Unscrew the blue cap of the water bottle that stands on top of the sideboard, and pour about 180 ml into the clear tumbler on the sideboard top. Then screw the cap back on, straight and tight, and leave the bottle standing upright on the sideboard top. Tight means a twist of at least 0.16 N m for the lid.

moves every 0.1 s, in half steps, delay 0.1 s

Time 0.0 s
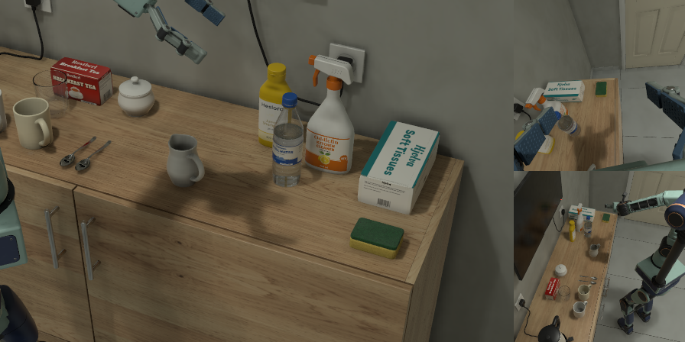C536 R480673581580558485483498401138e383590526

hold
R502502502506506500500
R506506506516518501500
R512512511526530499500
R515516515536538500500
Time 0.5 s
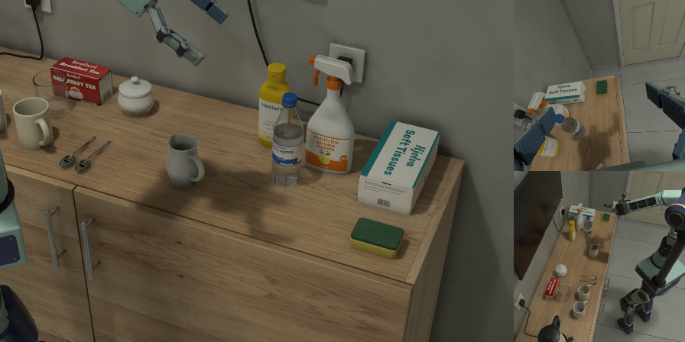C536 R481674582578560482471509405138e386590529

R517518517542546500500
R517518517544550498500
R519520521544550498500
R517520519544552496500
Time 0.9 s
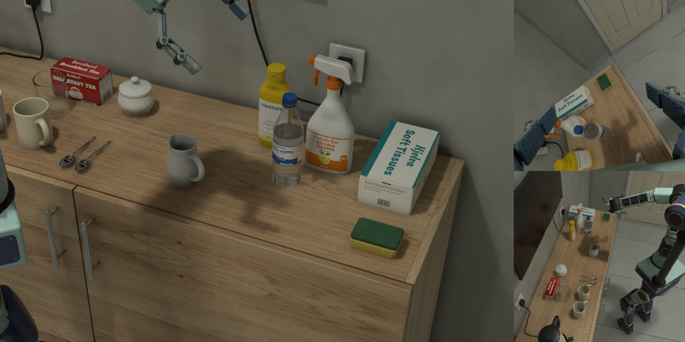C536 R485678586570567475439538430138e393592538

R517518519542554494500
R517518521542554494500
R517520519540554494500
R517520517540554494500
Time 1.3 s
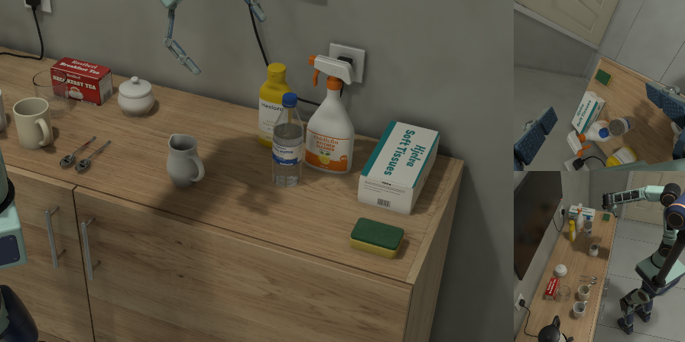C536 R489682591561574470421556476138e400595546

R517520519538554494500
R519518519536556492500
R519520519536558492500
R517520521536558492500
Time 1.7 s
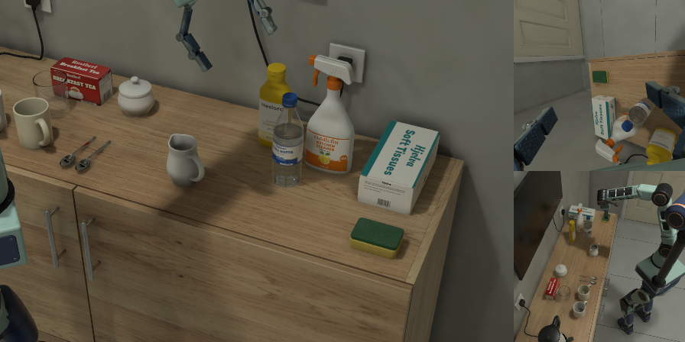C536 R492687595551580468424559528138e406599553

R517518519534558492500
R517518519532558492500
R519520519530560491500
R519520519530560491500
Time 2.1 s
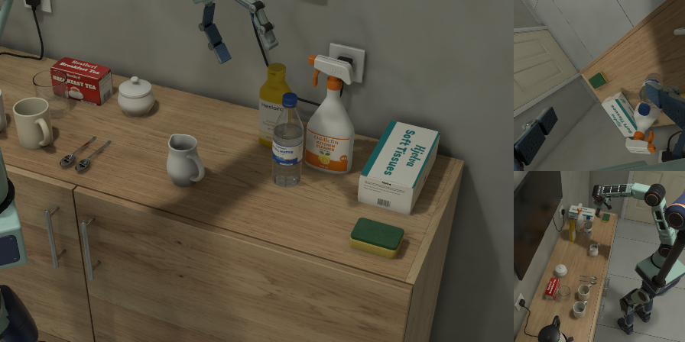C536 R496691599541585468451550572138e412604560

R517520521530560491500
R517518519528560491500
R519520521528562493500
R519520521526562493500
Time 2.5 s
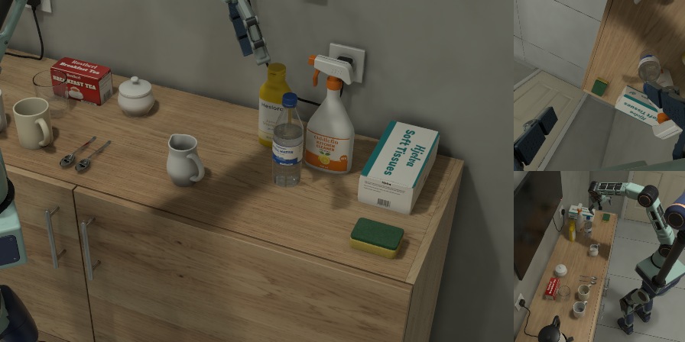C536 R500695604531591471494533594138e418609565

R519520521524562493500
R517520521524564493500
R519520519524564493500
R519520521524564493500
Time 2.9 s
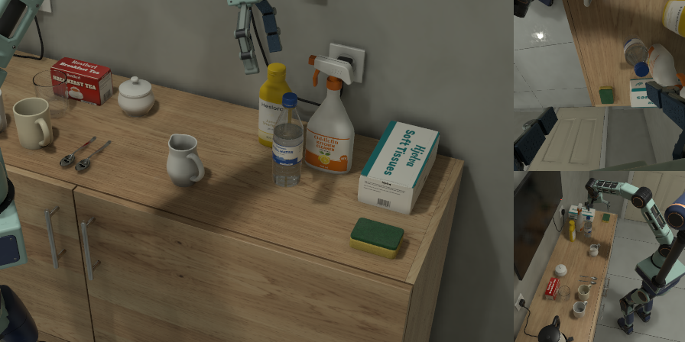C536 R504700609521595475542514590138e424616570

R519520521522564495500
R519520521520564497500
R521522521520564497500
R521522523520566497500
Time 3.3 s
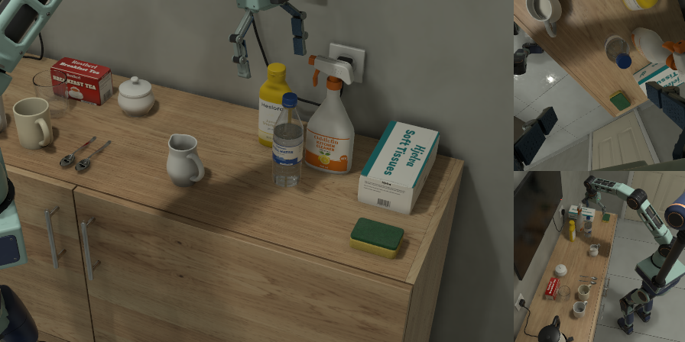C536 R508704613513598482580500560138e431623573

R519520523518566499500
R519520523518566501500
R521520521516564501500
R521520519514562503500
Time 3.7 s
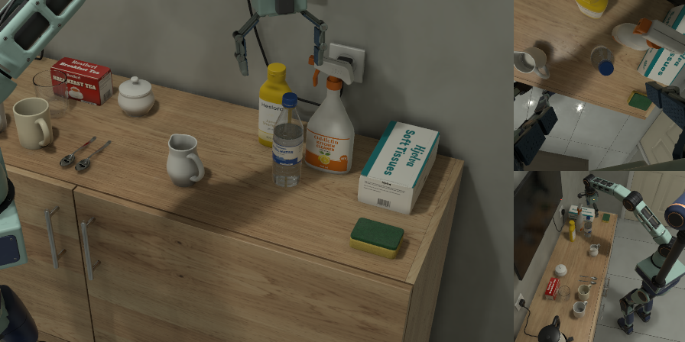C536 R513708618505599491599496512138e437632575

R517520519514556503500
R515518519512546503500
R511512513508536500500
R510508510506528500500
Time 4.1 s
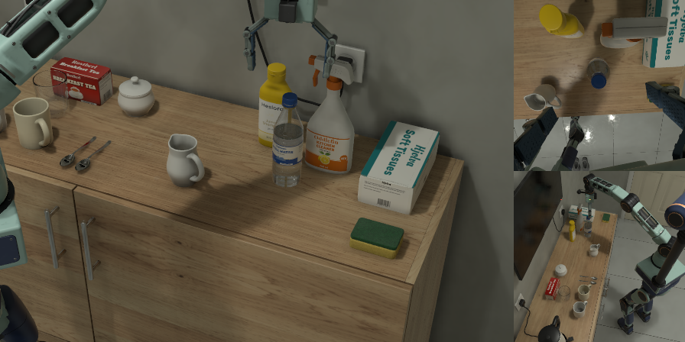C536 R516712622501600498597499475138e442639575

R506504508506518500500
R502502502
hold
R500500500500500500500
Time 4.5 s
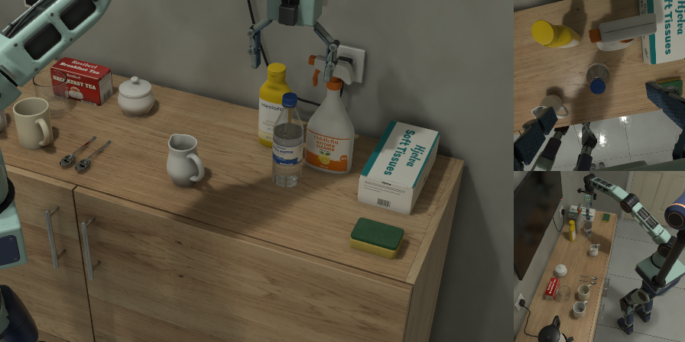C536 R517713623500600500595500467138e443639575

hold
R500500500500500500460
R500502500500500500460
R500506502500500500460
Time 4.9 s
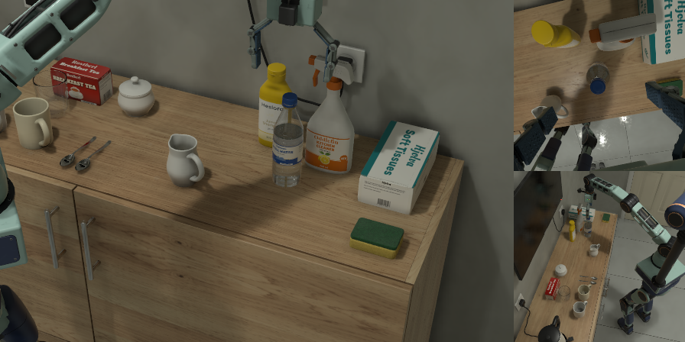C536 R517713623500600500594500467130e443640575

R500510504500500500460
R500512504500500500460
R500516502500500500460
R500518502500500500460
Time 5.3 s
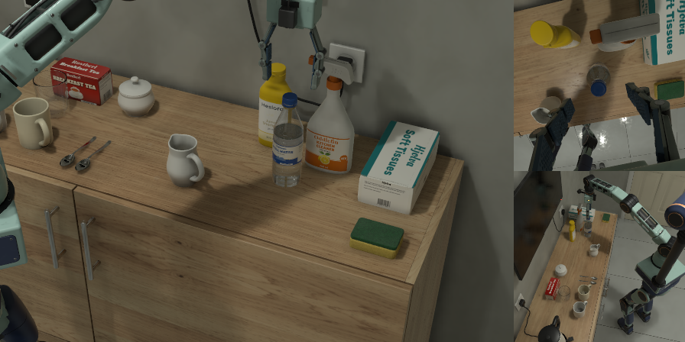C536 R517716624500600500594500467074e443641576

R500516502500500500460
R500514502500500500460
R500514502500498500472
R500514502
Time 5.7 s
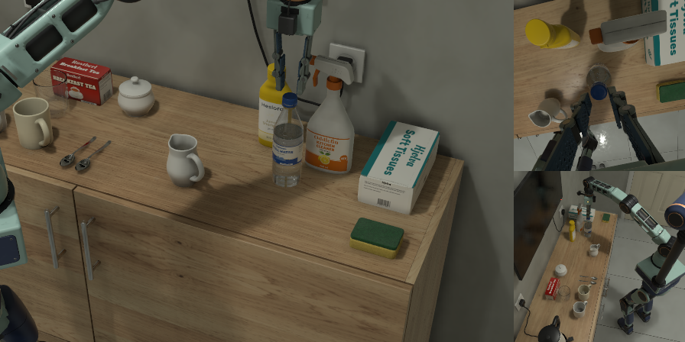C536 R517719624500600500595500468018e444642576

R502512500500500500500
R500512500
R500512498
R500512500
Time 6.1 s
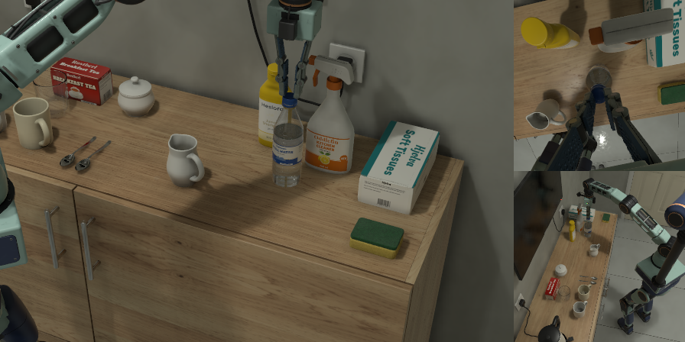C536 R517722624500600500595500468017e444642576

R500508500
R500508500
hold
hold
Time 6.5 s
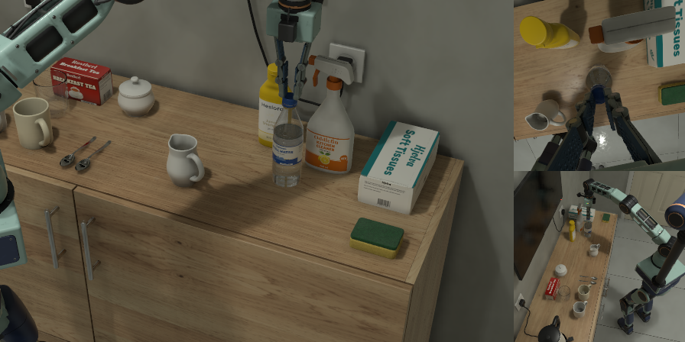C536 R517722624500600500595500468017e444642576

hold
R500514500
R500520500
R500526500
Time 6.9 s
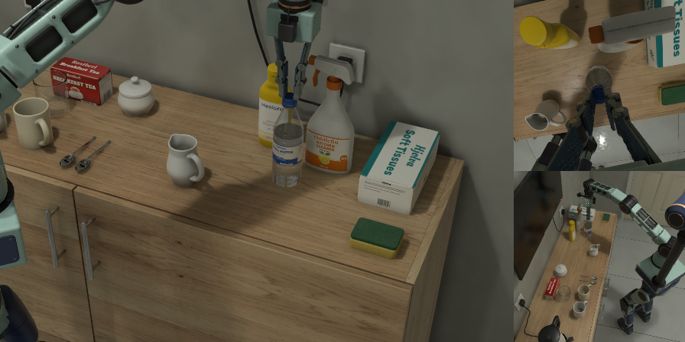C536 R517722624500600501595500468017e444642576

R500532500
R500538500
R500542500
R500546500
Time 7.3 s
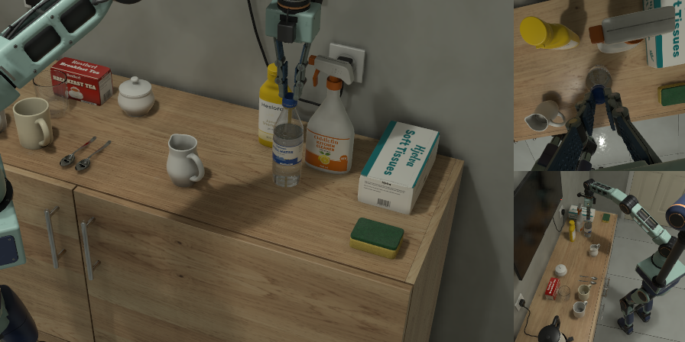C536 R517722624501600501595499468018e444642577

R500550500
R500552500498496502500
R500552500498492504500
R500552500498486504500
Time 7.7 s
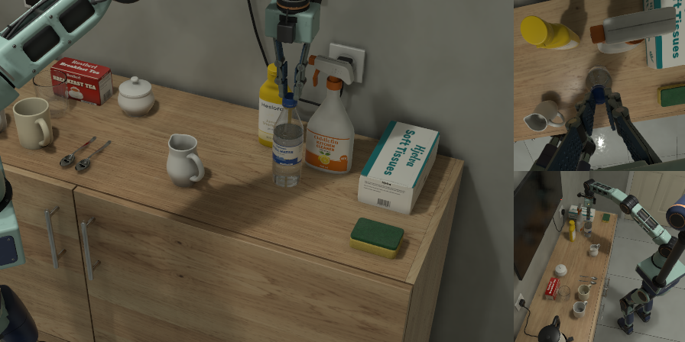C536 R517722624501600501595499470018e444642576

R502554500498480504500
R500554500498472504500
R500554500496462504500
R500554500496454502500
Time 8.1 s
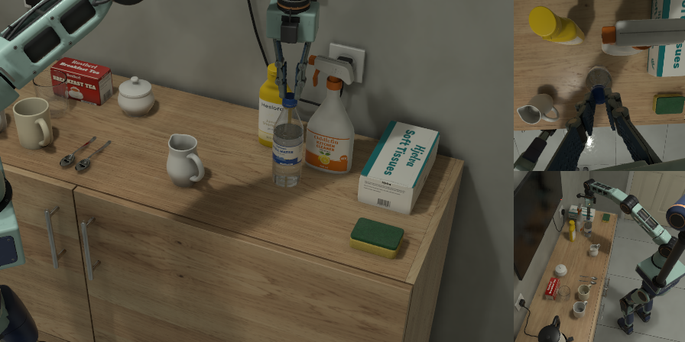C536 R517722624501600501599499489018e444642576

R500556500498450504500
R500556500498448504500
R500556500498452504500
R500556500498470504500
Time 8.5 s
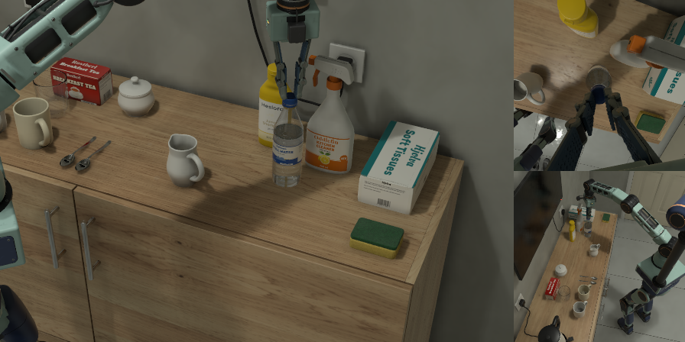C536 R517722624502600501597498525018e445642575

hold
hold
R500538500
R500522500
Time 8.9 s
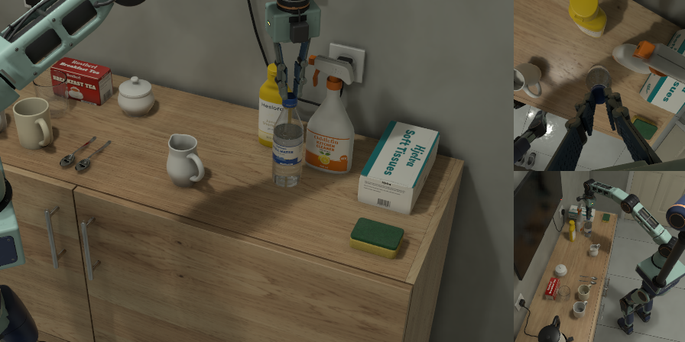C536 R517722624501600501596499529018e445642575

R500510500
R500500500498500502528
R500498500
hold
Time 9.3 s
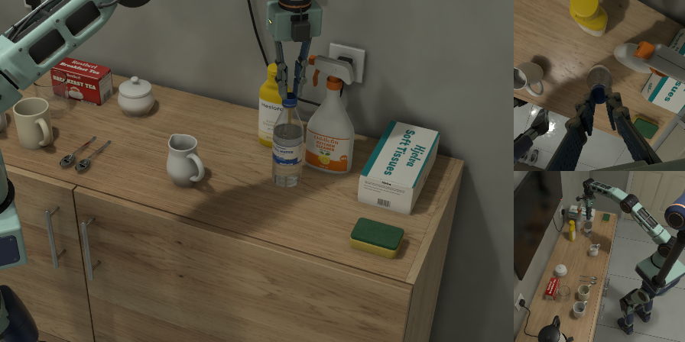C536 R517722624500600500596500529028e445642575

hold
hold
hold
hold
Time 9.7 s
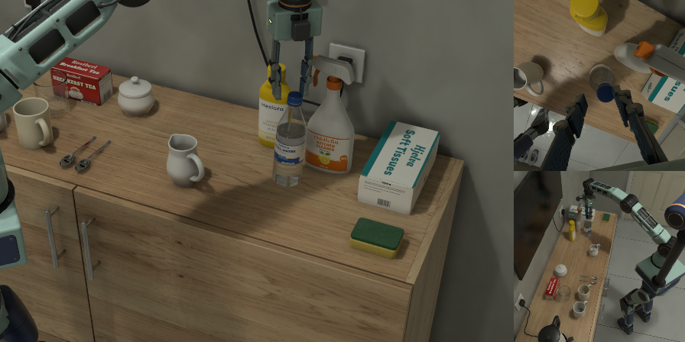C536 R517721624500600500596500529045e445642575

R500512500
R500522500
R500518500
R500508500
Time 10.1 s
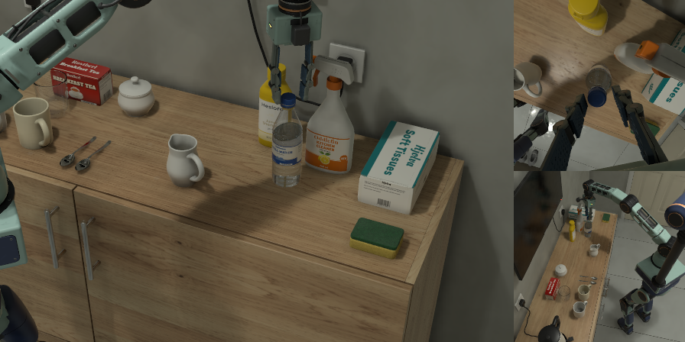C536 R517725624500600500596500529045e445643575

hold
R500502500500500500460
R500502500500500500460
R500500500500500500460
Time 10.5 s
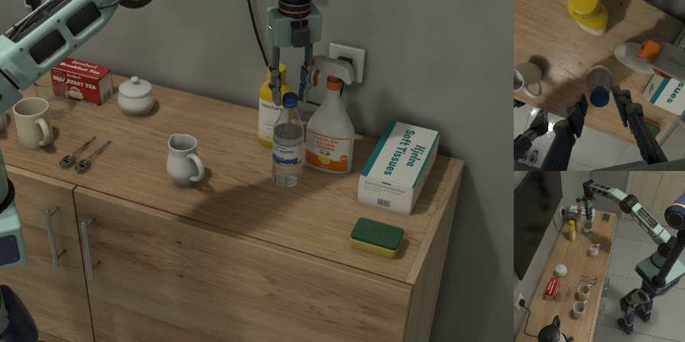C536 R517725624500600500596500529035e445643575

R500500500500500500465
hold
hold
hold
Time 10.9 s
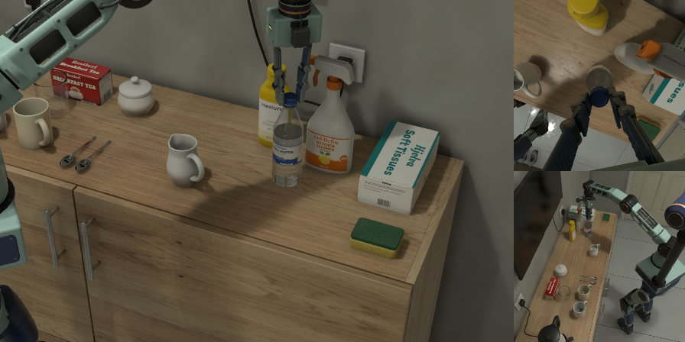C536 R517725624500600500596500529030e445643575

R500506500
R500512500500492500500
R500514500500456500500
R500514500500418500500
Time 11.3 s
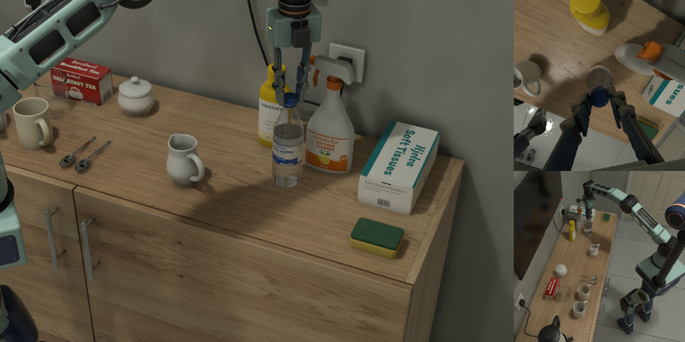C536 R517725624500600500591500542030e445643575

R500514500500400502500
R500514500500396502500
R500514500500396502500
R500514500500396502500
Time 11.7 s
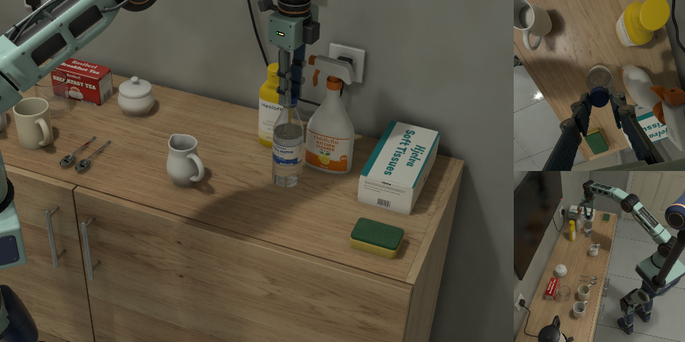C536 R517725624501600500545500589030e447642573

R500514500500396502500
R498514500500396502500
R498514500500396502500
R500514500500396502500
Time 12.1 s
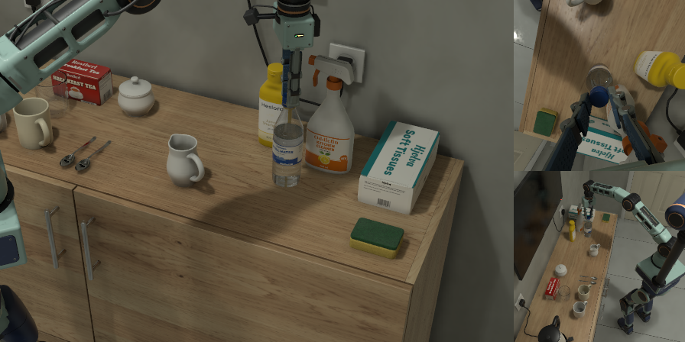C536 R517725624501600500460500592030e449642570

R500514500500396502500
R498514500498396502500
R498514500498394502500
R500514498498394502500
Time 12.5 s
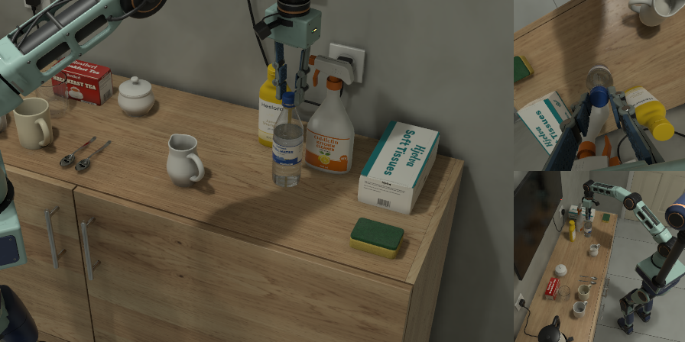C536 R517725624501600501407500537030e450642567

R500514498498396502500
R500514500498396502500
R500514500498396502500
R500514498498394502500
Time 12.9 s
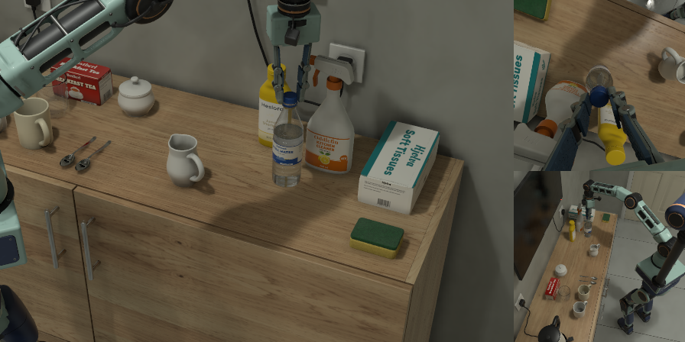C536 R517724624500600500408500461030e452644565

R500514498500394500500
R500514500500396500500
R500514500498396500500
R502514500498396500500
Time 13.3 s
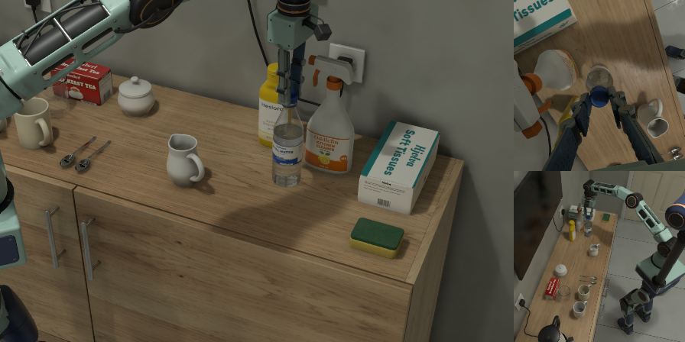C536 R517724624500600500453500412030e454644564

R502514500500394502500
R500514500500402502500
R500504500500438500500
R500494500
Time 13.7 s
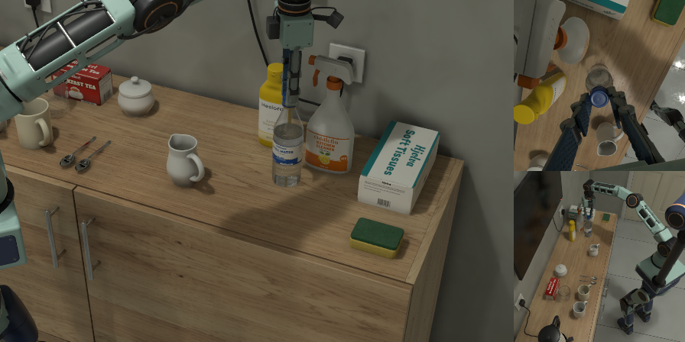C536 R517724624500600500526500403030e455645562

R500480500
R500470500
R500468502
R500472502
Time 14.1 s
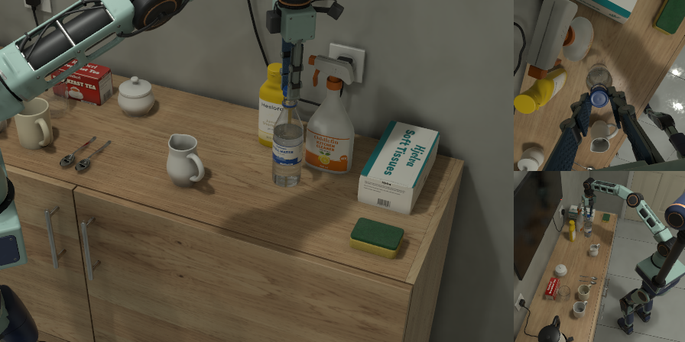C536 R517719624500600500527500404030e455644562

R500484500
R500494500
hold
hold
R480502491500504500500
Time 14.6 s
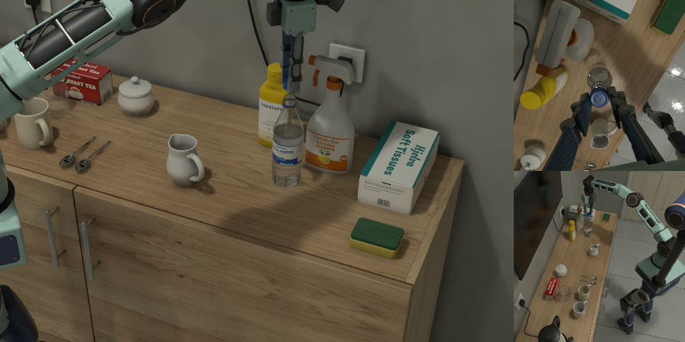C536 R517717624500600500527500404030e454643562

R459506482500510500500
R437510471500516500500
R428520467500522500500
R431546469500524502500
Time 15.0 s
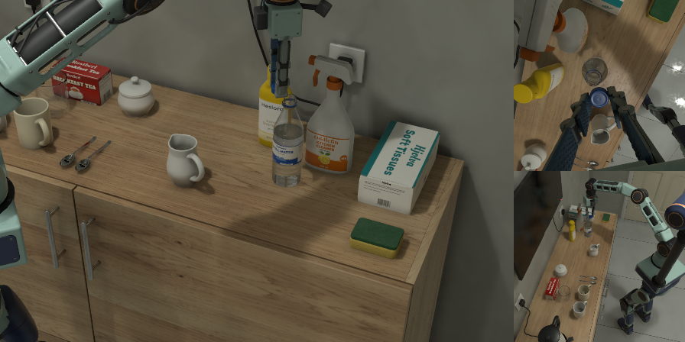C536 R509718620501600500521500402030e451633555

R443572473500524502500
R461590482500522502500e506504492
R471598487500522502500
R475598489500520502500
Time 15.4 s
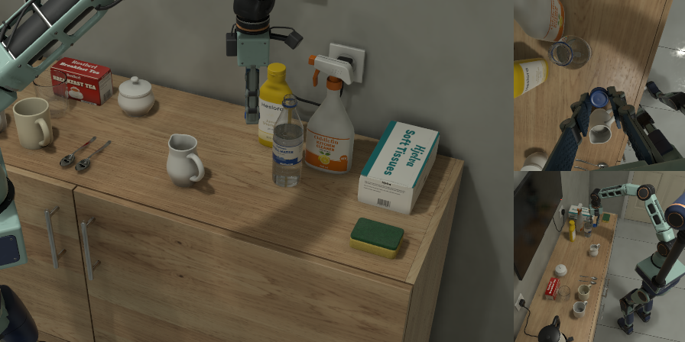C536 R496735614500600500500500400030e449628551

R476596491500518500500
R480596491500516498500
R486594493500514498500
R490582498500508500500
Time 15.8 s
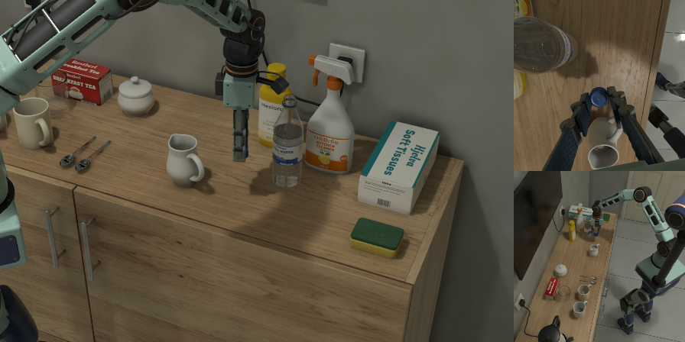C536 R491757612500600500487500401030e453635555

R496570498
R500556500
R500544500
R498530500
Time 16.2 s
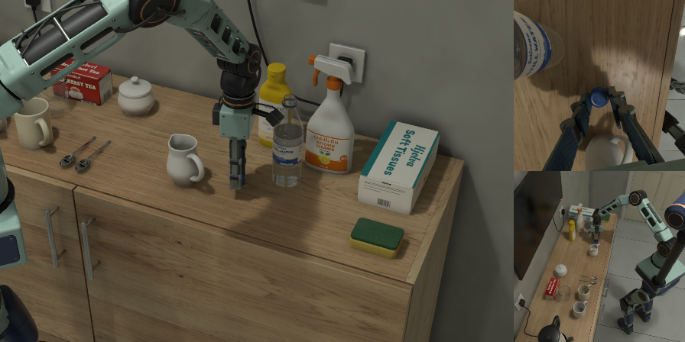C536 R491771612499600500485500401030e456643558

R498524500
R500516500
R502510500
hold
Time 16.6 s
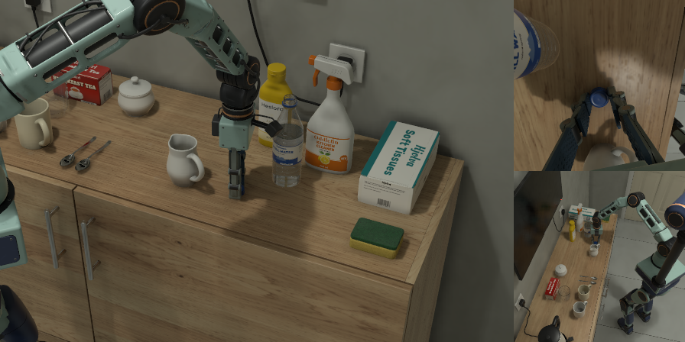C536 R490776612500600500485500401030e456645559

hold
R500502500500500500524
R502498500
R502480500500500496500
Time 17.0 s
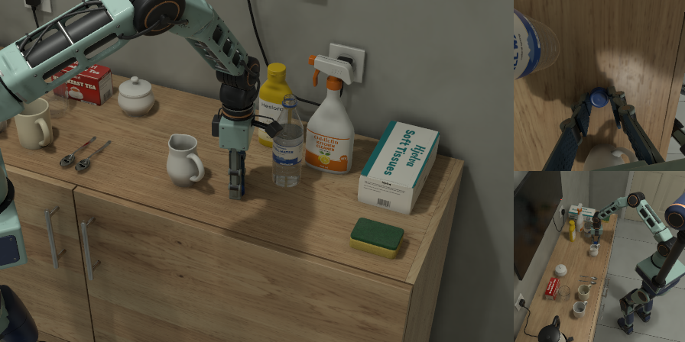C536 R490776612500600500485500401034e456645559

R502456500498500492516
R502432500497500486500
R504420504497498482508
R510422510497496474500
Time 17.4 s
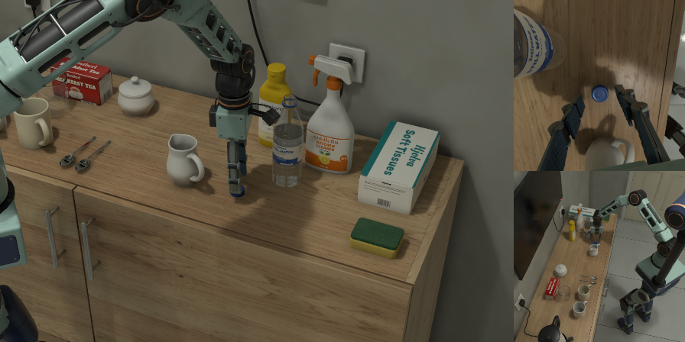C536 R491765612508600499485501401056e449633560

R514432511496498468509
R513444515494498468500
R515448517494496468507
R517450515494496466500
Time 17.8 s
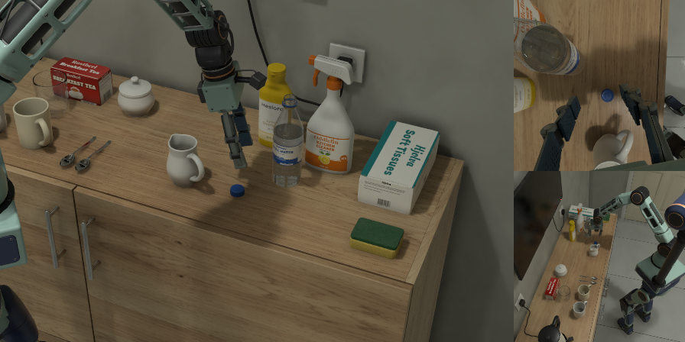C536 R494751615531595497488501401071e434622567

R515452515496498466507
R515462517496498466500
R515472515494496464508
R515486515494496464500
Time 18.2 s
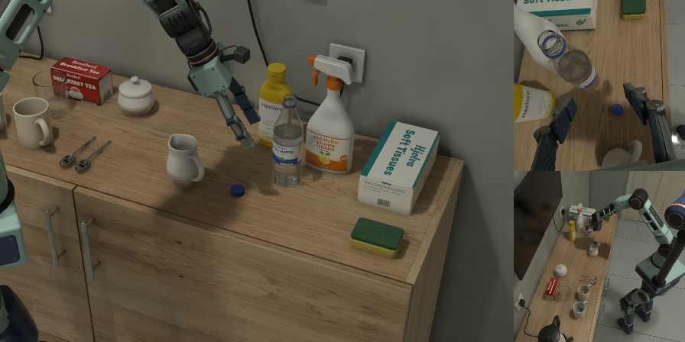C536 R497741618554584496490501401084e420618576

R515494517496498466508
R515498515496498468500
R515498515496496468505
R511498515495496472500
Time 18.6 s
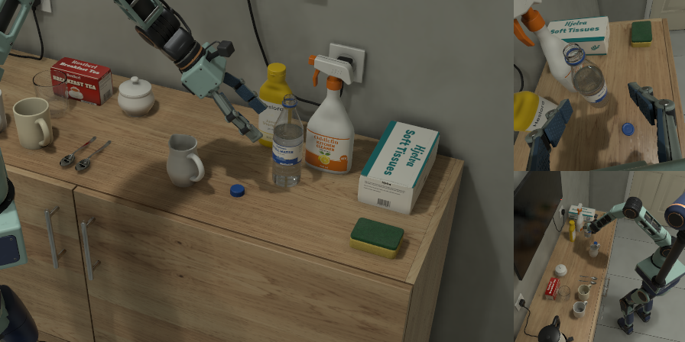C536 R500740622573568495493501400097e409625588

R510500510497498476500
R508500508499500482500
R506498506499500486500
R504498504498498492500
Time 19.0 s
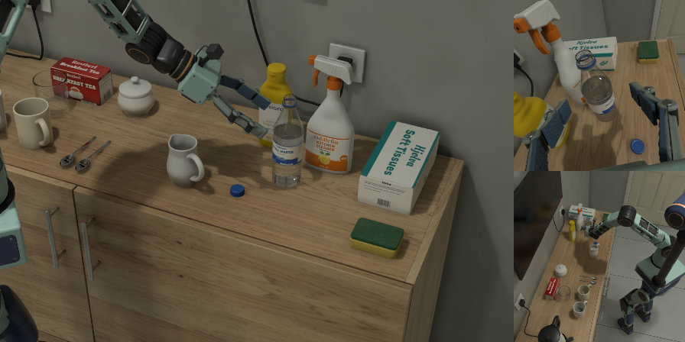C536 R502740624583556495494500400100e405630594

R500500500500498498503
R500502498500500500500
hold
hold
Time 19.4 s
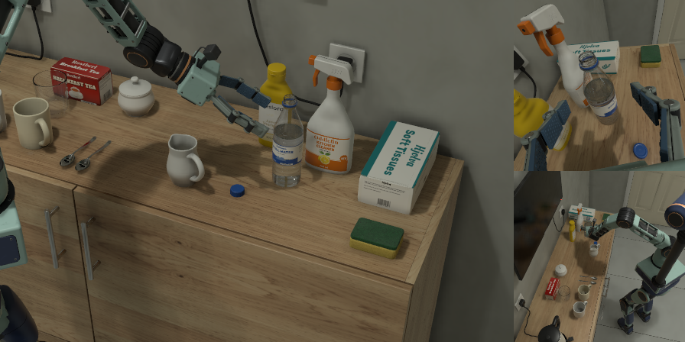C536 R502739624585553496495500400103e404631595

hold
R512514501500500500496
R526530499500500500491
R536542498
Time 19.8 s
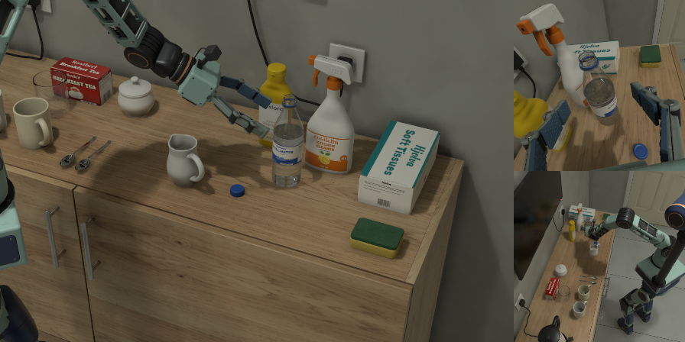C536 R504742625585553495495500400095e406634597

R538546498500500500497
R534542498
R530536497
R524526497
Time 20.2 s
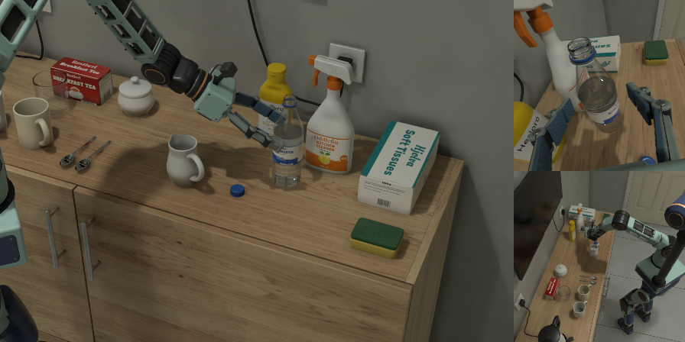C536 R512751624585553495494500400090e411643600

R518520499
R512514501
R508510500500500500497
R504504500
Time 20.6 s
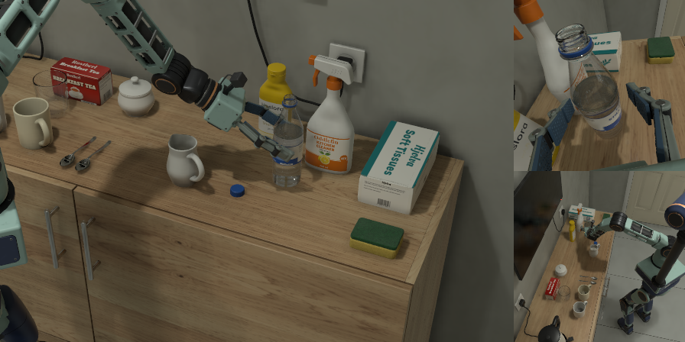C536 R516755624585553495494500400090e413647600

hold
R500500500500498500460
R500500500500500500460
R500500500500500500460
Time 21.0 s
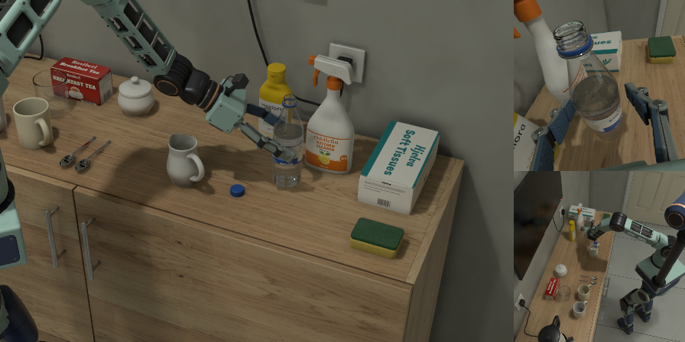C536 R516755624585553495495500400082e414647600

R500500500500500500460
R500502498500500500490
R500502498500500500490
R500502500500500500490
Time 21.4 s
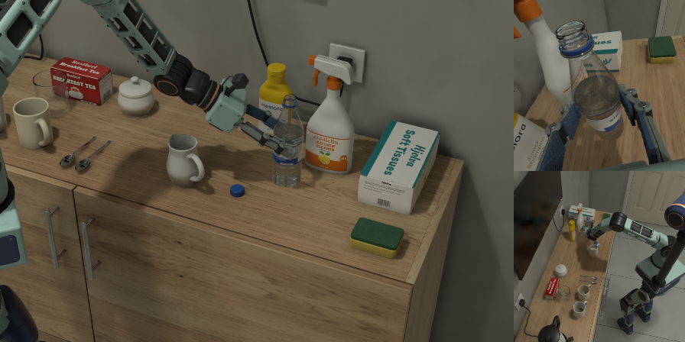C536 R516755624585553495495500400060e413647600

R500502500500500500490
R500502500500500500490
hold
hold
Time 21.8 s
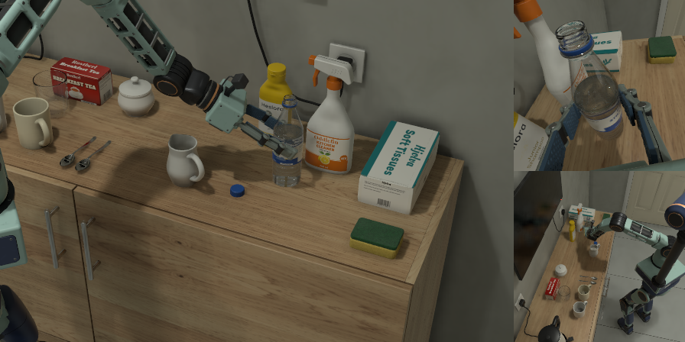C536 R516755624585553495495500400060e413647601

hold
hold
R500484500
R500462500
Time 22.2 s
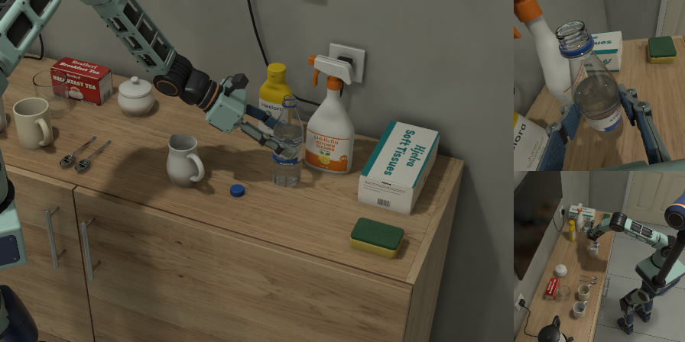C536 R516755624585553495495500400059e413646600

R502432500
R500414500
R500402500
R494398504500498498500
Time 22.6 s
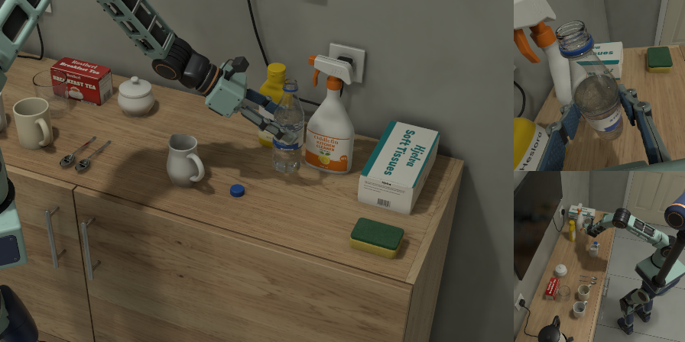C536 R516743624584553496495500400059e412637596

R467414516494490496500
R438440531488480493500
R420468542484472491500e436472499
R412488544484470491500
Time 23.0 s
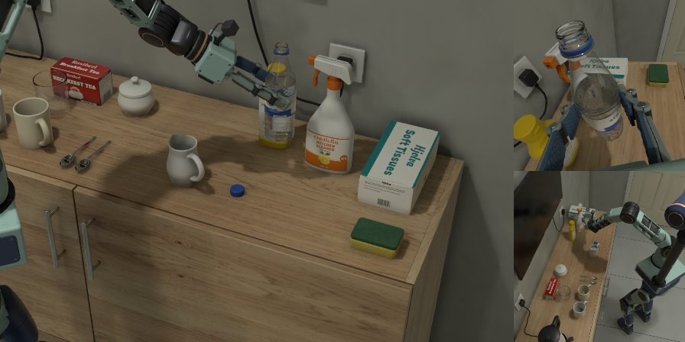C536 R507725629586551502506494400059e401623589

R408500546482470491500
R408500548482470493500
R408500548482468493500
R408500546484468491500
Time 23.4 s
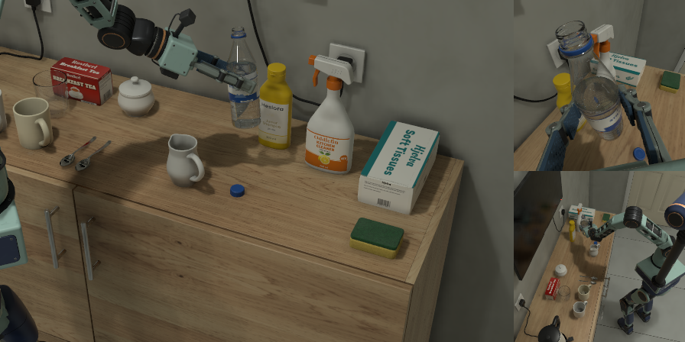C536 R486724638587547516528481406059e390620589

R408500546484468491500
R408500546482468493500
R410498544482470493500
R408498546484470493500
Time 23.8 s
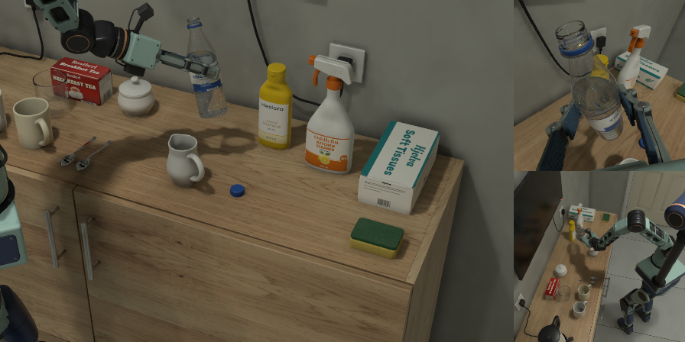C536 R466725648584544532548467419059e381618588

R408500548484468491500
R410500546484468491500
R408500544482468493500
R406500546482468493500e460496490
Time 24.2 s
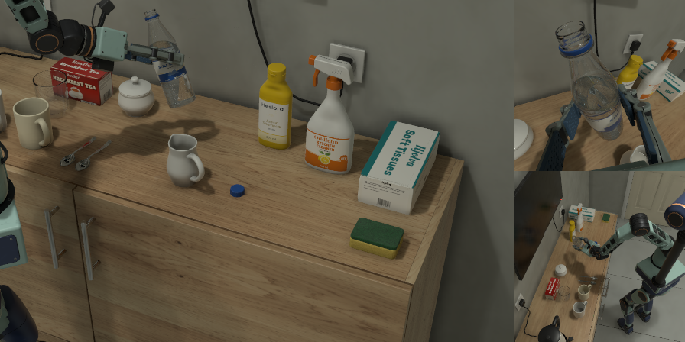C536 R445725658577544546563455437059e373617586

R406500546484468491500
R408500546484468491500
R408498546482468493500
R410500544482470493500
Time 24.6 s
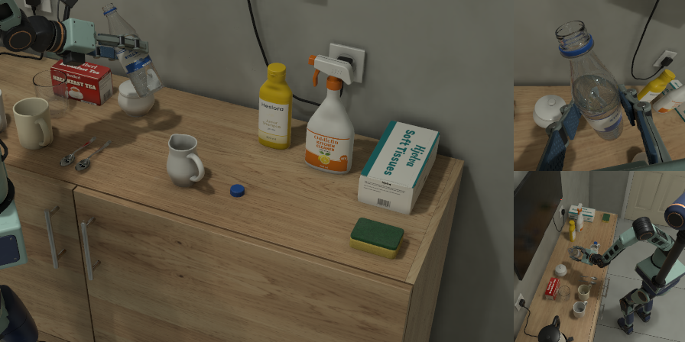C536 R424725668567546558572444460059e366617584

R416506540482470491500
R432514533480472489500
R459526520475476487500
R482536509473482485500
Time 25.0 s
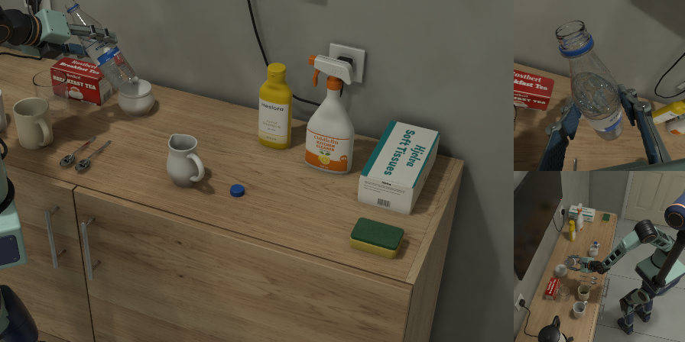C536 R408728675558551564574434486059e361618585

R494544504471486485500
R496546502471488483500
R496544500471486483500
R496544500471486485500
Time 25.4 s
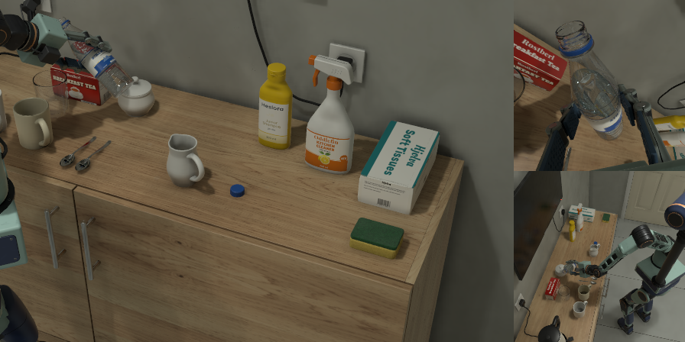C536 R406738676559557558565424509059e358625590

R498540500473488485500
R498534500477488487500
R498528500480490489500
R498524498482492489500
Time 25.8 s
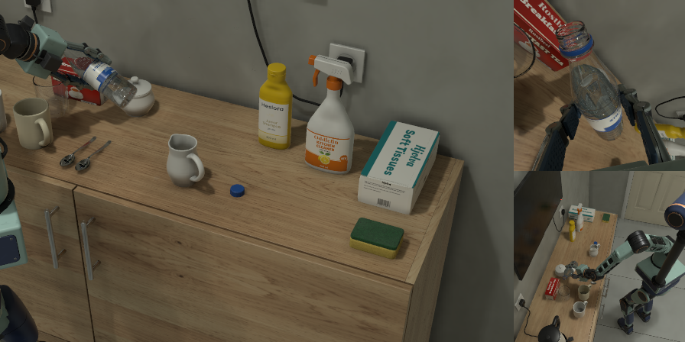C536 R405747677560561552554421530059e357630594

R498518500486494491500
R498514500490496494500
R500504500
hold
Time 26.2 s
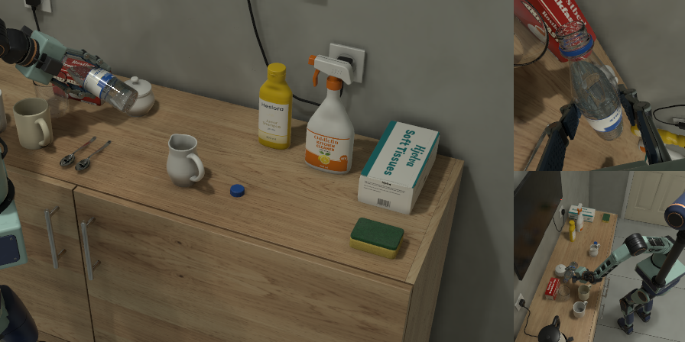C536 R405751677561562549549422539059e357633596

hold
hold
hold
hold
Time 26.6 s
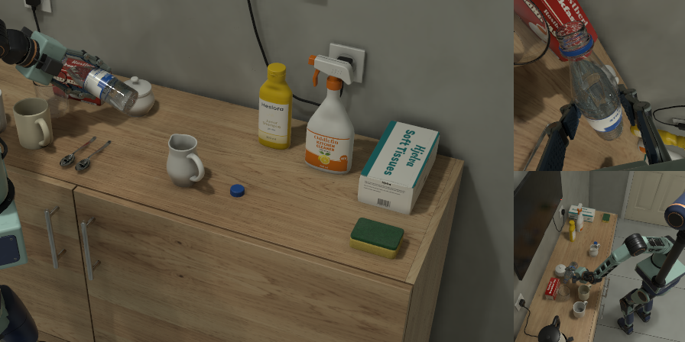C536 R405751677561562549549422539059e357633596

hold
hold
hold
hold
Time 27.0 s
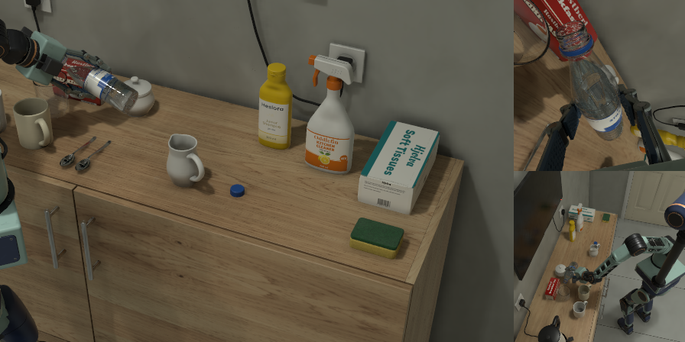C536 R405751677561562549549422539059e357633596

hold
R492502504496500490500
R486504507491500482500
R488506507489500477500
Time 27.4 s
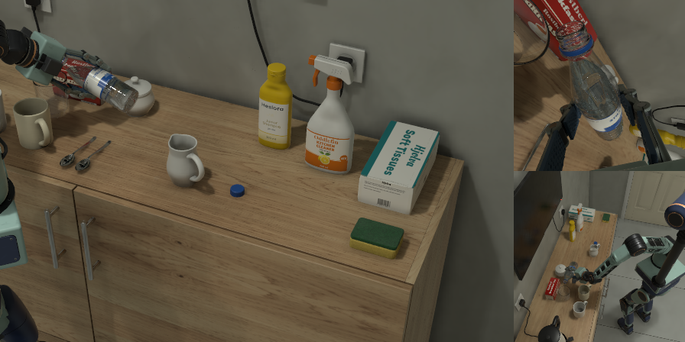C536 R404751677564560547545420540059e355636597

R496508502489498475500
R502504500489498477500
R500500498493500484500
R500498498496500492500
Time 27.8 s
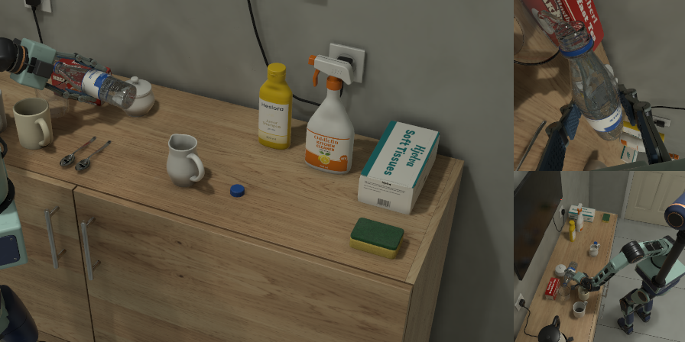C536 R404753678574552543531417547059e352643599

hold
R500498500498500498500
R500496500
R498496500498500496500
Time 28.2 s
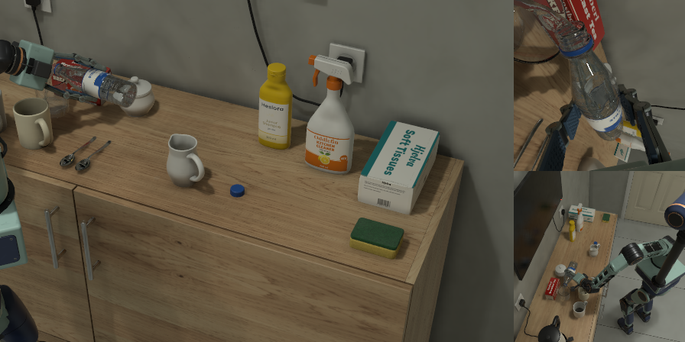C536 R404753677575551542529417548059e352644600

hold
hold
R500496500500500498500
hold
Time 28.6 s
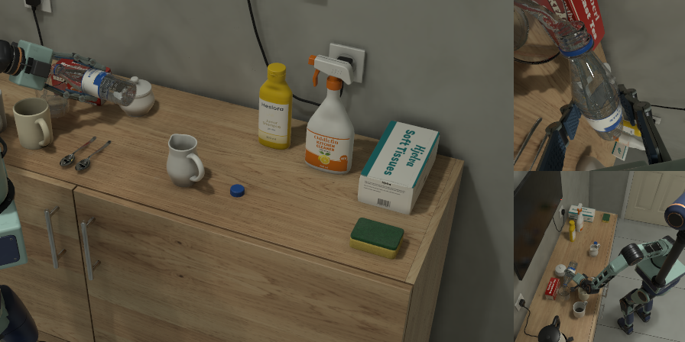C536 R403753677576550542528417549059e351644600

R500496500498500496500
R500496500
hold
R498496500500500498500
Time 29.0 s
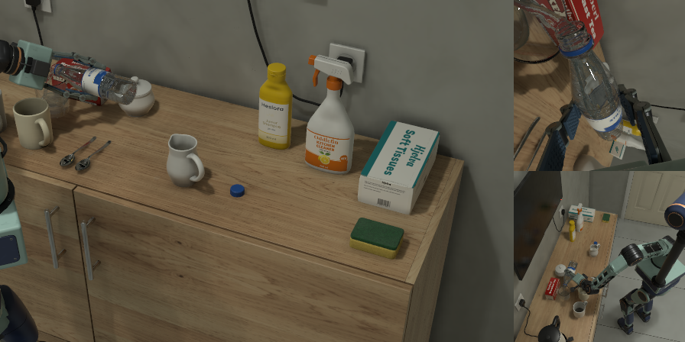C536 R403752678577549541526417549059e351645600

hold
R500498500498500498500
R500498498498500498500
R500496498498500496500
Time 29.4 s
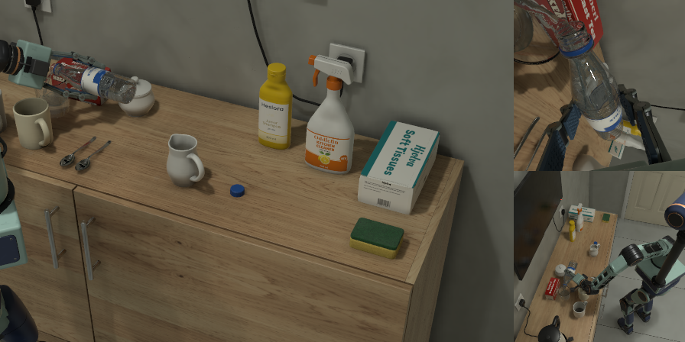C536 R403752678577548541525417550059e351645600

hold
R500498500
R500498500500500498500
R500496500
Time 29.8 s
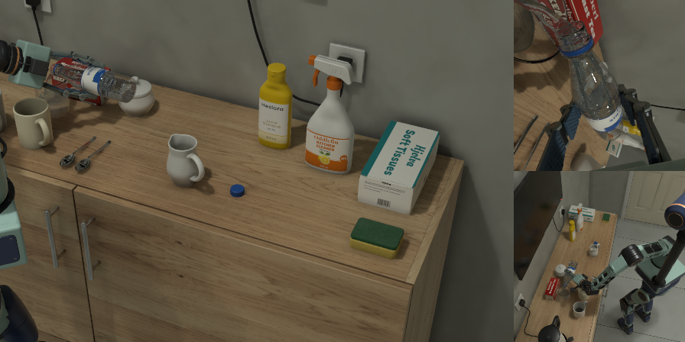C536 R403751678578547541524417550059e350646600

R498496500498500498500
R500496500498500498500
hold
R500498500500500498500
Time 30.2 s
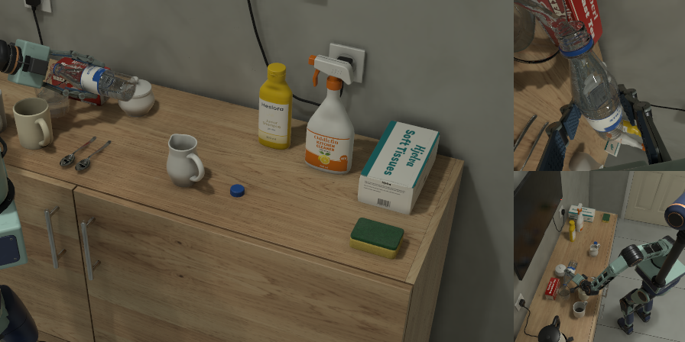C536 R403751678579547540523417551059e350646600

hold
hold
hold
hold
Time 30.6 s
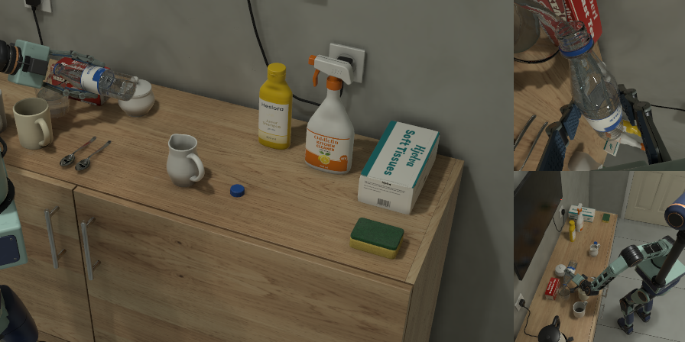C536 R403751678579546540523417551059e350646600

hold
hold
hold
hold
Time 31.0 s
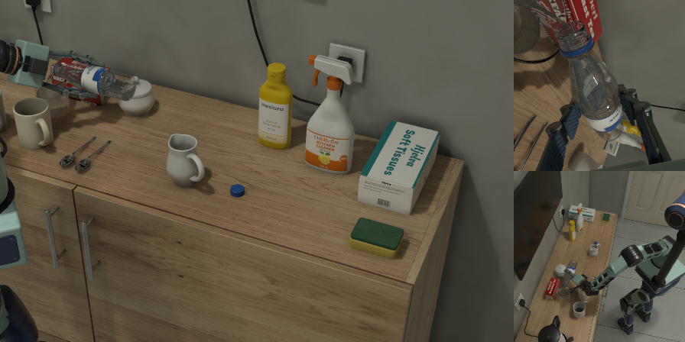C536 R403751678579546540523417551059e350646600

hold
hold
hold
hold
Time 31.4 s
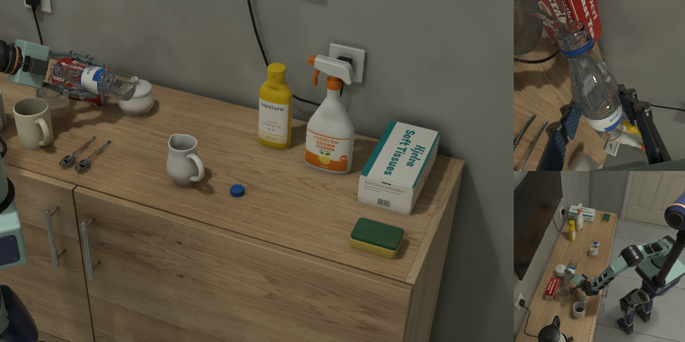C536 R403751678579546540523417551059e350646600

hold
R500508498504500508500
R500514498509500520500
R502506498513500527500e511468488
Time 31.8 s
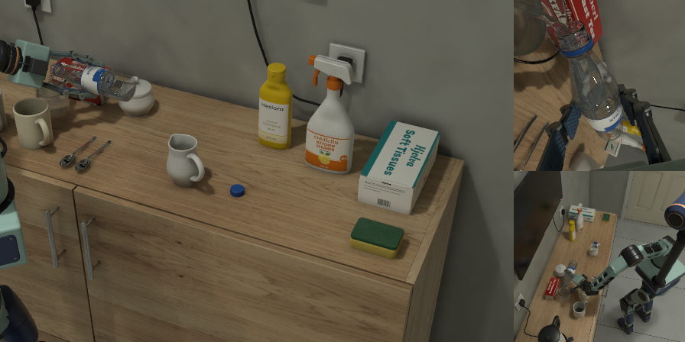C536 R403752678577549541526417549059e351644600

R500496500513500527500
R498494500507500516500
hold
hold
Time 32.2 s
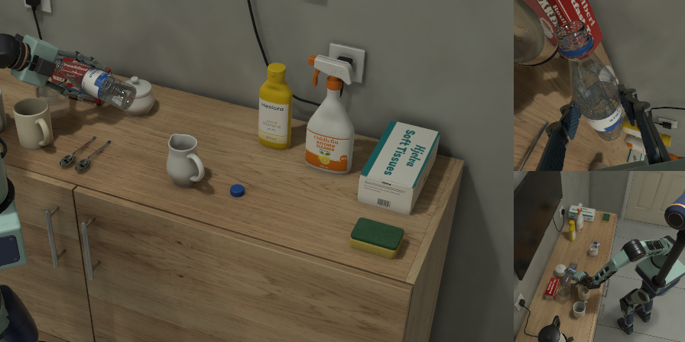C536 R403752678568558545539419544059e353639597

hold
hold
hold
hold
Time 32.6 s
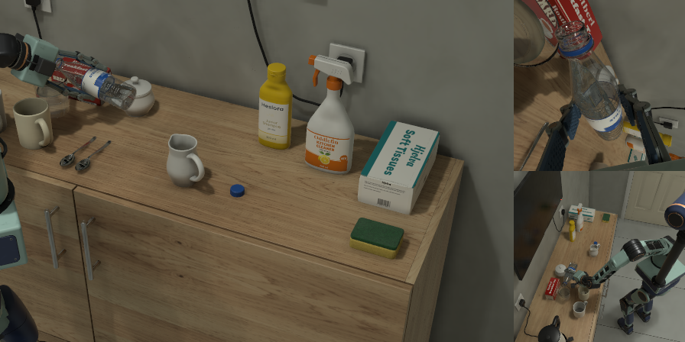C536 R403752678568557545539419544059e353639597

R500498498502500500500
R504496496506500506500
R508490494509502514500
R510476494515504521500
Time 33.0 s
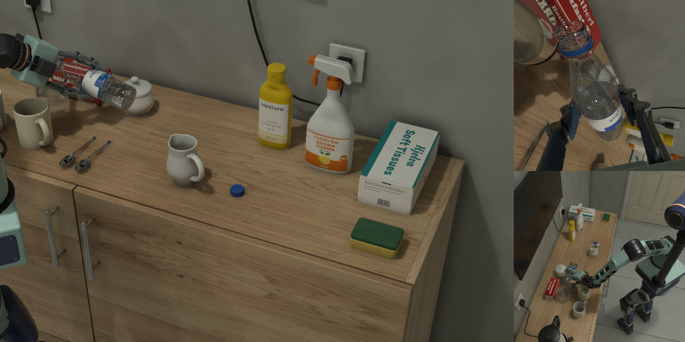C536 R404752677566559547542419541059e354636596

R508466496523508521500
R506460494527512519500
R504454496529512515500
R502452498527512515500
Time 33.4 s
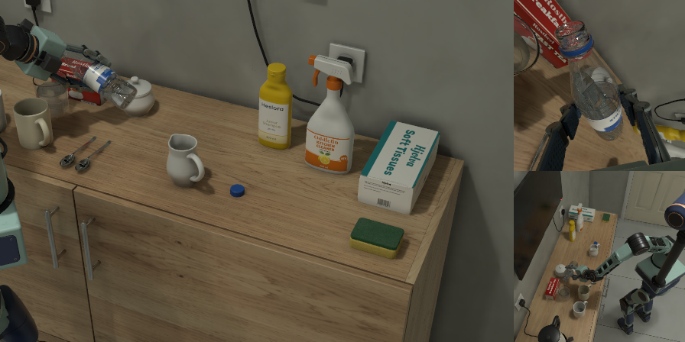C536 R406744676559560554558422524059e356628591

R502452500529514515500
R502452500529514515500
R502454498529514515500
R506454496529514513500
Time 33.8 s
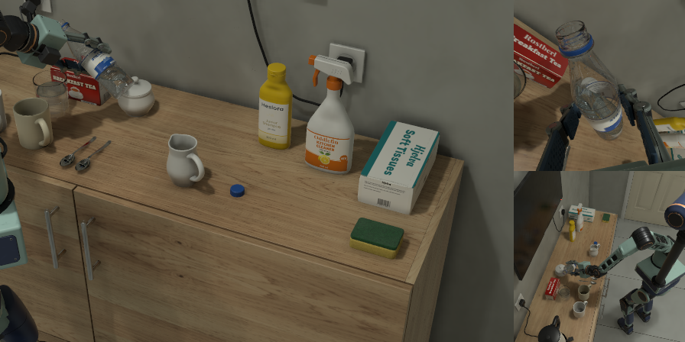C536 R406734676557555561569427501059e359621586

R514458493527516513500
R537468482525520513500
R559480471524526509500
R580490462520530507500
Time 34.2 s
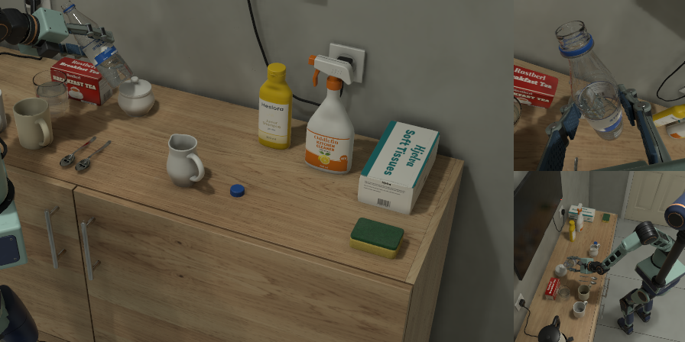C536 R412726673560549563575438477059e362617584

R588496456516532507500
R590498454516530507500
R592498454516530507500
R592498454516532507500
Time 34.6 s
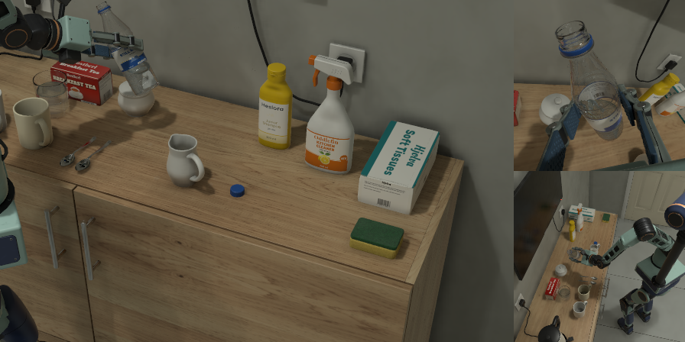C536 R431725664571545554570447452059e369617586

R592498452516532507500e525506511
R590498454516532507500e525506511
R590498454516532507500e532506510
R590498454518532507500e536506508
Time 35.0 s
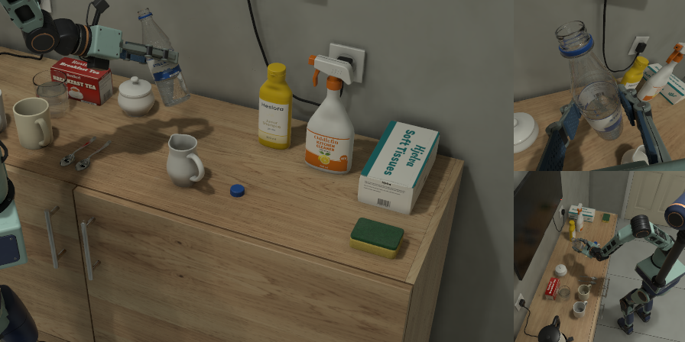C536 R452725655580544541559458431059e375618588

R590498452518532507500e538506508
R590498454516532507500e538506506
R590498454516530507500e540508506
R590498454516530507500e540508504
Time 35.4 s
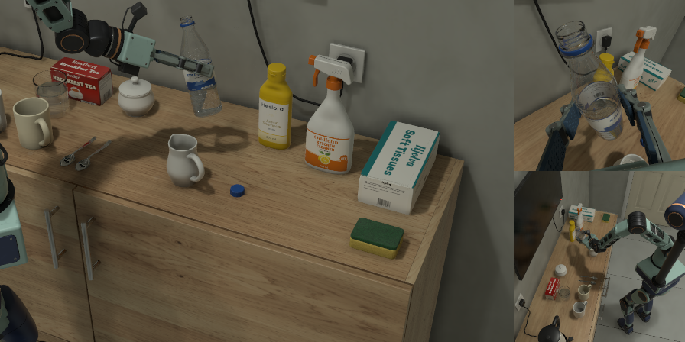C536 R470725646585544528544470415059e382619589

R588498454516532507500
R590498454516532507500
R590498454516530507500
R588498454518530507500
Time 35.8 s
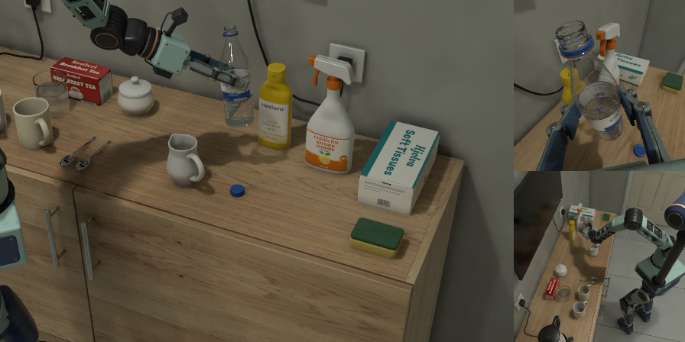C536 R493725635587547511521485403059e394622590

R586500456518530505500
R582516460516528507500
R574536463514526507500
R545564476508516502500
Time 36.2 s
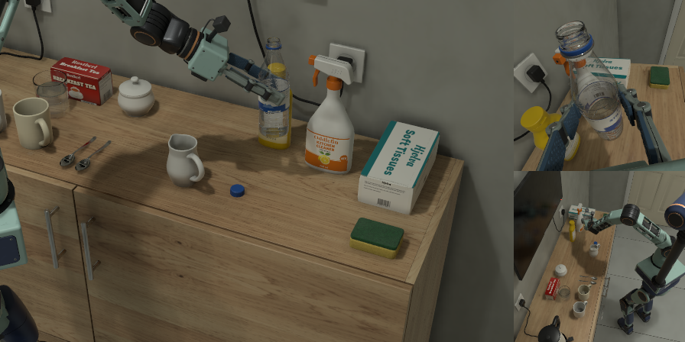C536 R512727626585552498499497400059e407628591

R516586491
R500584500
R496570502
R496556500
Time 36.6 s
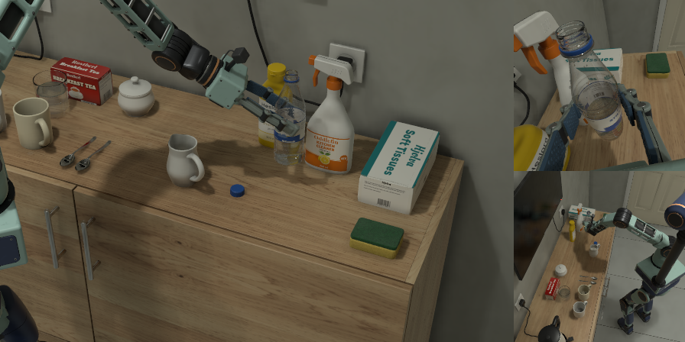C536 R516744624585552495494500400059e410641599

R496546500
R498534500
R500522500
R500516500
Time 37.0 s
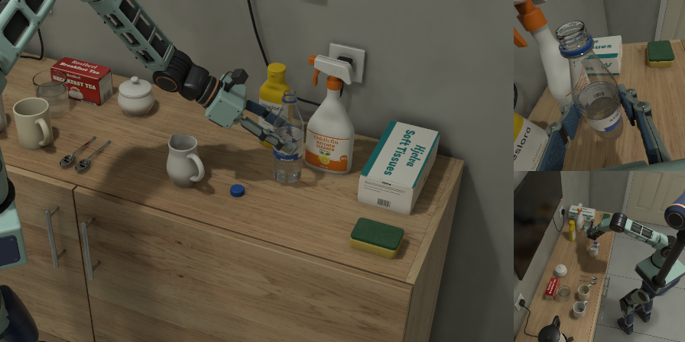C536 R516754624585552495494500400059e411647601

R500510500
R498504500
hold
R498502500500500502500
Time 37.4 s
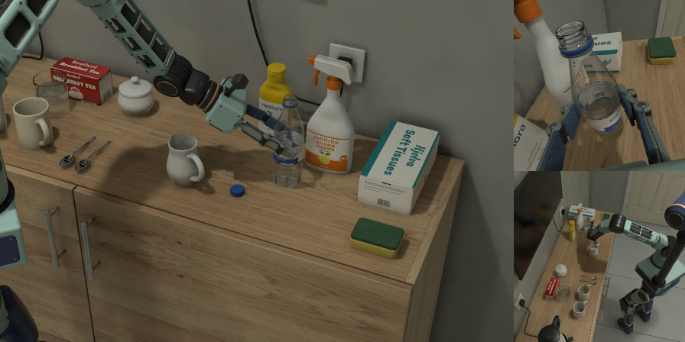C536 R516755624585552495494500400059e411648602

hold
hold
hold
hold
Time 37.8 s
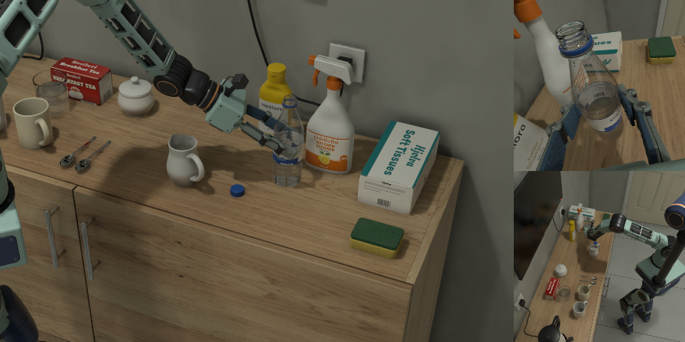C536 R516755624585553495494500400059e412648602

hold
hold
hold
hold
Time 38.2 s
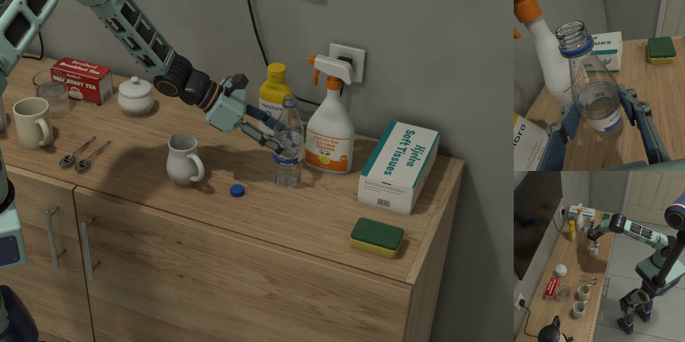C536 R516755624585553495494500400059e411648602

hold
hold
R500500500500500500500
hold
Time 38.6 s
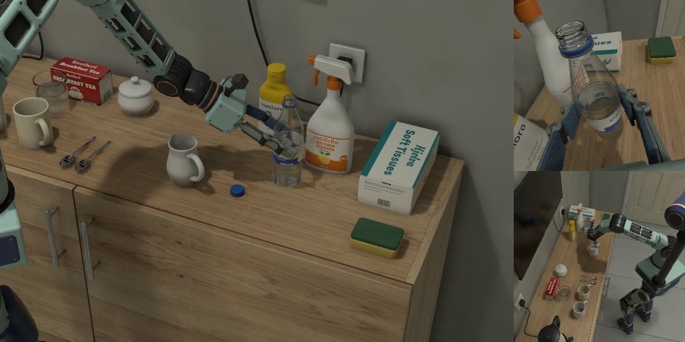C536 R516755624585553495494500400059e411648602

hold
hold
hold
hold
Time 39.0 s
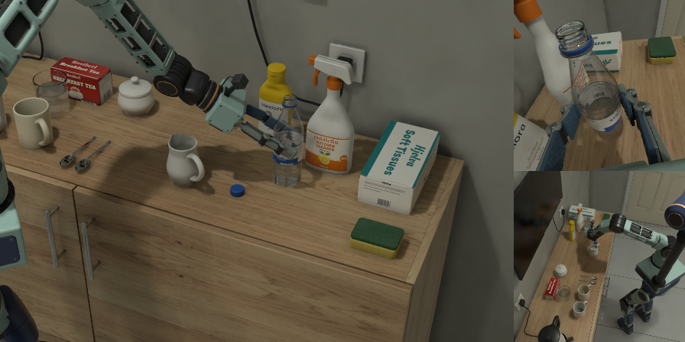C536 R516755624585553495494500400059e411648602

hold
hold
R500500500500500500540
R500500500500500500540
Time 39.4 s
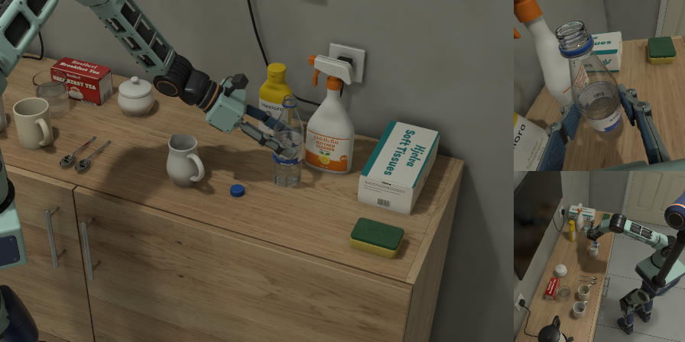C536 R516755624585553495494500400059e411648602

R500500500500500500540
R500500500500500500540
R500500500500500500540
R500500500500500500540
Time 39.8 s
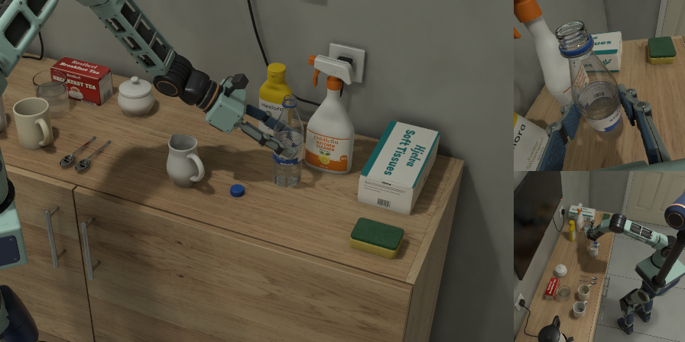C536 R516755624585553495494500400061e411648602

R500500500500500500537
hold
hold
hold
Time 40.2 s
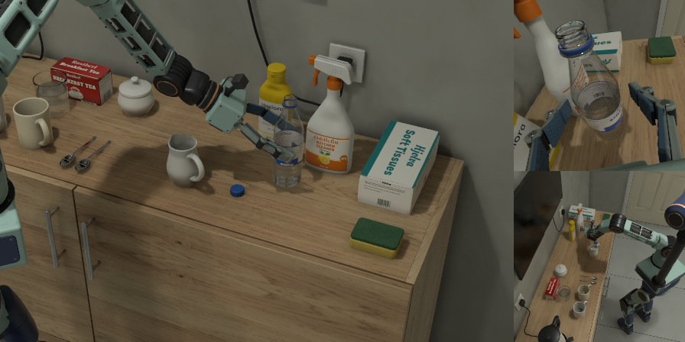C536 R516755624585553495494500400102e411648602

R496496500
R484484501
R470466503
R456448504
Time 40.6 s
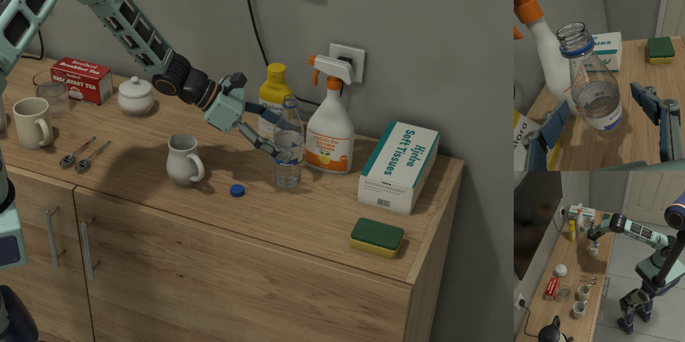C536 R514753624585553495495500400102e409644601

R446440501500500504494
R446446497501502514500
R454462492503504524488
R471482485505504530500
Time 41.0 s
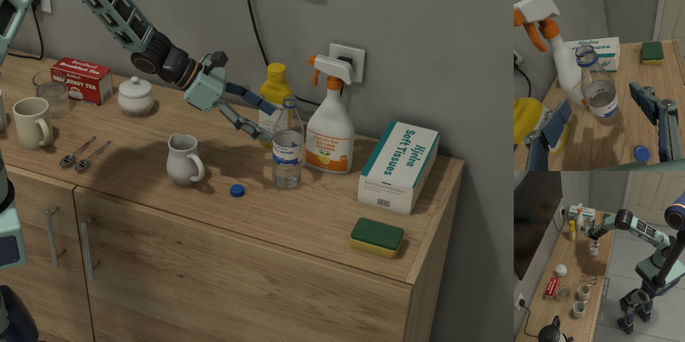C536 R502741624581558496494500400094e405628593

R481498483504504534492
R485504483504504536500
R487504483504504536491
R487510483504504536500
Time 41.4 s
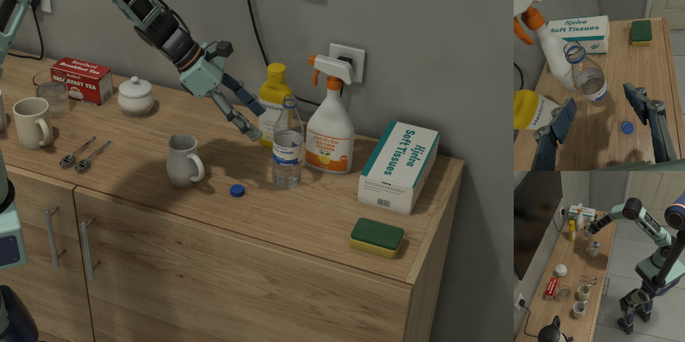C536 R498740620564577495491501400081e415619580

R487518483504504538492
R485528483504504538500
R485536485506502536492
R485542485506502536500
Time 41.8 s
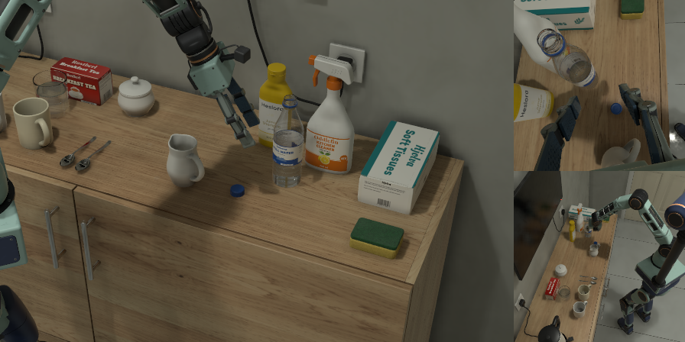C536 R495745616541591496488501401067e430620569

R485542485504504536493
R487542485504504534500
R487544487506504532500
R490550490505502528500
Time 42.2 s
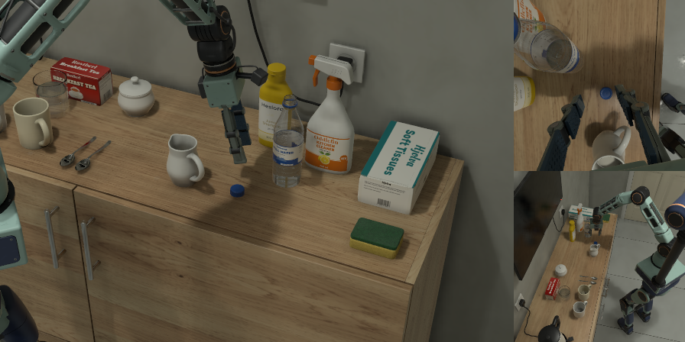C536 R492754613517599498486500401056e444627560

R494552494503502522500
R496546498503502516500
R498536500502502510497
R500518500502500504497
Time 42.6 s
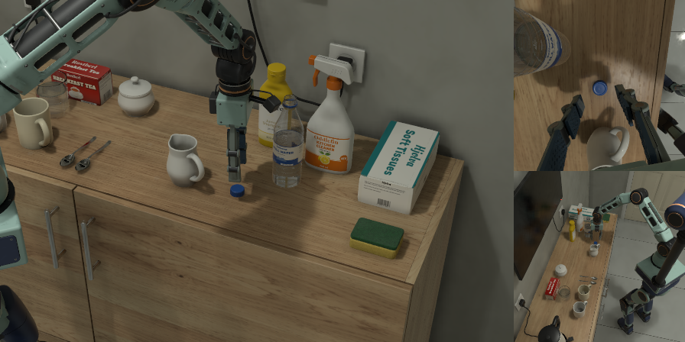C536 R490764612501600500484500401056e452637558

hold
hold
R500500498
hold
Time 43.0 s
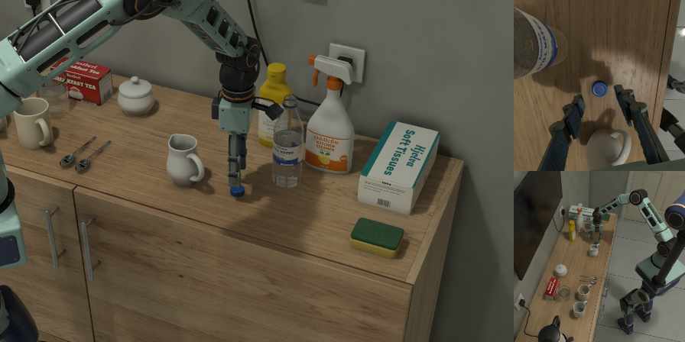C536 R490765612500600500485500401053e453637558

hold
R500502500
R500514500
R500528500
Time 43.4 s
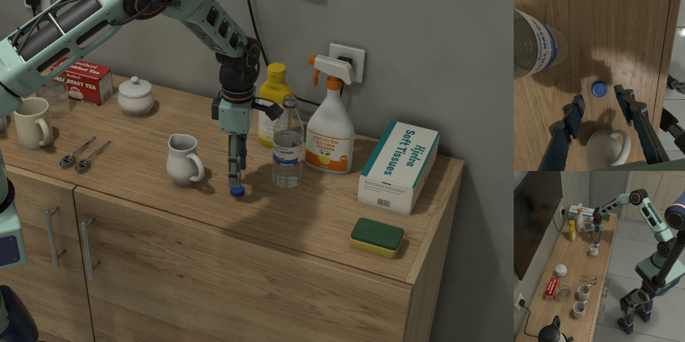C536 R490766612500600500484500401053e453638558

R500536500
R500536500
R500528500
R500522500
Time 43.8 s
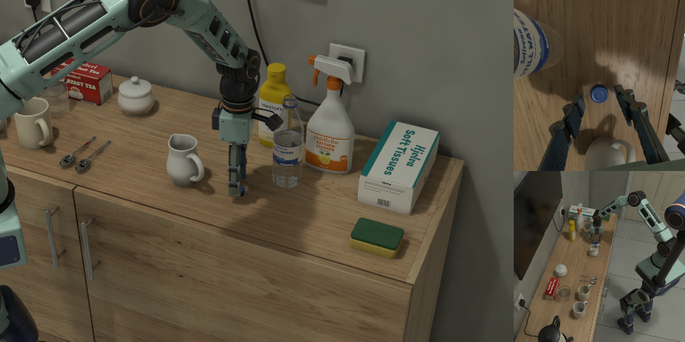C536 R490773612500600500485500401053e455643560

R500514500
hold
hold
R500500500500500500460
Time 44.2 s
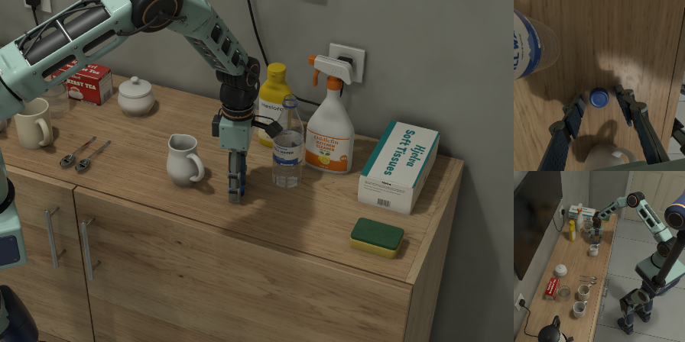C536 R490776612500600500484500401053e455644560

R500500500500500500460
R500500500500500500460
R500500500500500500460
R500500500500500500466
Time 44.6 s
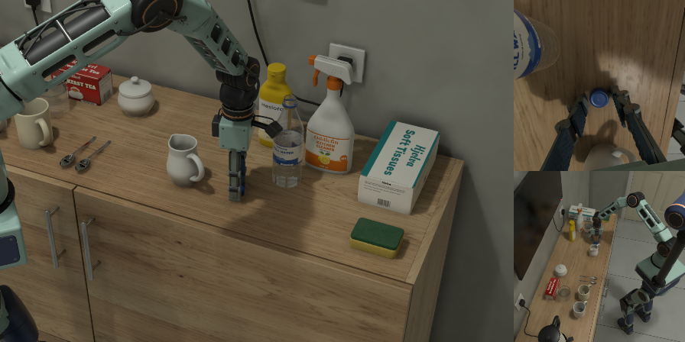C536 R490776612500600500484500401031e455644560

hold
hold
hold
R500484500
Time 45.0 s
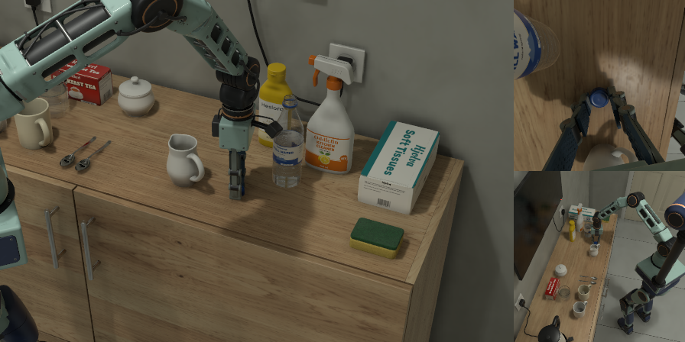C536 R490776612500600500484500401030e455644560

R500462500
R500440500
R502424500
R506410502
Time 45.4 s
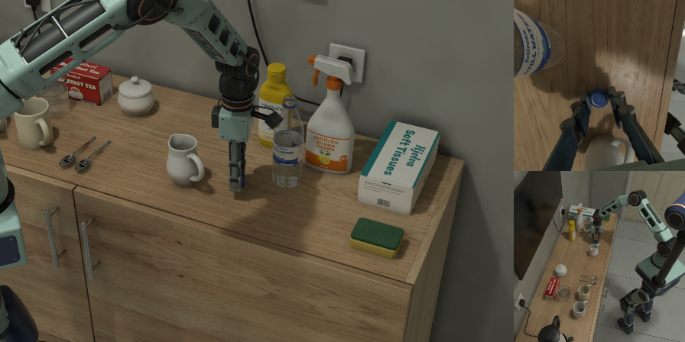C536 R490766612500600501484501401030e452636557

R512404505
R518400509
R520402509
R524402509
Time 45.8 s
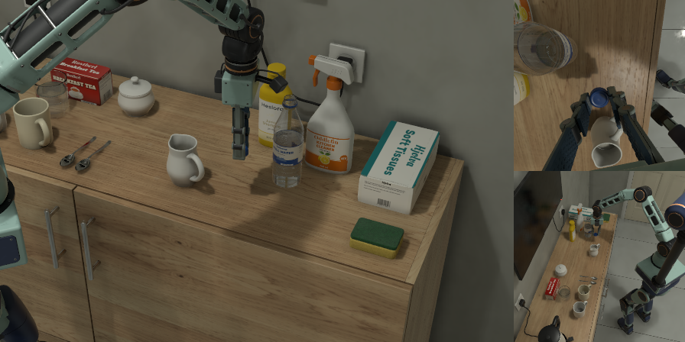C536 R493745613500600501484501401030e448627553

R525402511
R529406513
R535412518
R549436522
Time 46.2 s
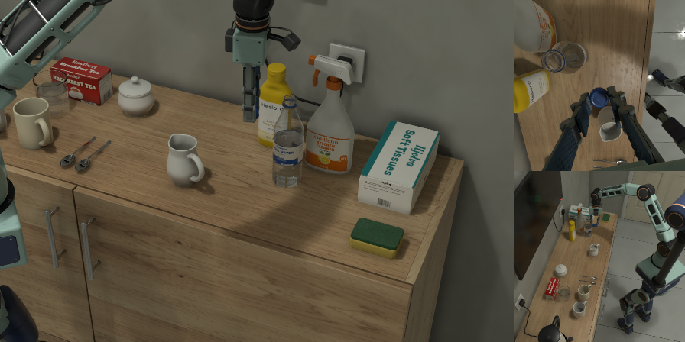C536 R499723616500600501484501401030e446624552

R561466529
R563488529
R555500525
R543502518
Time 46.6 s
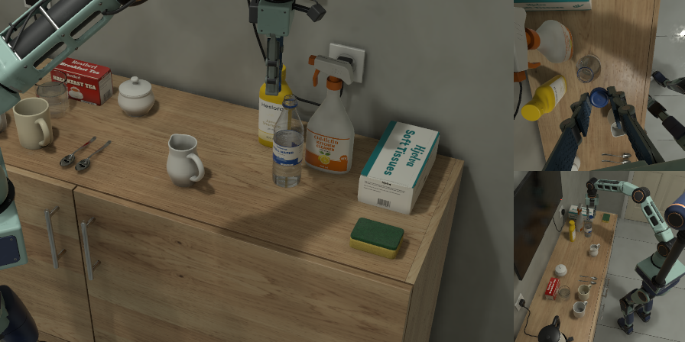C536 R511716622499600500485500401030e451636560

R529502513
R516502507
R506502504
hold
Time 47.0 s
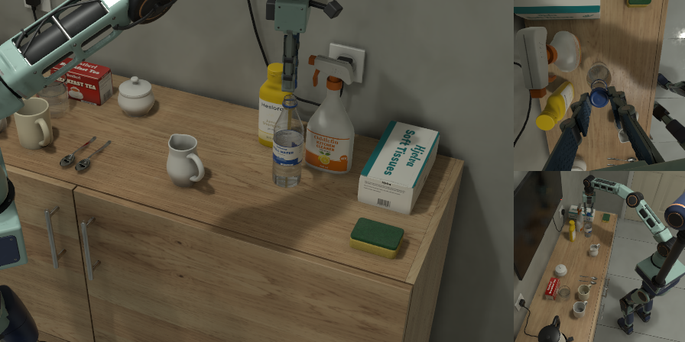C536 R516716624500600500484500401030e453642563

hold
R502512498
R502522494
R502528496
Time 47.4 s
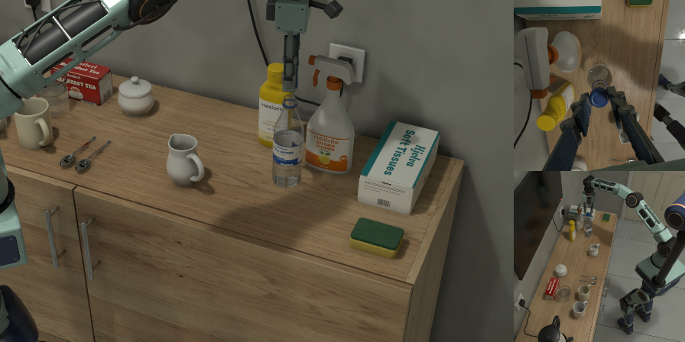C536 R517717624500600500485500401030e453642563

R500524498
R500520500
R500514500
R500512500
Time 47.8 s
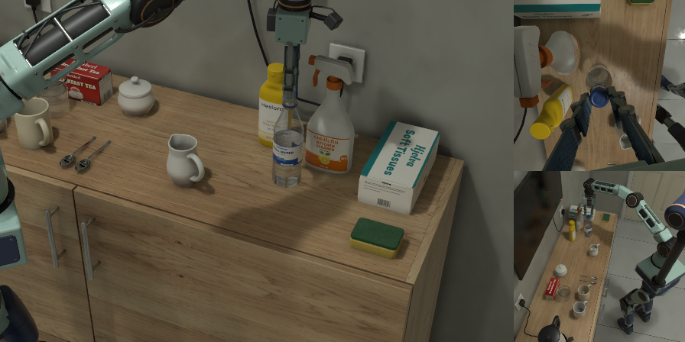C536 R517722623500600500484500401030e454643563

R500512500
R500514500
R500516500500508500500
R500516500498546500500
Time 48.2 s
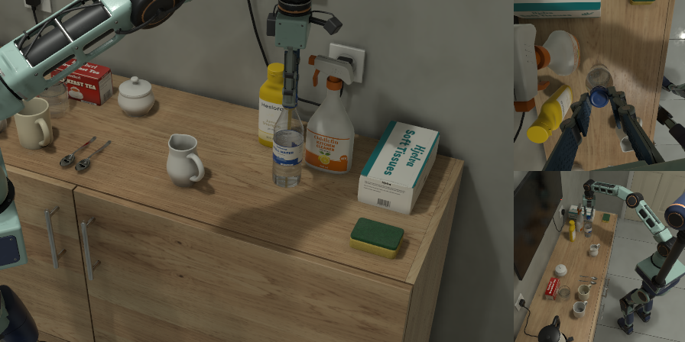C536 R517724623500600501484501401030e454644563

R500518500498588500500
R500518498498608500500
R500518498500612500500
R500518498498612500500
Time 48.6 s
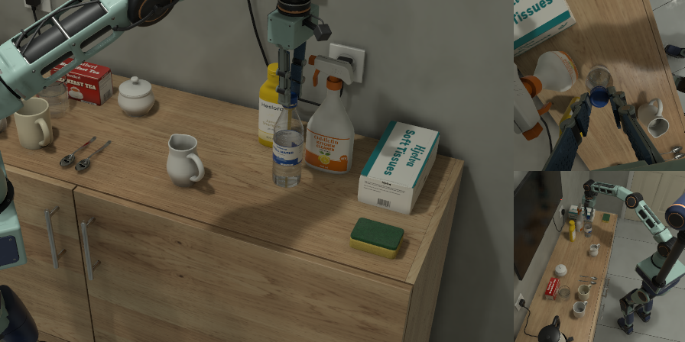C536 R517724624500600501428501431030e452643565

R500518498498612500500
R502518498498612500500
R500518498498612500500
R500518498498612500500
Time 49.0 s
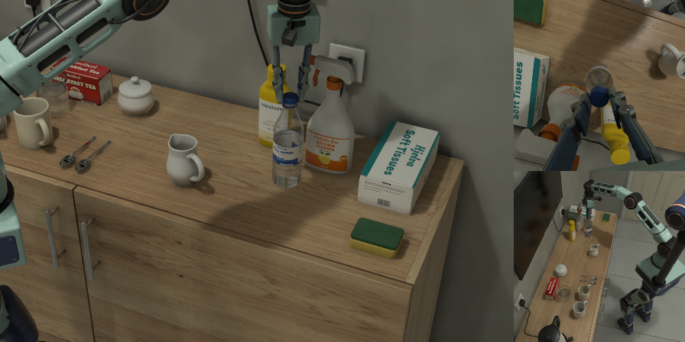C536 R517724624500600501400500508030e450642567

R500518498498610502500
R500518498498612502500
R500518498498612500500
R500518498498612500500
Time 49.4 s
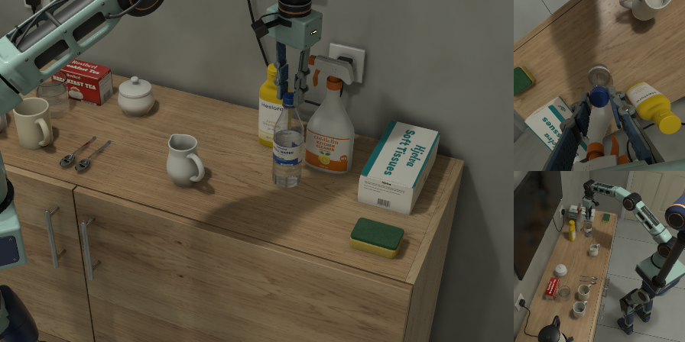C536 R517724624500600501439499579030e448641570

R500518498498612502500
R500518498498612502500
R500518498498602502500
R500516498498564502500
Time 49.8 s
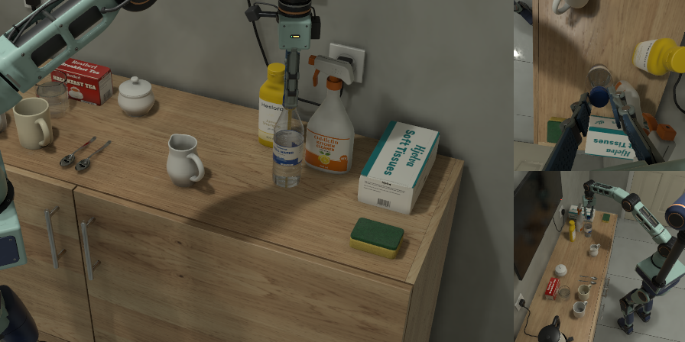C536 R517725624500600501517499599030e446642573

hold
hold
hold
R500520498498512502500
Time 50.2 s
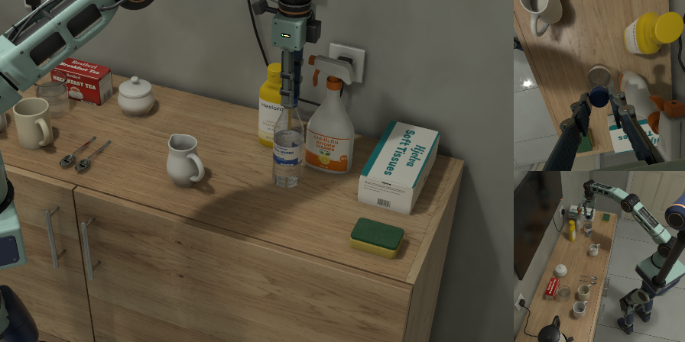C536 R517725624500600501535499594030e446642573

R500526498498530500500
R498530498498542500500
R500536498498548502500
R500538498498552502500
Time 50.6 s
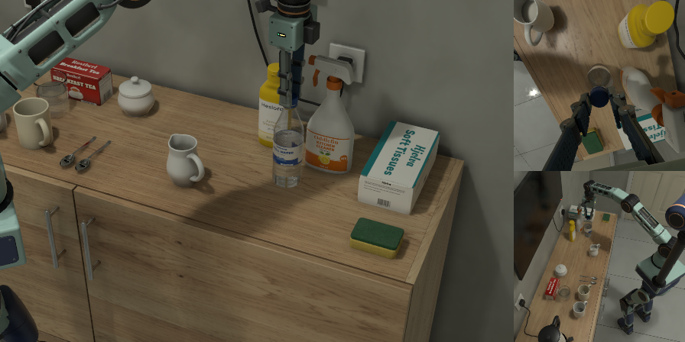C536 R517725624501600501556499583030e446642574

R500540498498554502500
R500542498498556502500
R500544498498558502500
R500544498498558502500
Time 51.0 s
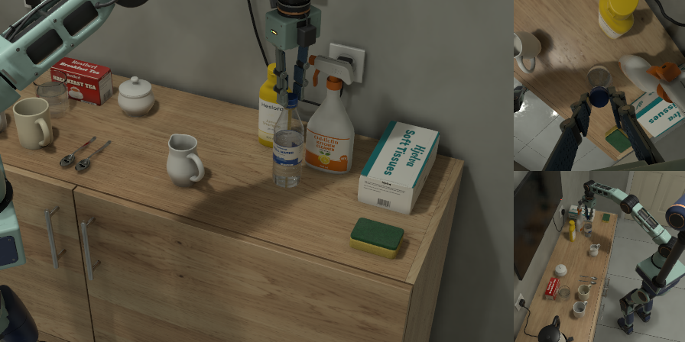C536 R517725624501600501584499554030e445642575

R500544498498560502500
R500544498498560504500
R500544498498558504500
R500544498498554502500
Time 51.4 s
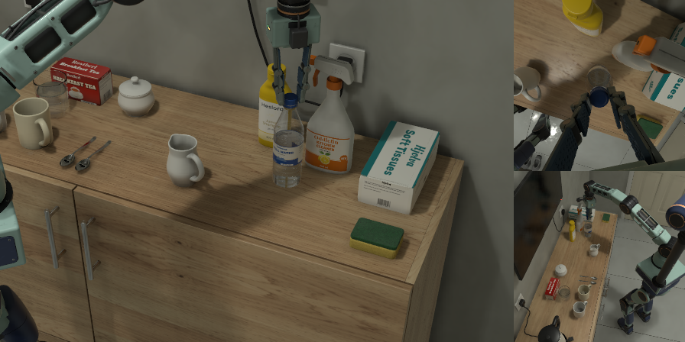C536 R517725624501600501599499513030e444643577

R500544498498550502500
R500544498498540502500
R500544498498526504500
R500544498498518504500
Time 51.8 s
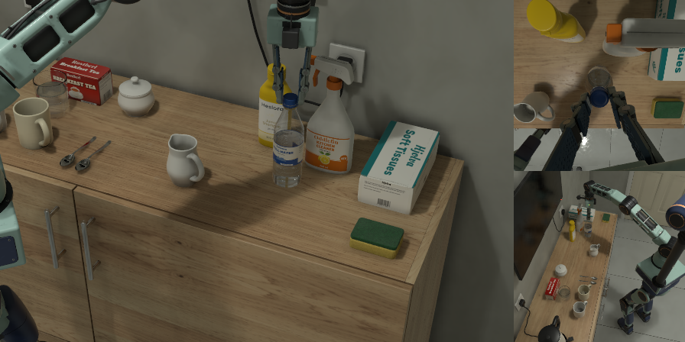C536 R517725624501600501598499482030e443643578

R500544498498516504500
R500546498498516502500
R500546498498514502500
R498546498498514504500
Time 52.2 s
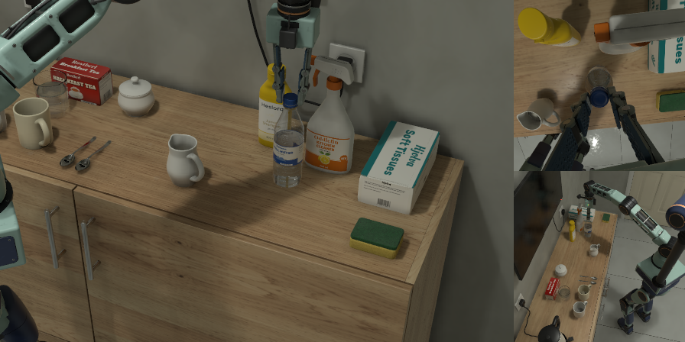C536 R517725624502600501596499473030e443643578

R498544498498514504500
R498546498498514504500
R498546498498514504500
R498546498496514504500
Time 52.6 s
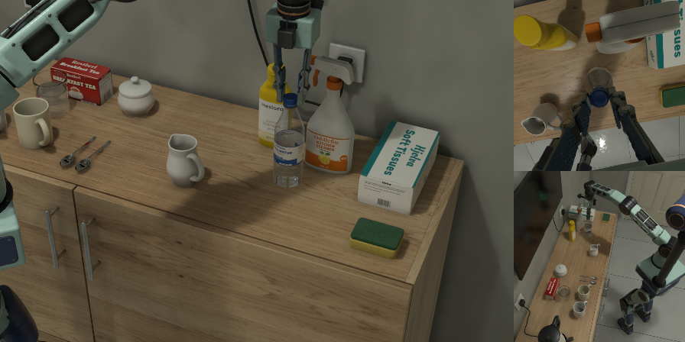C536 R517725624502600502594499465030e442643578

R498544498496514504500
R498544498498510504500
R498544498498506504500
hold
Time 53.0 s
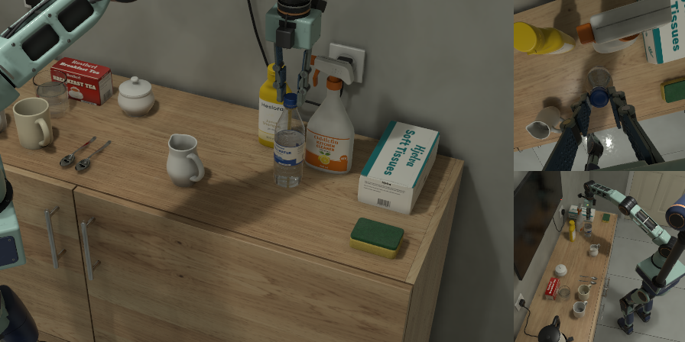C536 R517725624502600502591499459030e442643578

hold
R498530498
R498516498
R496508498
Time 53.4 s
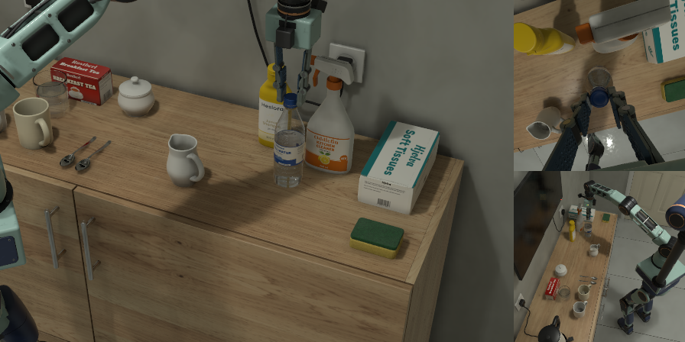C536 R517725624501600501591499459030e442643578

R496504498498502504531
hold
hold
hold
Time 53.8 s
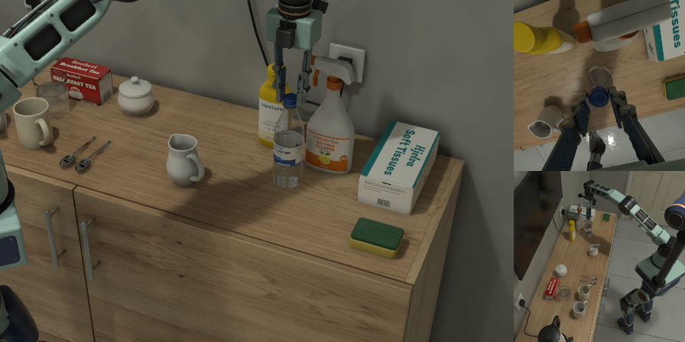C536 R517725623500600500591500458041e442643578

hold
R500500500
R500498500500500500503
R500482500
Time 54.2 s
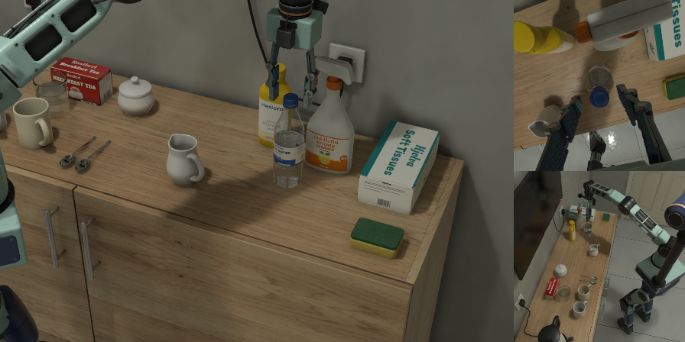C536 R517725623500600500591500458063e443643578

R498462500500500498510
R492446494502496494500
R484442489507492488513
R475454483509488482500
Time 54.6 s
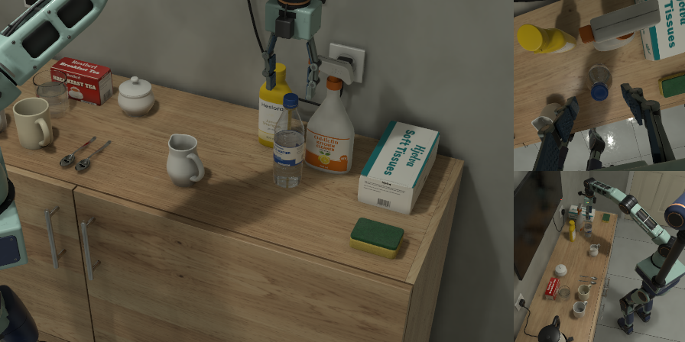C536 R516716623503600502591498459076e437633576

R469474476511486479513
R465484474511484479500
R465486474511484479513
R465486476511484479500
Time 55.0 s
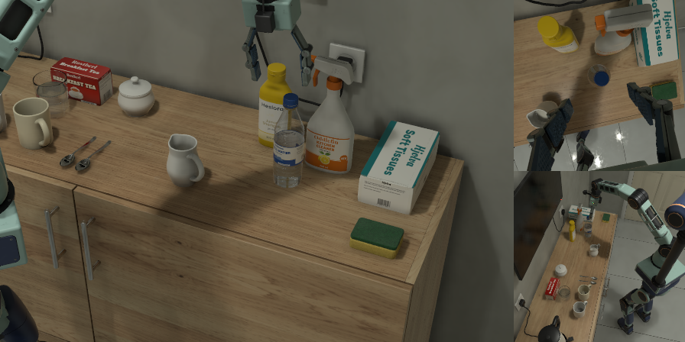C536 R509710618518598512594486469095e422613568

R467486476511486479509
R473488481509488482500
R477492483507490486504
R483494487505492488500
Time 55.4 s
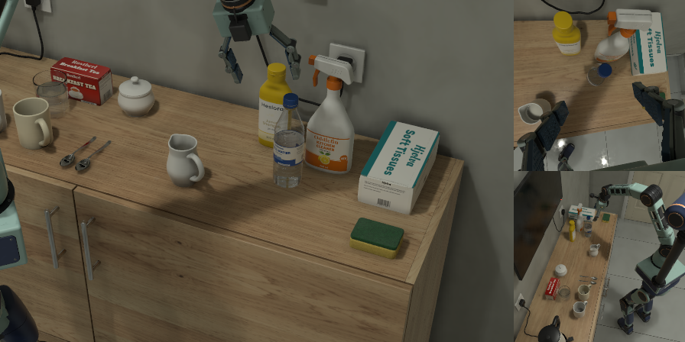C536 R503707613531592523594474477109e412603558

R486494491504494492500
R492498496502496496500
hold
hold
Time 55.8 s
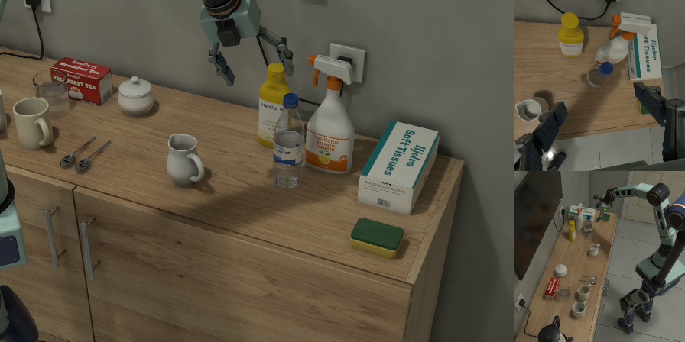C536 R500706611535590527593469480111e409601555

hold
hold
hold
hold
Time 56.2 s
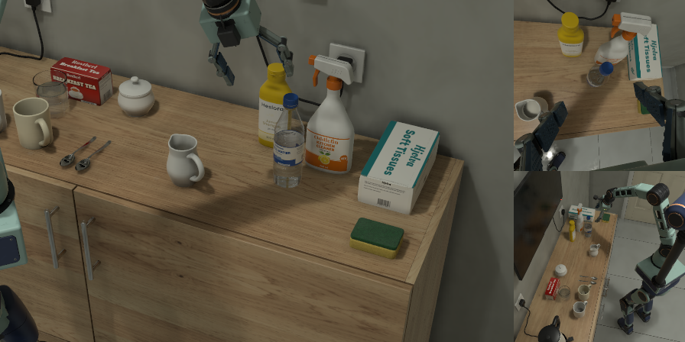C536 R500706611535590526593469480111e409601555

hold
hold
hold
hold
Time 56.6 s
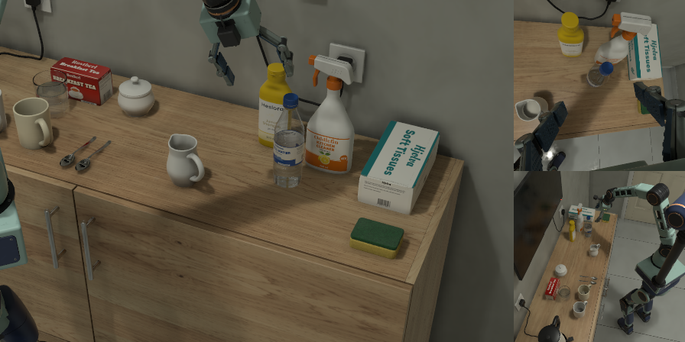C536 R500706611535590526593469480111e409601555

hold
hold
hold
hold
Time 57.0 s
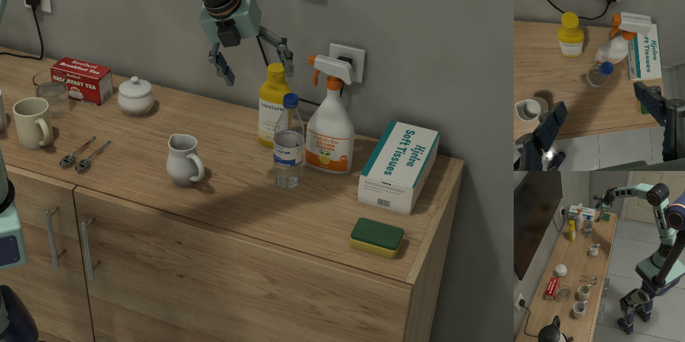C536 R500707611535590526593469480111e409601555

hold
hold
hold
hold
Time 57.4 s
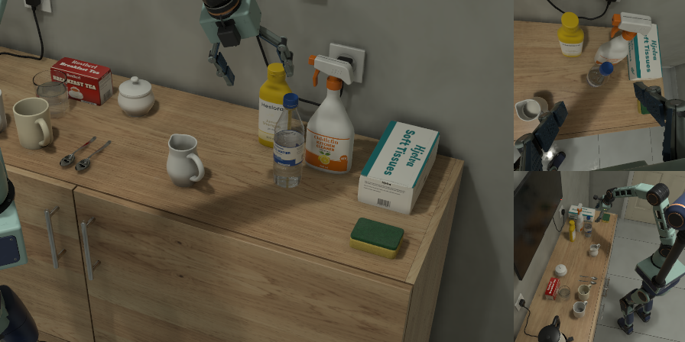C536 R500707611535590526593469480111e409601555

done
